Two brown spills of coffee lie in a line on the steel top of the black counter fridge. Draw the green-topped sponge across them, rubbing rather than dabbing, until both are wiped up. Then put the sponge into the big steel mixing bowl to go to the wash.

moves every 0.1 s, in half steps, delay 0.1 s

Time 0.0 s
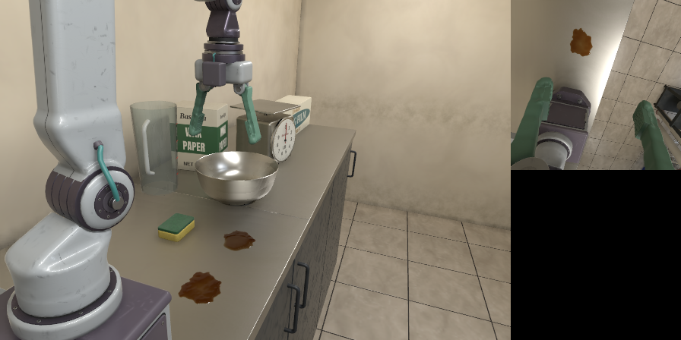C522 R491544402500600500593500464100

hold
R496508510
R488522524500496500500
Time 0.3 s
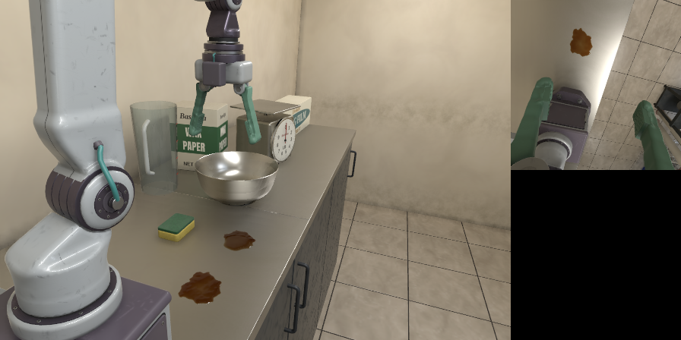C522 R491544402500600501593500464100

R478540540500494500500
R471554556500494500500
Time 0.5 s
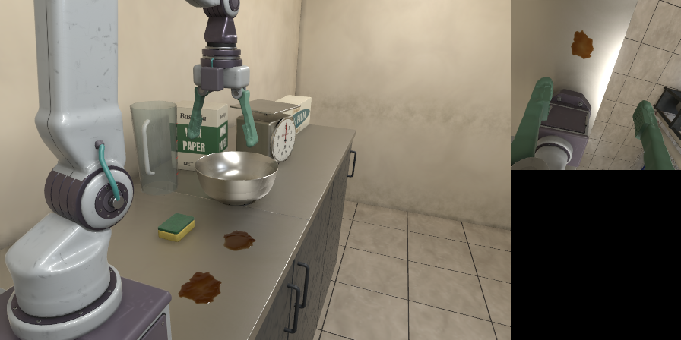C522 R489547405500600500594500466100

R467562566500494500500
R467566570500494500500
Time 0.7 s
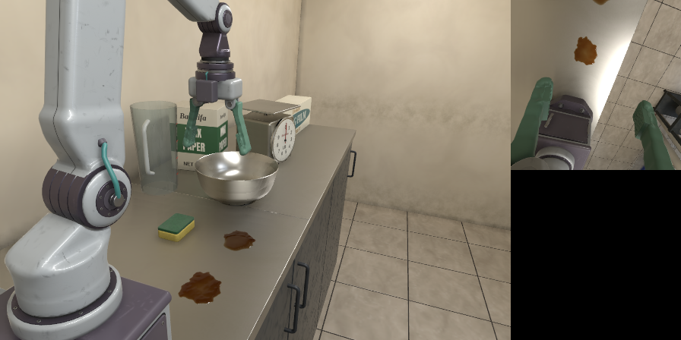C522 R486554412500600500595500468100

R467568572
R465568574502496500500
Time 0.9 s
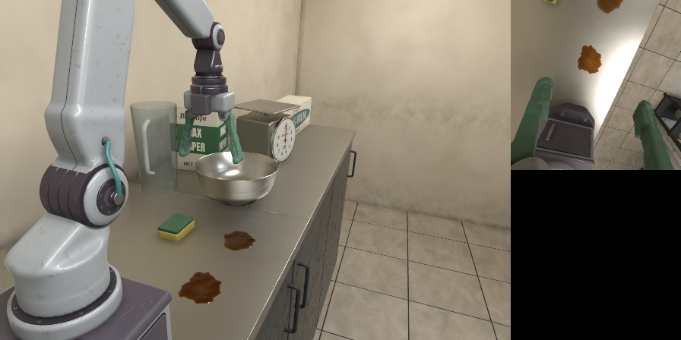C522 R483559418500600499595499469100

R465566574
R465566572
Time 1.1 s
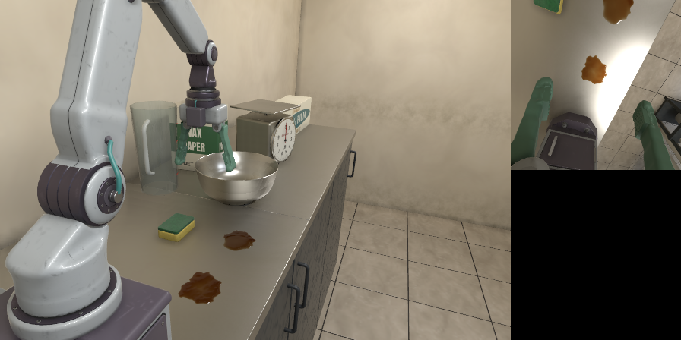C522 R478569428501600499596499471100

R465568572
R465568574502502502500
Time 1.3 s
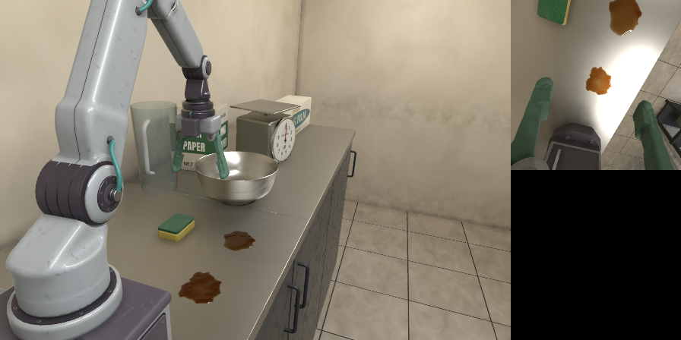C522 R474576436501600499596499471100

R465566574
R465566574502504500500
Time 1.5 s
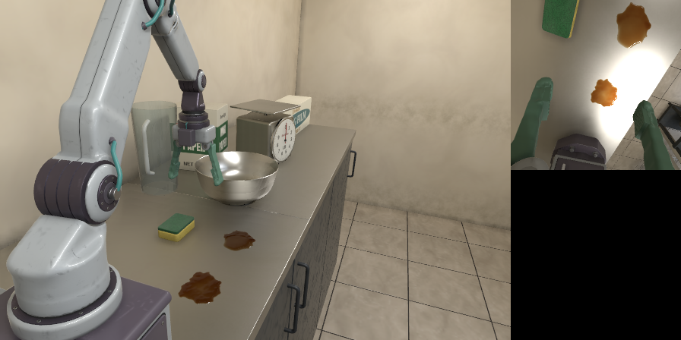C522 R470584444500600499595500470100

R467568574
R467568574502504500500
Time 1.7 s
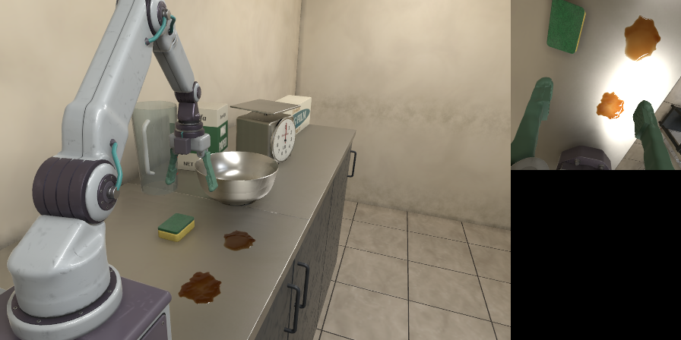C522 R466591452500600499595499469100

R467566572502506500500
R467564570502506500500
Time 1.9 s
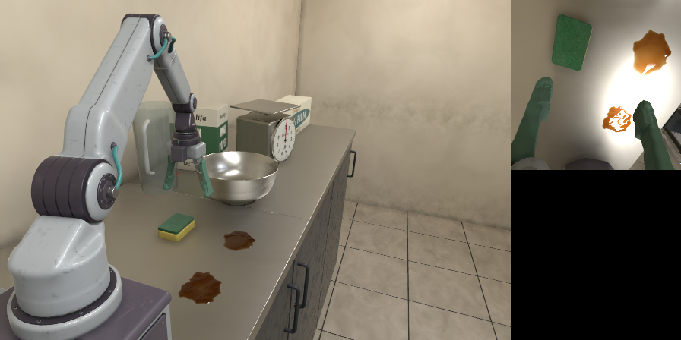C522 R462598460500600499595499468100

R473554558502506500500
R481540544
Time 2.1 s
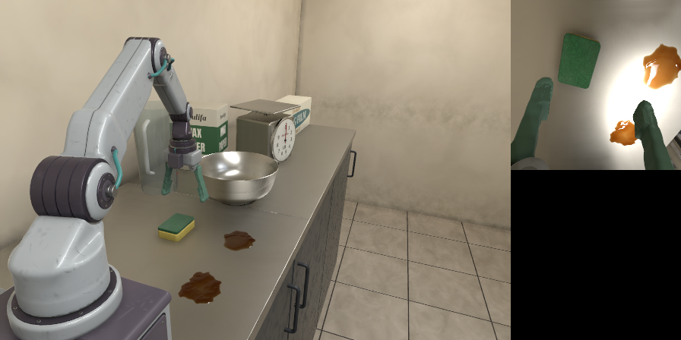C522 R459605467500600499594499466100

R488522526502502500500
R494508510
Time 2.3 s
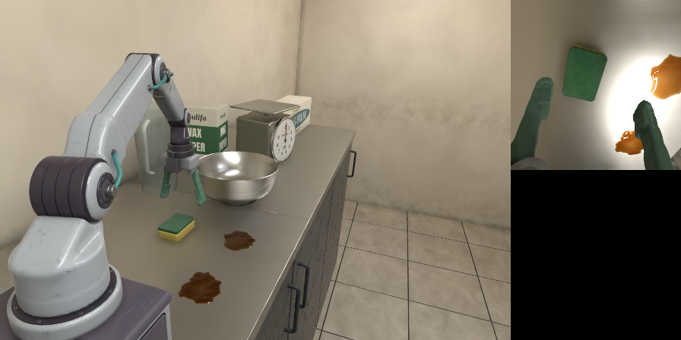C522 R457608470500600499593499465100

R500500504
hold
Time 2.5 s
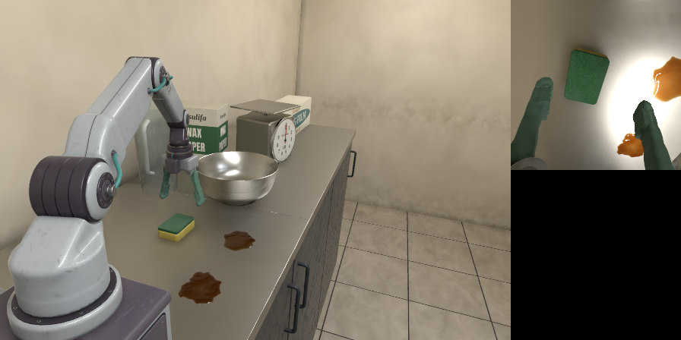C522 R456610471500600499593499464100

hold
R500500500
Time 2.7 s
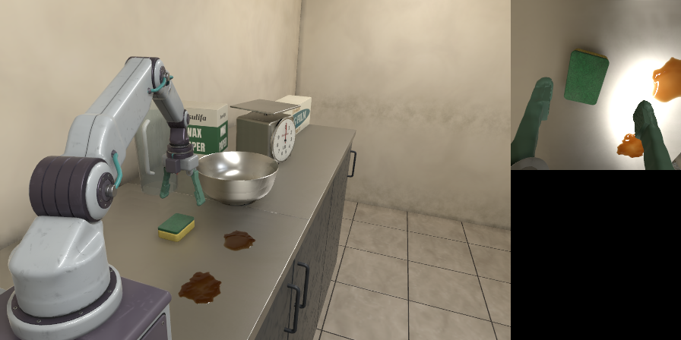C522 R457609471500600500593499464100

R498504500
R490518500
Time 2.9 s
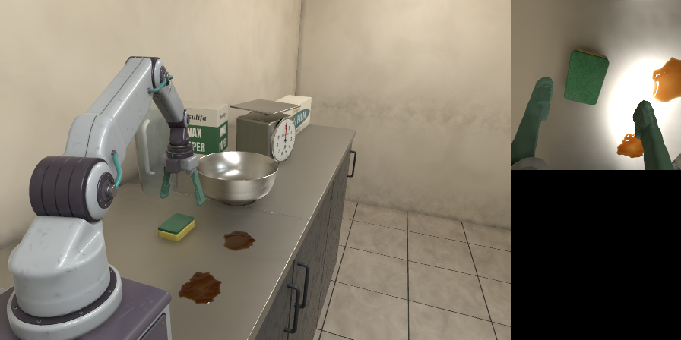C522 R457609471500600500593500464100

R480532498
R478546498
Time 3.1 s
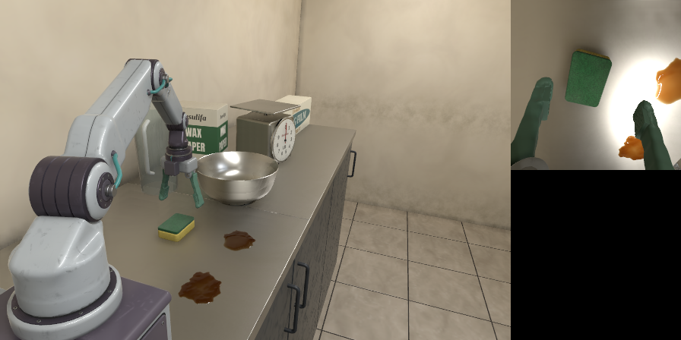C522 R455612471500600500593500464100

R484556498
R490558500
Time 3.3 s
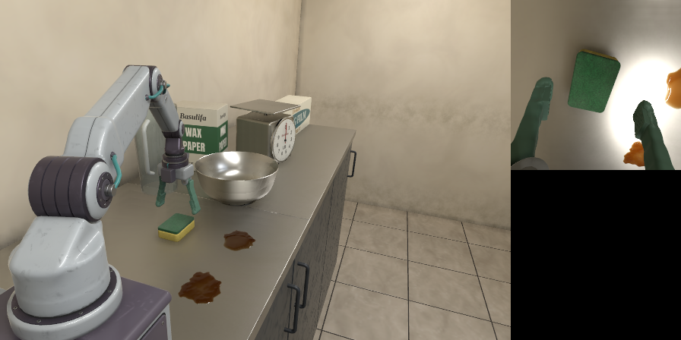C522 R453616471500600500593499464100

R496554500
R498546500
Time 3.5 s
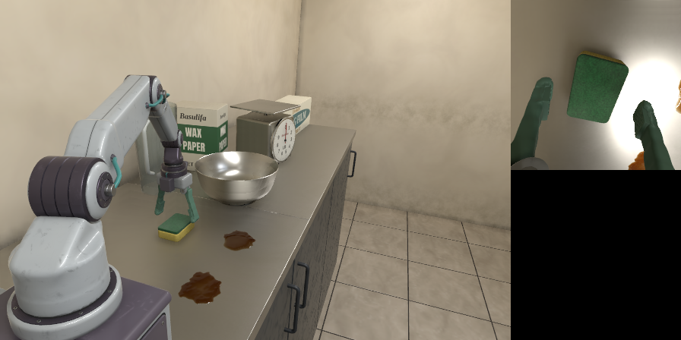C522 R452624471500600499593499464100

R500536500
R500520500
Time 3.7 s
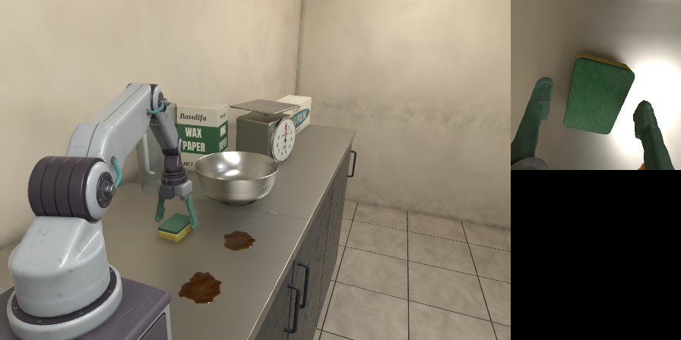C522 R452629471500600500593499464100

hold
hold
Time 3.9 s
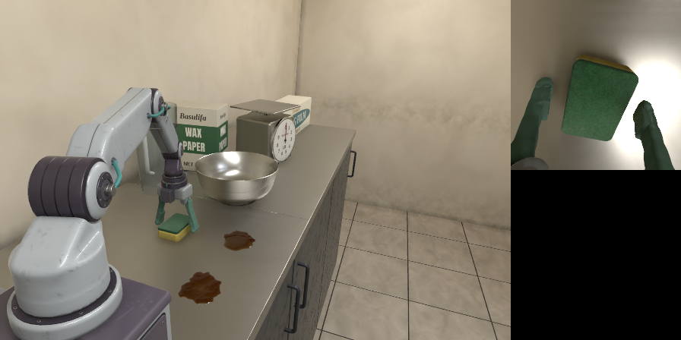C522 R452630471500600500593500464100

R500500500500500500460
R500500500500500500460
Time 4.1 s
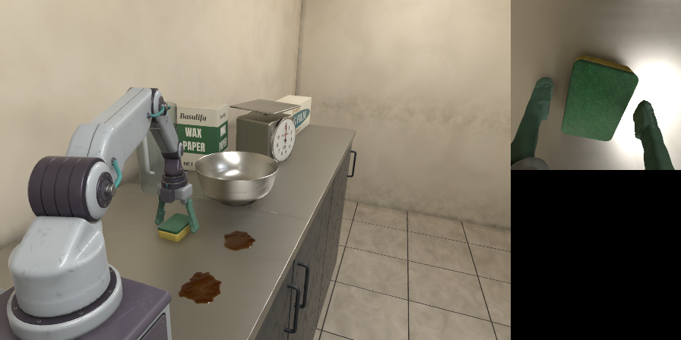C522 R452630471500600500593500464100

R500500500500500500460
R500500500500500500460
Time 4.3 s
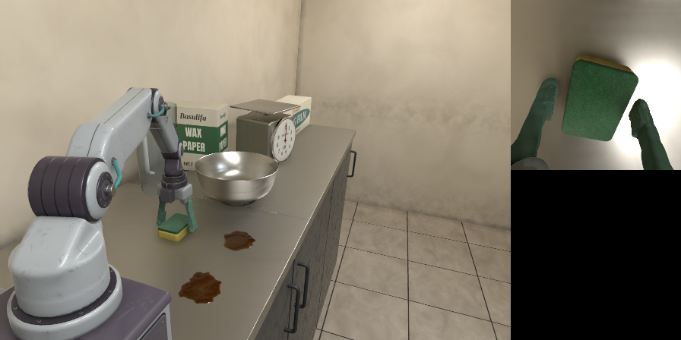C522 R452630471500600500593500464081

R500500500500500500469
hold
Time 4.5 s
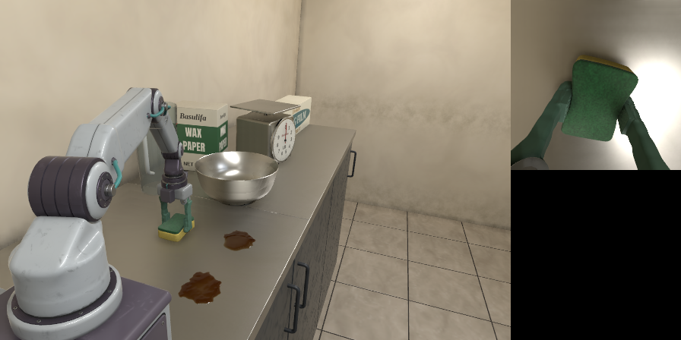C522 R452630471500600500593500464046

R500500500500500500497
R500490496
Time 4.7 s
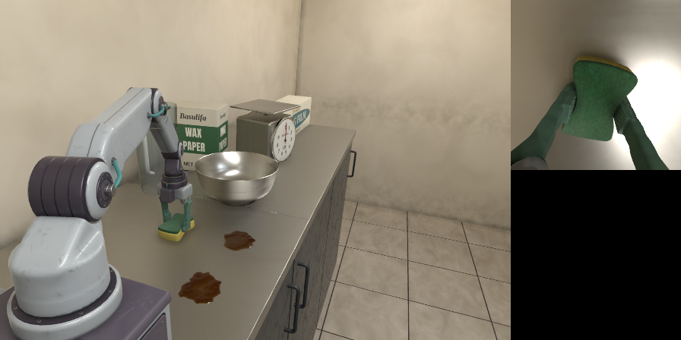C522 R452630471500600500593500464042

R502472490
R504462470500498500500
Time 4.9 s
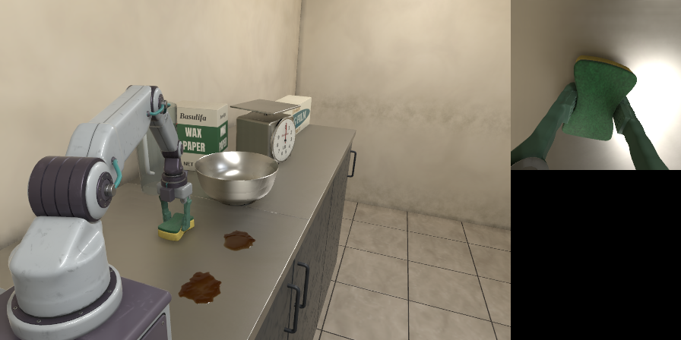C522 R452629470500600500593500464041

R507464444500494500500
R511478424500490500500
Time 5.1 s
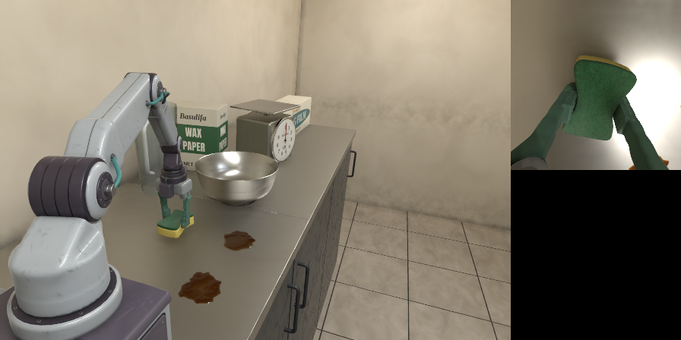C522 R452625468500600500594500465041

R511494410500488500500
R511504402498488500500
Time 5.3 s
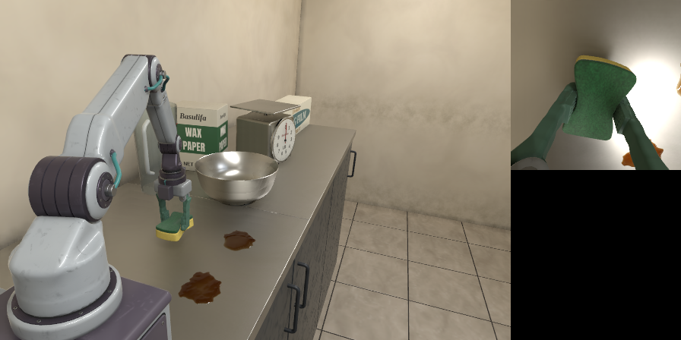C522 R453623460500600501595500468041

R513506400498488500500
R513506400498488500500
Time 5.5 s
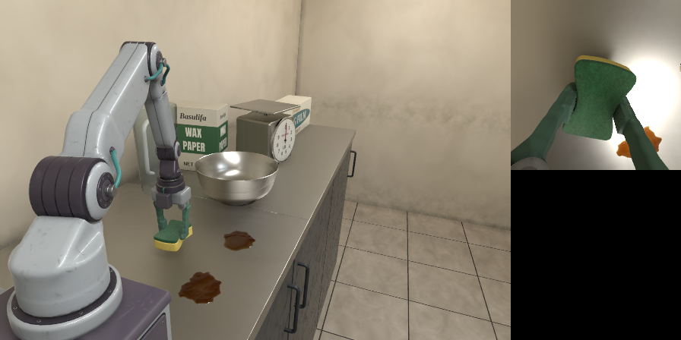C522 R455623447500600501596500474041

R513506400498488500500
R513506404498488500500
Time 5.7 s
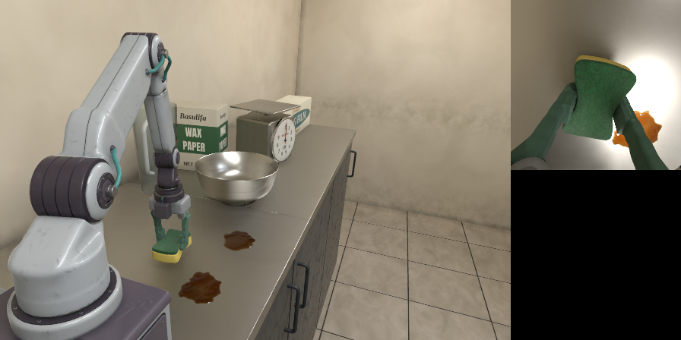C522 R457624436500600501598500478041

R511506408498490500500
R509506422498494500500
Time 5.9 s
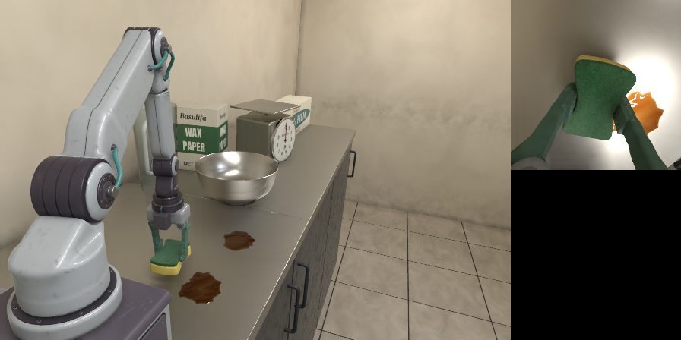C522 R458624425500600501598500483041

R507504444498496500500
R504502468498496500500
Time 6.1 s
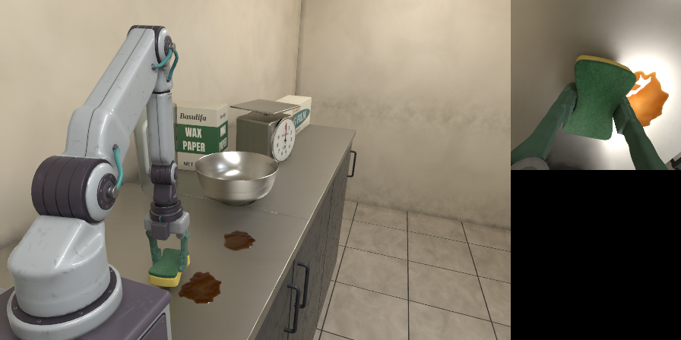C522 R459625417500600501599500485041

R502500488
hold
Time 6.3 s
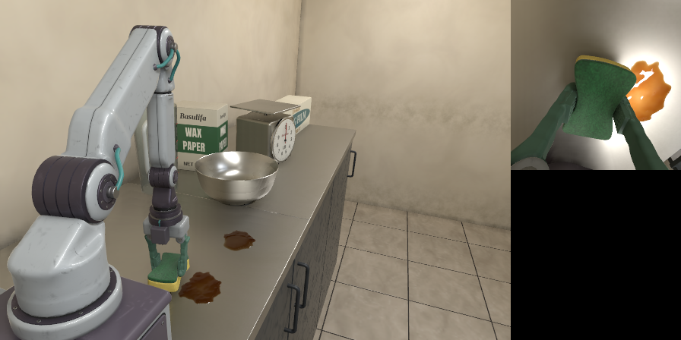C522 R460625415500600501599500486041

R500500500
hold
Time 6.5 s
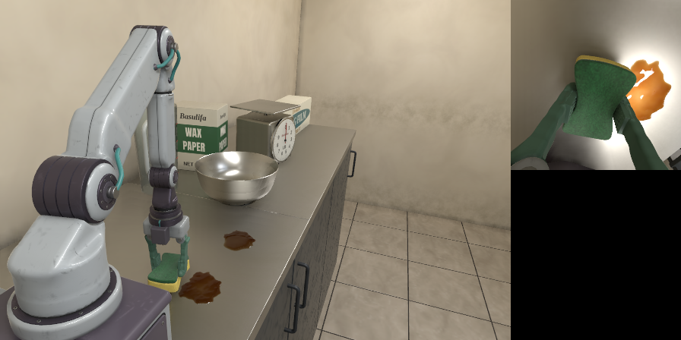C522 R460625415500600500599500486041

R500512500
R500528498
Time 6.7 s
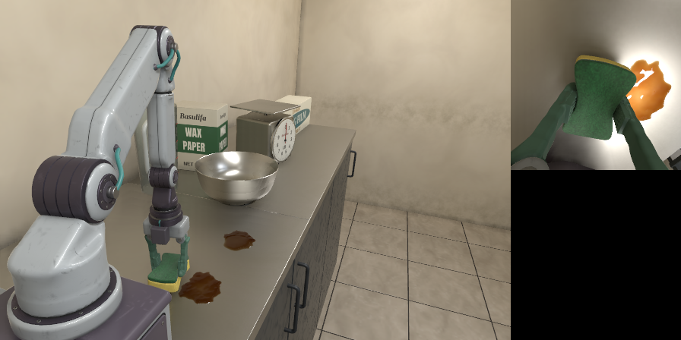C522 R460625415500600500599500486041

R512532494500506500500
R530524488500514500500
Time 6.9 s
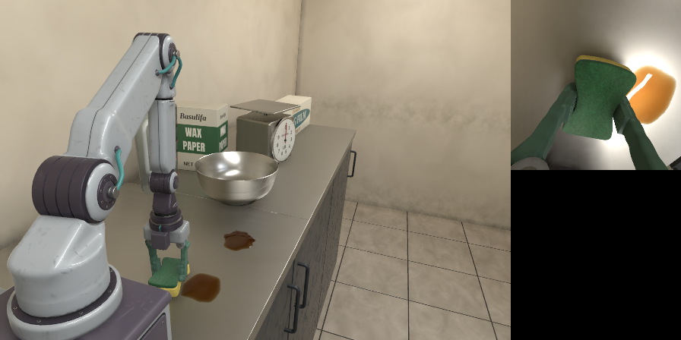C522 R460629414500600500599500486041

R548512481500520500500
R562504475500524500500
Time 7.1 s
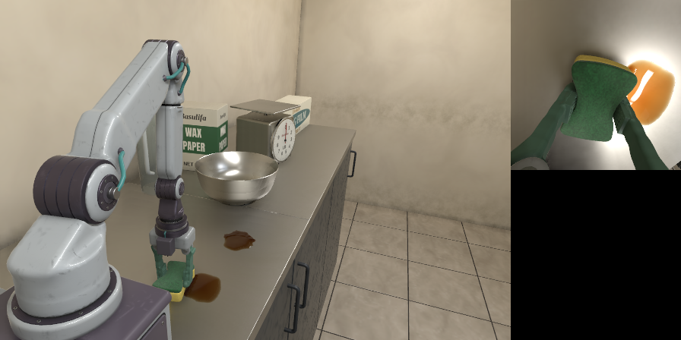C522 R463631413500600500598500481041

R568504473500526500500
R568502473500528498500
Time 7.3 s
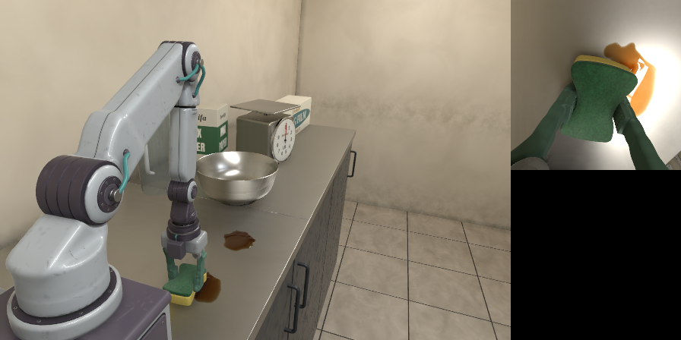C522 R471631410499600500595501470041

R568502475498528498500
R570502481498526500500
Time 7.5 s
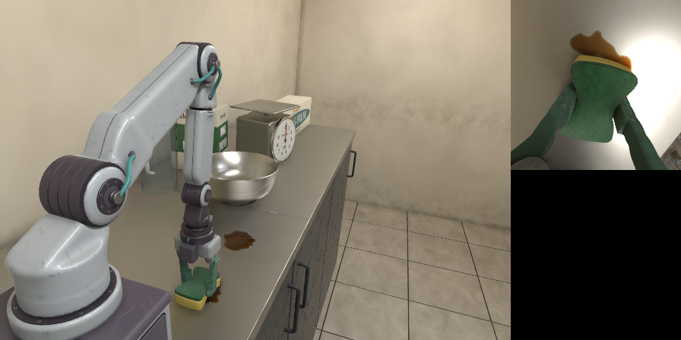C522 R477631408500600500593500463041

R560502505500518500500
R544502537
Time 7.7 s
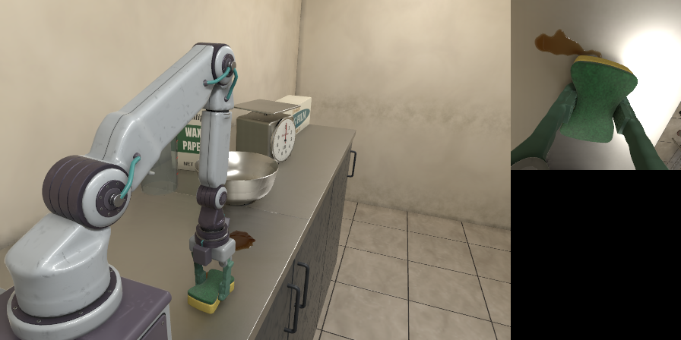C522 R486631406499600500588501452041

R515502554500496498500
R477502552500486498500
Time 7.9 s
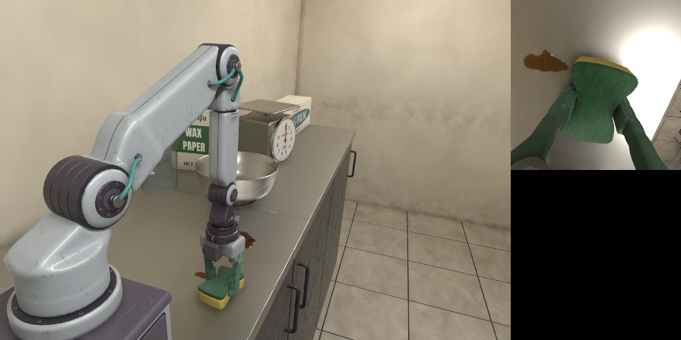C522 R490631411500600500587500451041

R449502545500478500500
R432502535500474500500
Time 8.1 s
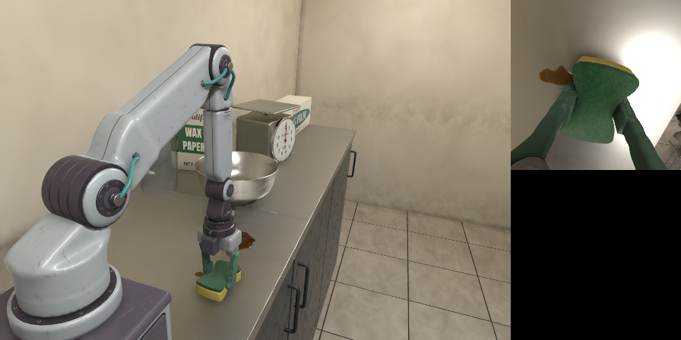C522 R486631416500600500590500457041

R426502531500474500500
R426502533500474500500
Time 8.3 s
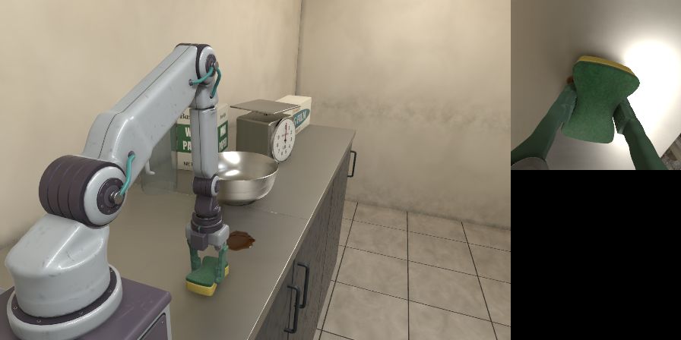C522 R480631419500600500593500464041

R447502547500480500500
R479502562500488500500
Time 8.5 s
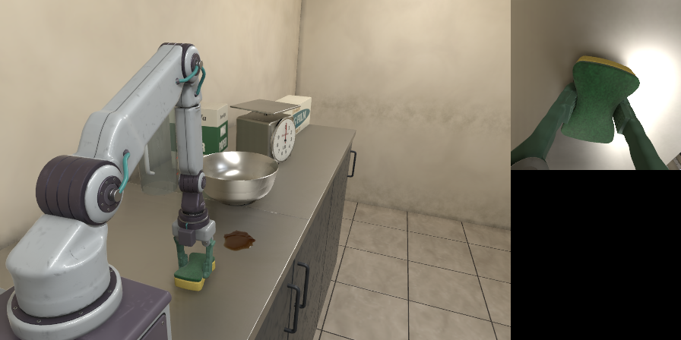C522 R473631423500600499596500473041

R505502578
R521502590502500502500
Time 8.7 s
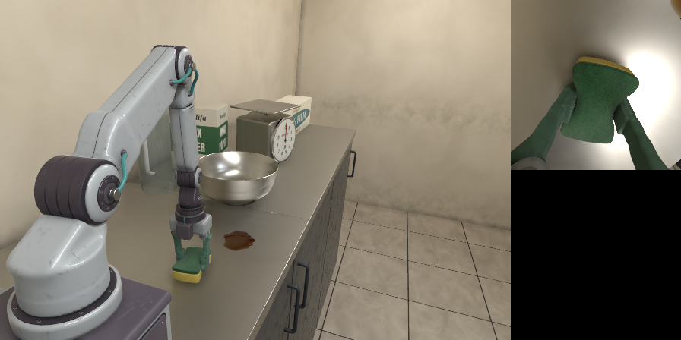C522 R470631431501600499597499478041

R529502596502502502500
R531502596502502500500
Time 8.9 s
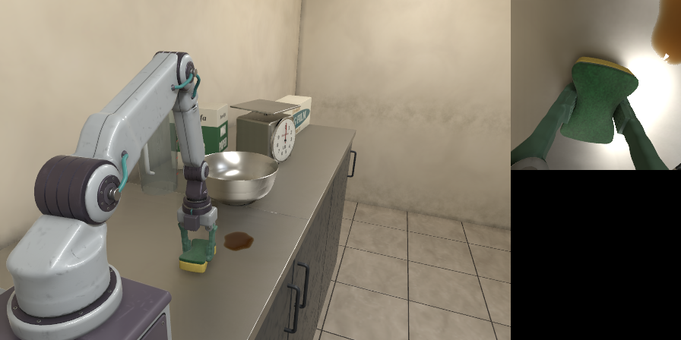C522 R473631441500600499597500477041

R533502592502502500500
R535502586502504500500
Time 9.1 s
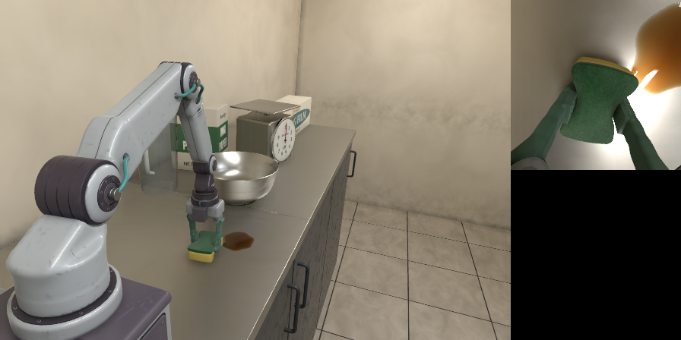C522 R475631449500600499597500477041

R545502559502506500500
R558502521502512498500
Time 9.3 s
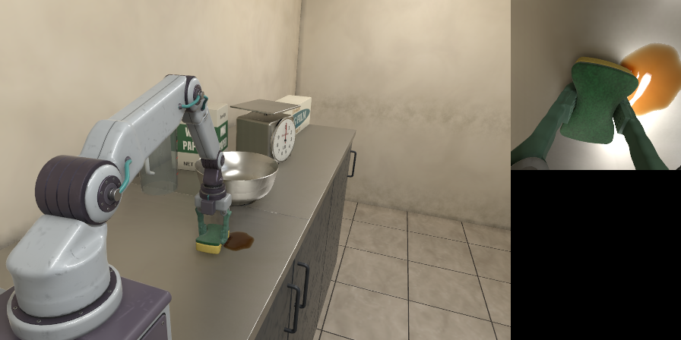C522 R480631460500600499597500475041

R570502491500516498500
R574504477500516500500
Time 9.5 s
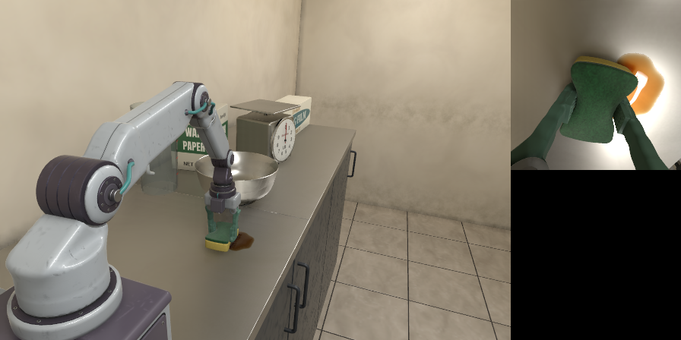C522 R487631460500600500595500470041

R576504473500518500500
R576502473500518500500
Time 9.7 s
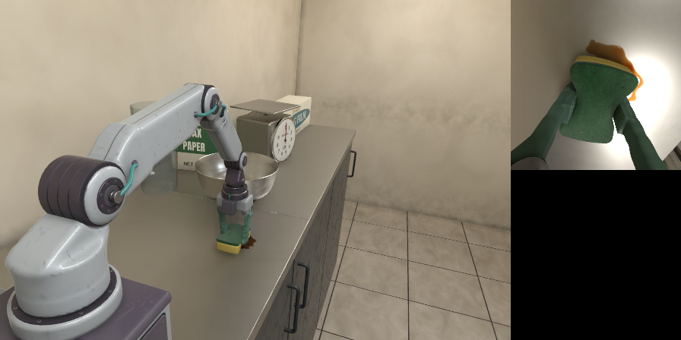C522 R495631458500600500593500464041

R566502495500514500500
R550504527
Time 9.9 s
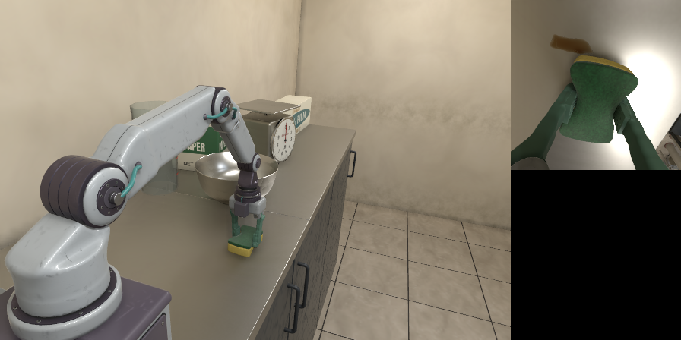C522 R503631456499600500591501458041

R523504544500500498500
R485502546500492498500
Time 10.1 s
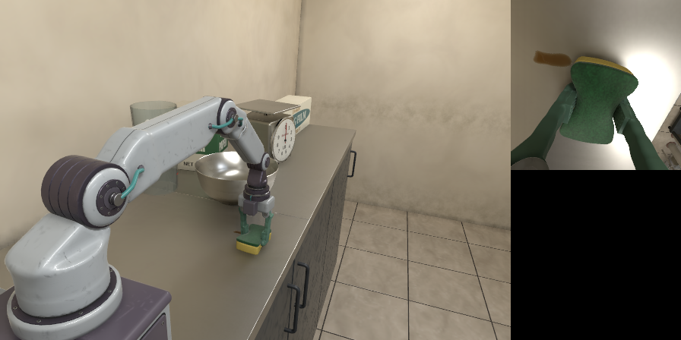C522 R508631460499600500590501456041

R453502545500488498500
R434502539500484500500
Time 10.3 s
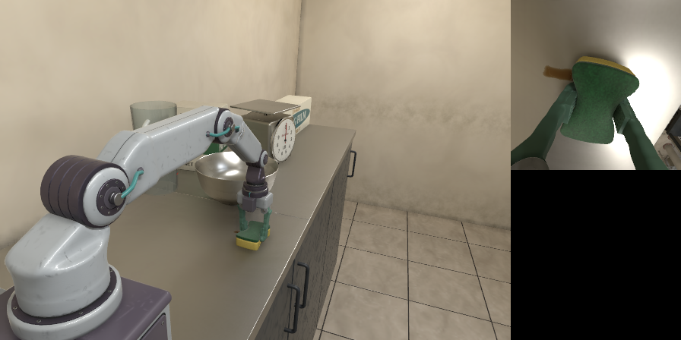C522 R505631464500600499592500460041

R424504533500484500500
R420502529500484500500
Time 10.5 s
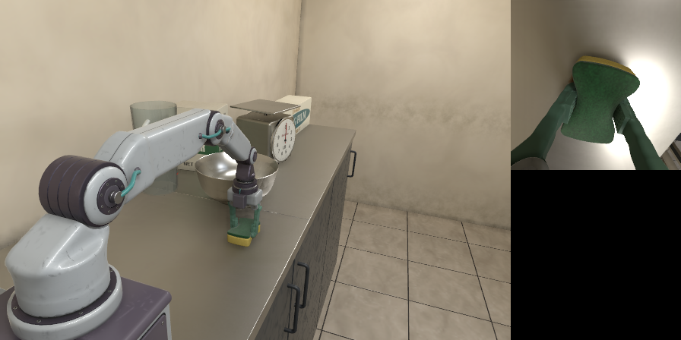C522 R498631468500600499594500465041

R416496529500482500500
R412486529500480502500
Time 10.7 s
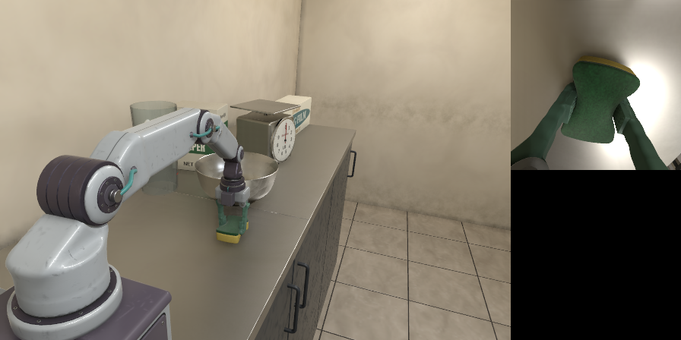C522 R489631471501600499596499471041

R408472529502480502500
R408462527502480500500
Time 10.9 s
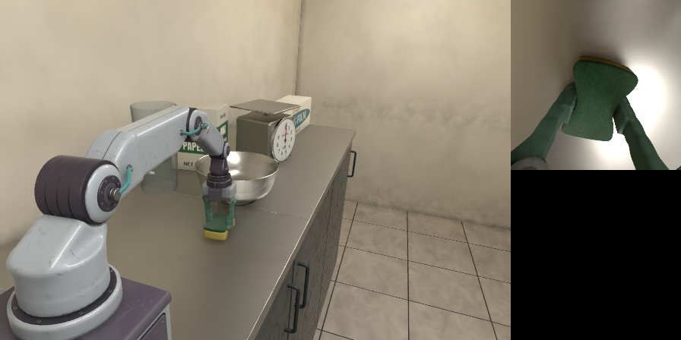C522 R482630474500600499597499476041

R416464523500482500500
R438472517500488502500
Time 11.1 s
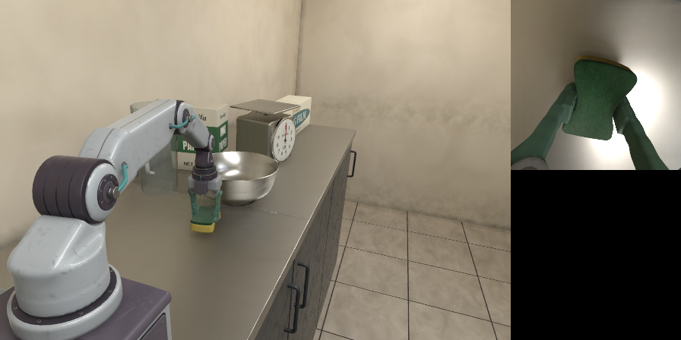C522 R469625477501600500599499485041

R462482510500492502500
R482490506
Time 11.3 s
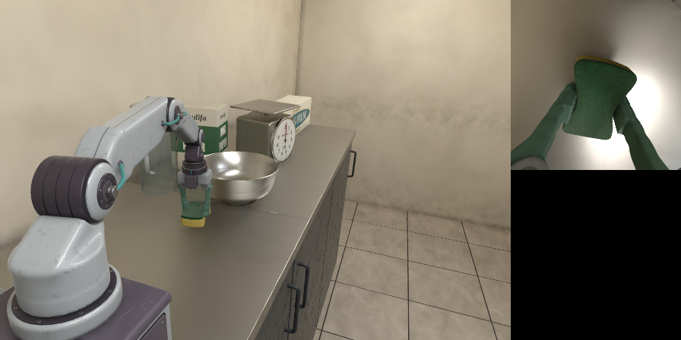C522 R465623478500600500599500488041

hold
hold
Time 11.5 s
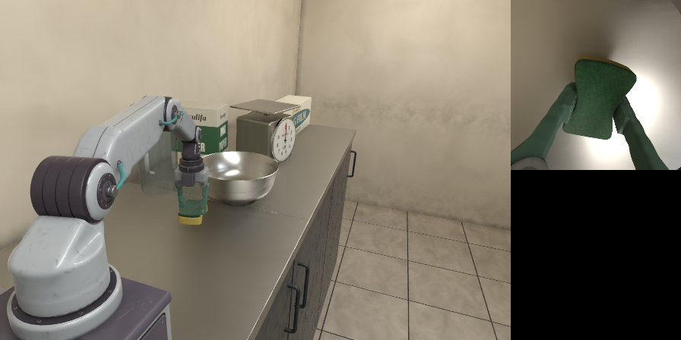C522 R462621479500600500600500490041

hold
R502480504506500500500
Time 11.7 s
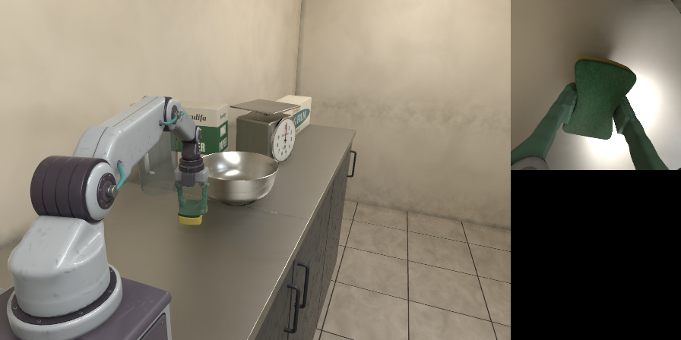C522 R462622479500600500600500490041

R506454508514502498500
R510428514524502498500
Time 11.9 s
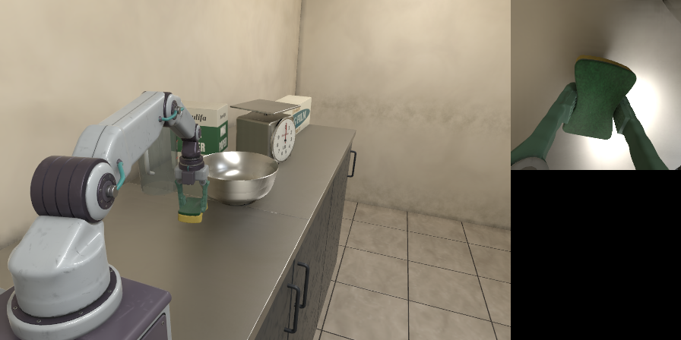C522 R462618480500600503600500490041

R512412520530502498500
R518408530532502496500
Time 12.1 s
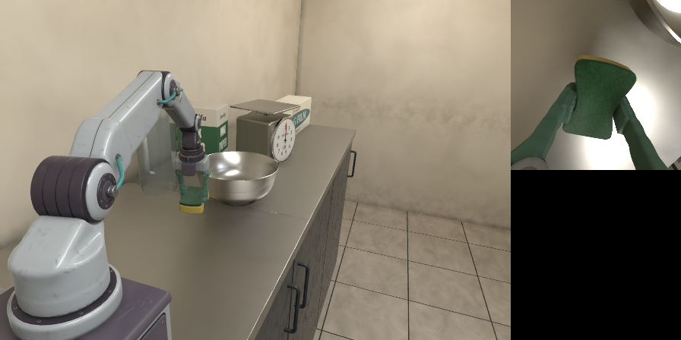C522 R464610481501599514599500489041

R526416538534504494500
R535430548534506496500
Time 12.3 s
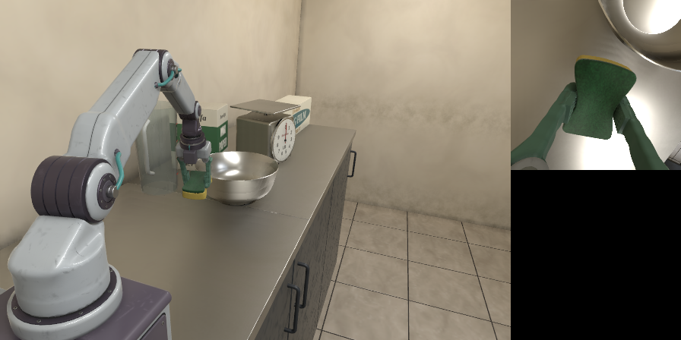C522 R466600485503597526599500488041

R541444558534506496500
R551460567536506494500
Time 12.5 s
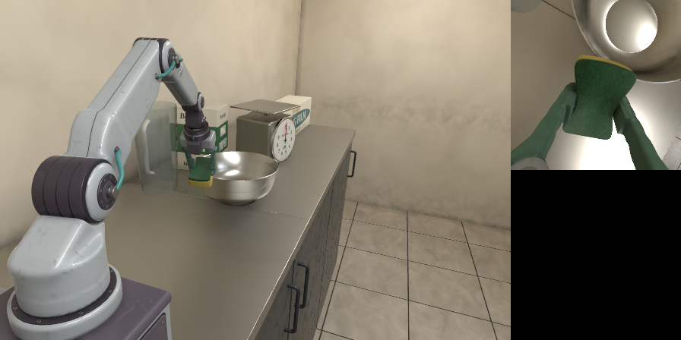C522 R470593491505592538599500486041

R557474575536508494500
R559486579534508494500
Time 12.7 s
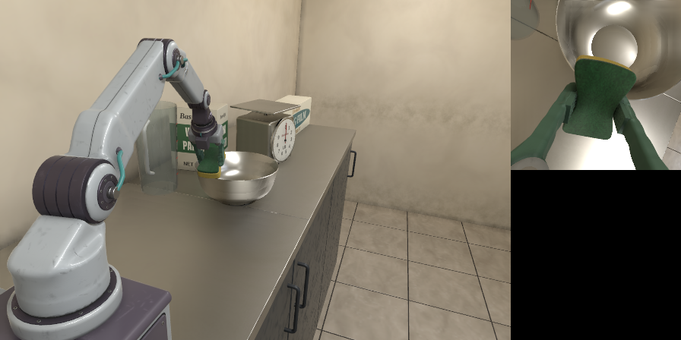C522 R476589498508586550599500484041

R557496577530508494500
R547500563524506494500
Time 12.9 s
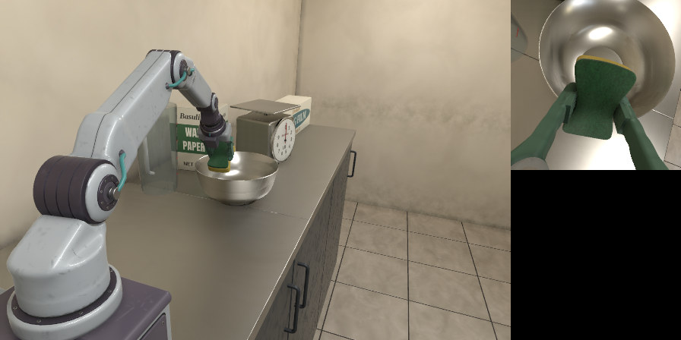C522 R482587507512579560598500481041

R533500544518504496500
R518500522
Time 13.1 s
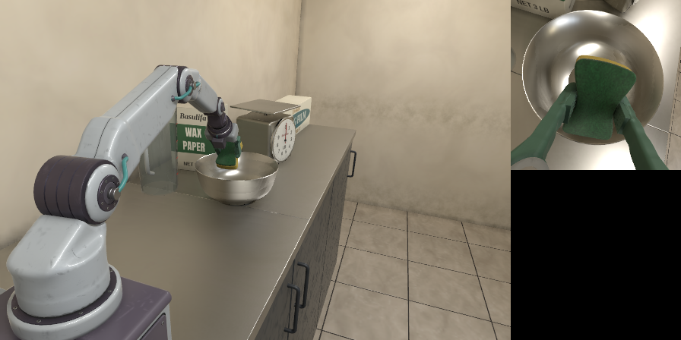C522 R487587513514574565598500479041

R506502508
hold
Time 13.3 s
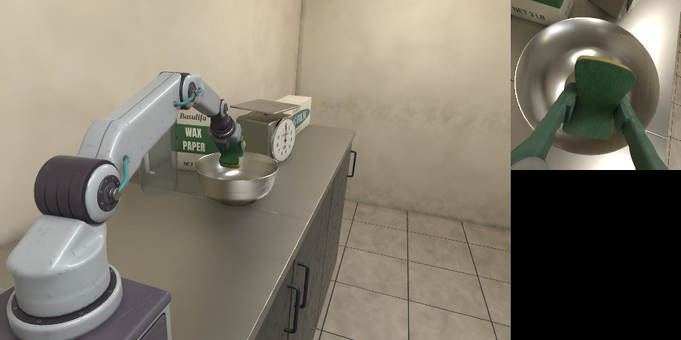C522 R488587515515573567598500478041

R498500500502500500500
hold
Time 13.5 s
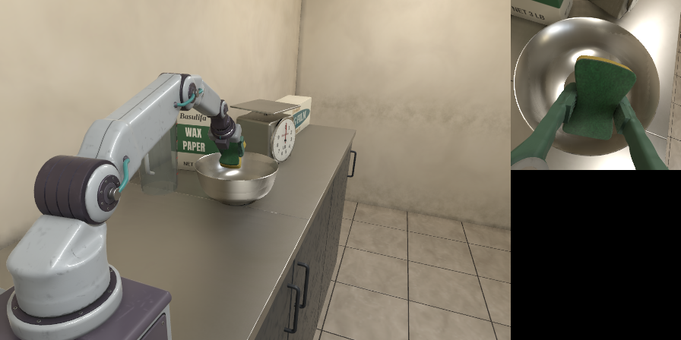C522 R488588515515572567598500478041

hold
R500516504
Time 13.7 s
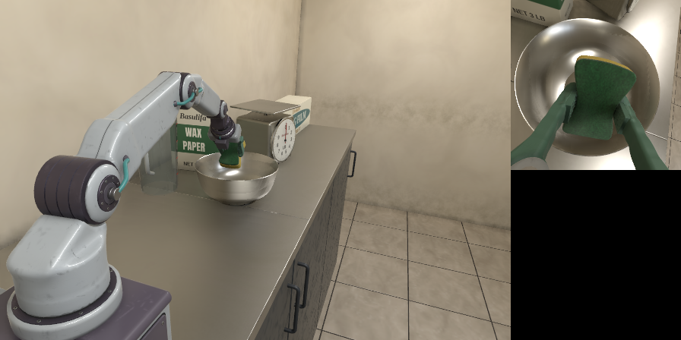C522 R488588515515572568598500478041

R502534508
R502548508
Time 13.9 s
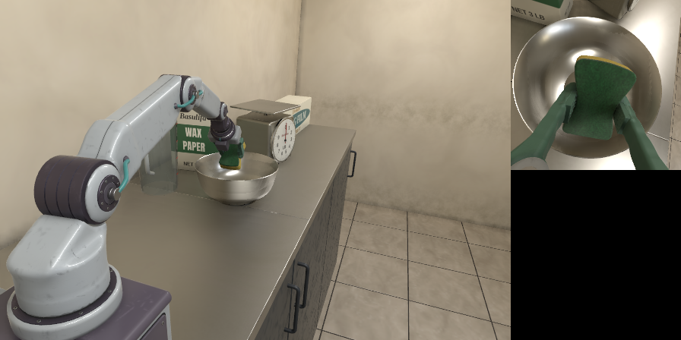C522 R488589515515572568598500478041

R502556508
R502558506
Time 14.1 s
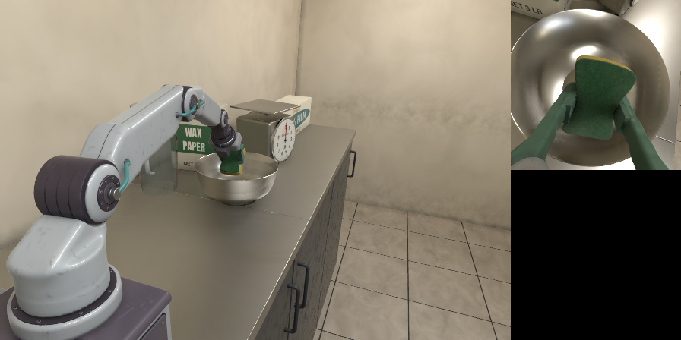C522 R488596517515572568598500478041

R500556504
R500554504
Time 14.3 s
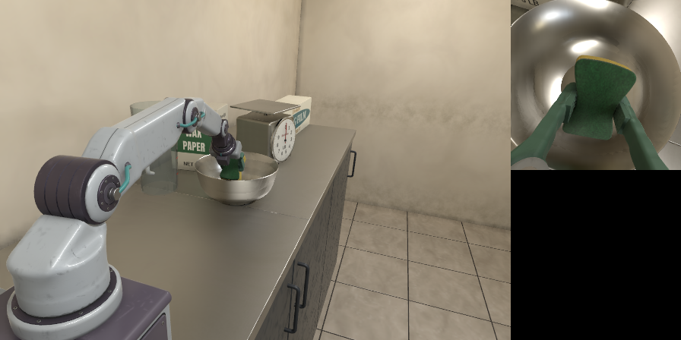C522 R488600517515572568598500478041

R500552502
R500544500
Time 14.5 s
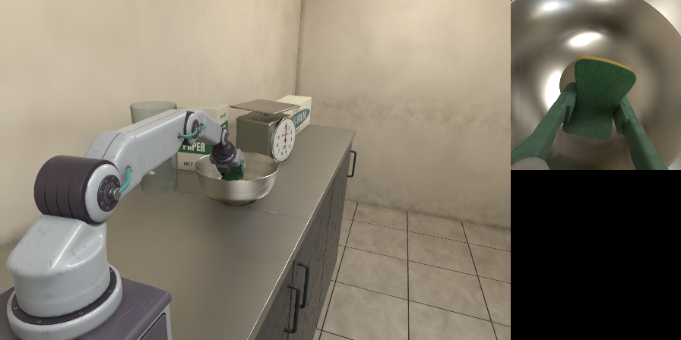C522 R488608518515572568598500478041

R500534500
R500520500
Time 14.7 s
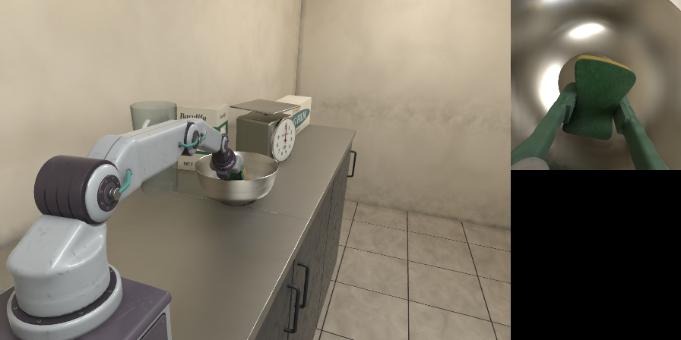C522 R488612518515572568598500478041

hold
hold
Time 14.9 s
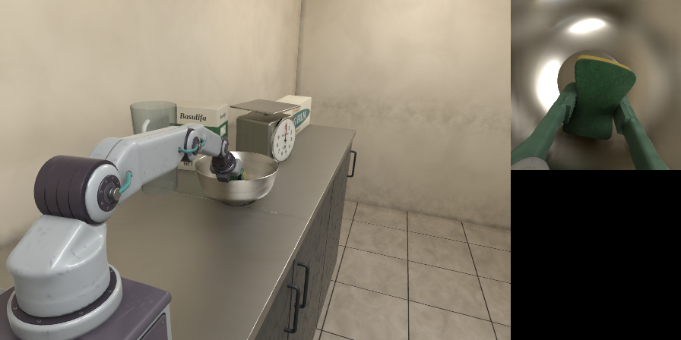C522 R488614518515572568598500478041

R500500500500500500540
R500500500500500500540
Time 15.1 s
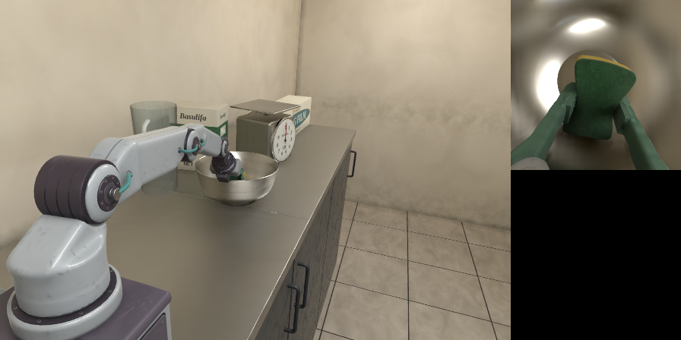C522 R488614518515572568598500478041

R500500500500500500539
hold
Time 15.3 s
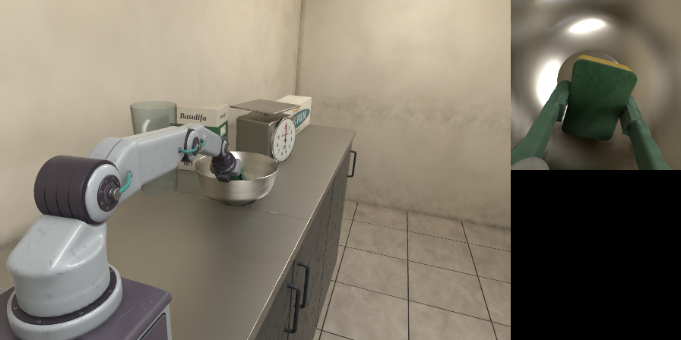C522 R488614518515572568598500478069

hold
hold
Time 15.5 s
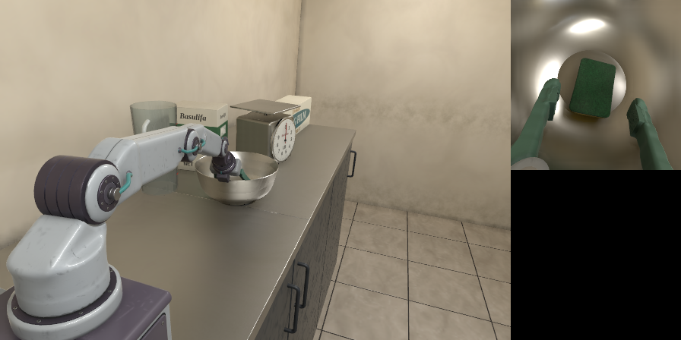C522 R488614518515572568598500478085

R500498500
R500482496
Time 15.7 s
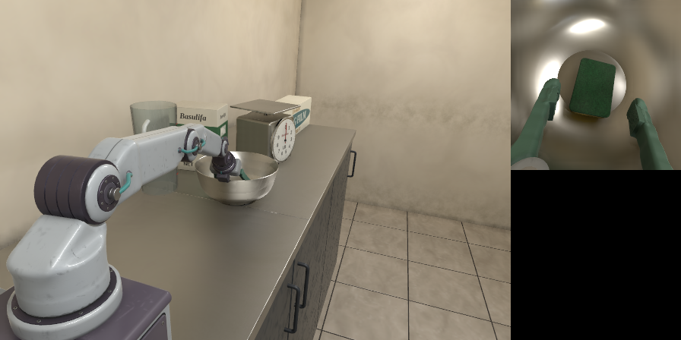C522 R488614518515572568598500478085

R498460492
R496438484498500500500
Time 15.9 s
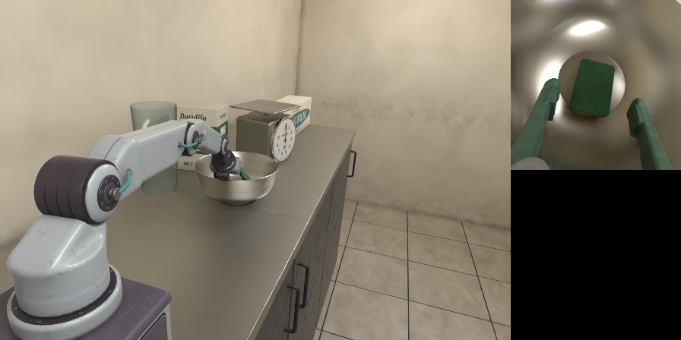C522 R488611517515572568598500478085

R494426476
R492420468496500500500
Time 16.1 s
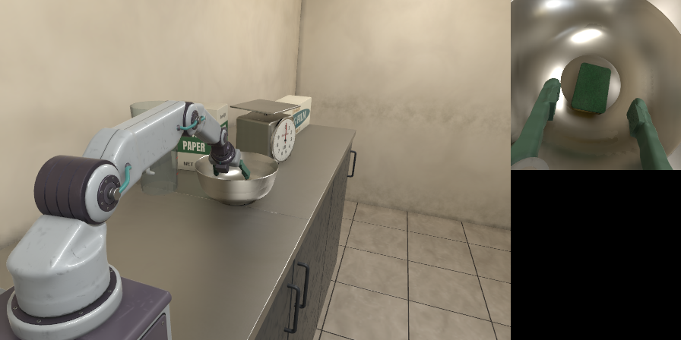C522 R488606516515572568598500478085

R492420460492500502500
R489424452490500502500
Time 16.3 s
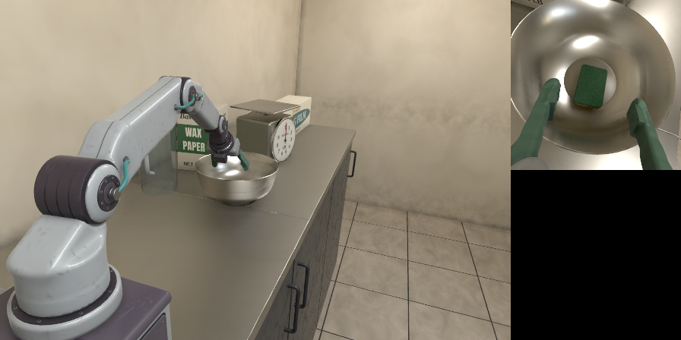C522 R487595511515573566598500478085

R489432450488500502500
R490446458490500502500
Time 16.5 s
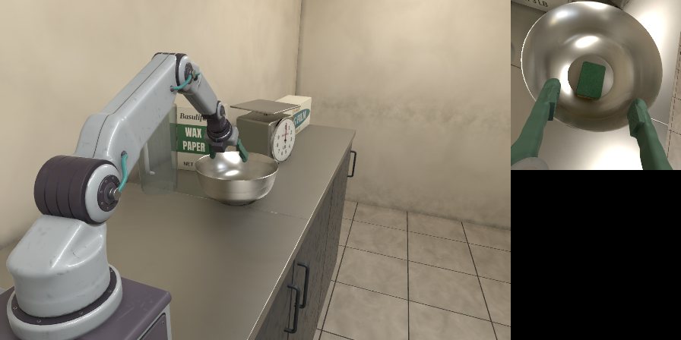C522 R486587506514576564598500478085

R494464470492500502500
R496482484
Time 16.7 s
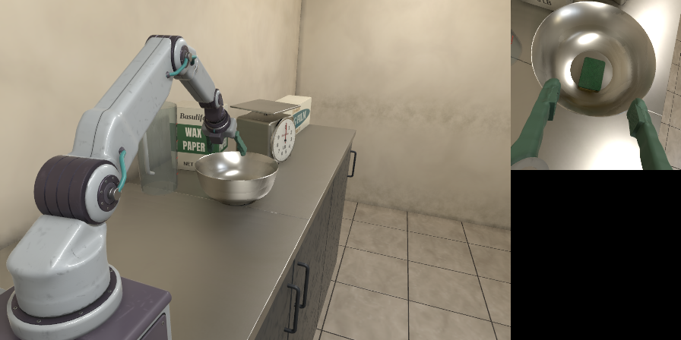C522 R485581501514578561598500478085

hold
hold
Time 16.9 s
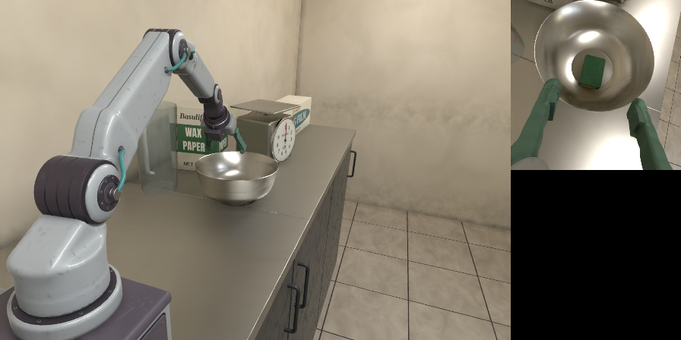C522 R485580500514579560598500478085

hold
hold
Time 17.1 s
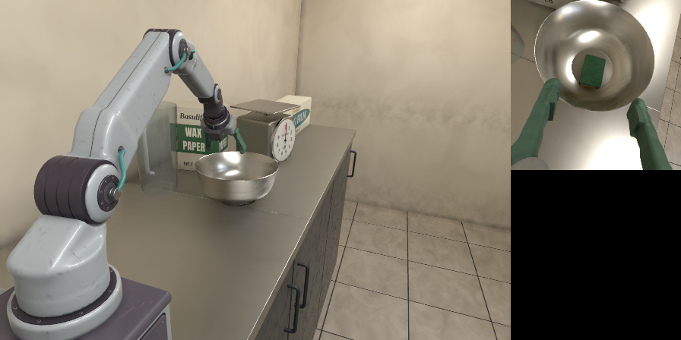C522 R485580500514579560598500478085

hold
hold
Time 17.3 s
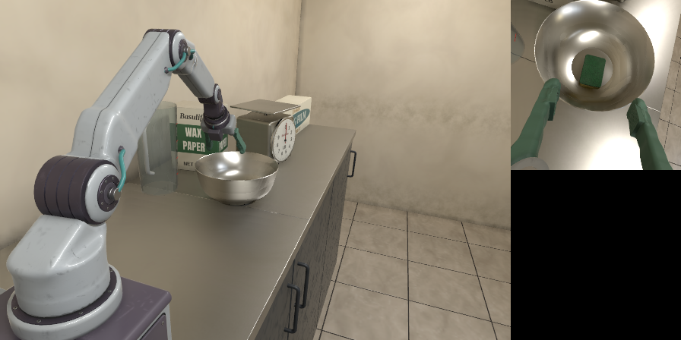C522 R485580500514579560598500478085

hold
hold
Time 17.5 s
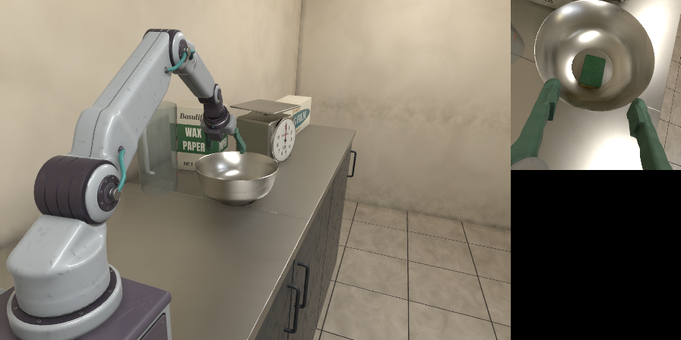C522 R485580500514579560598500478085

hold
hold
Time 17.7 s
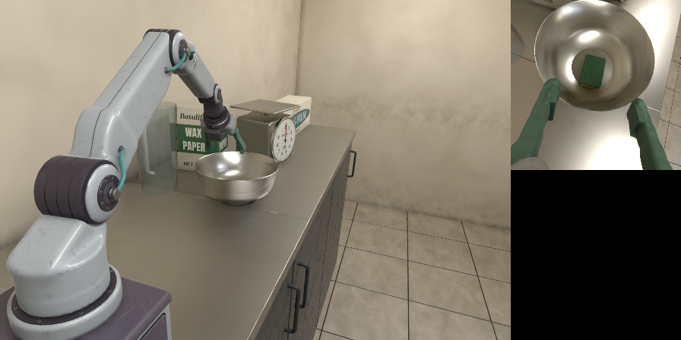C522 R485580500514579560598500478085

hold
hold
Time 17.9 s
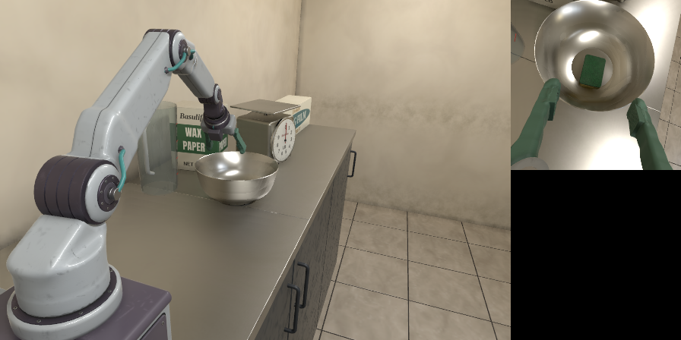C522 R485580500514579560598500478085

hold
hold
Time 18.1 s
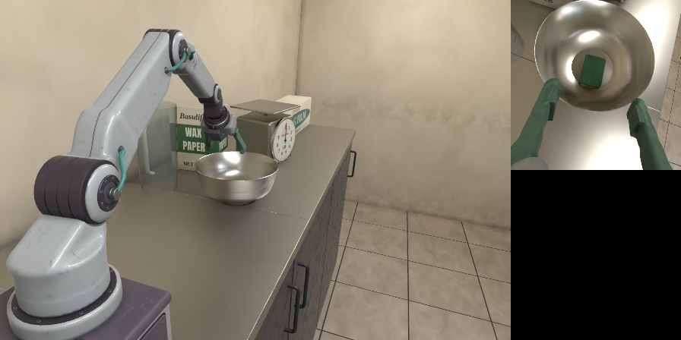C522 R485580500514579560598500478085

hold
hold
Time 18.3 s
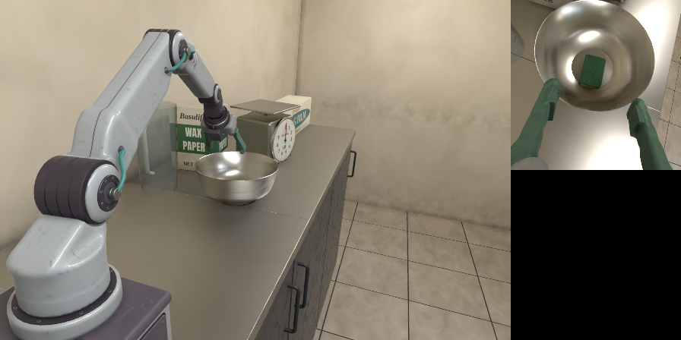C522 R485580500514579560598500478085

done
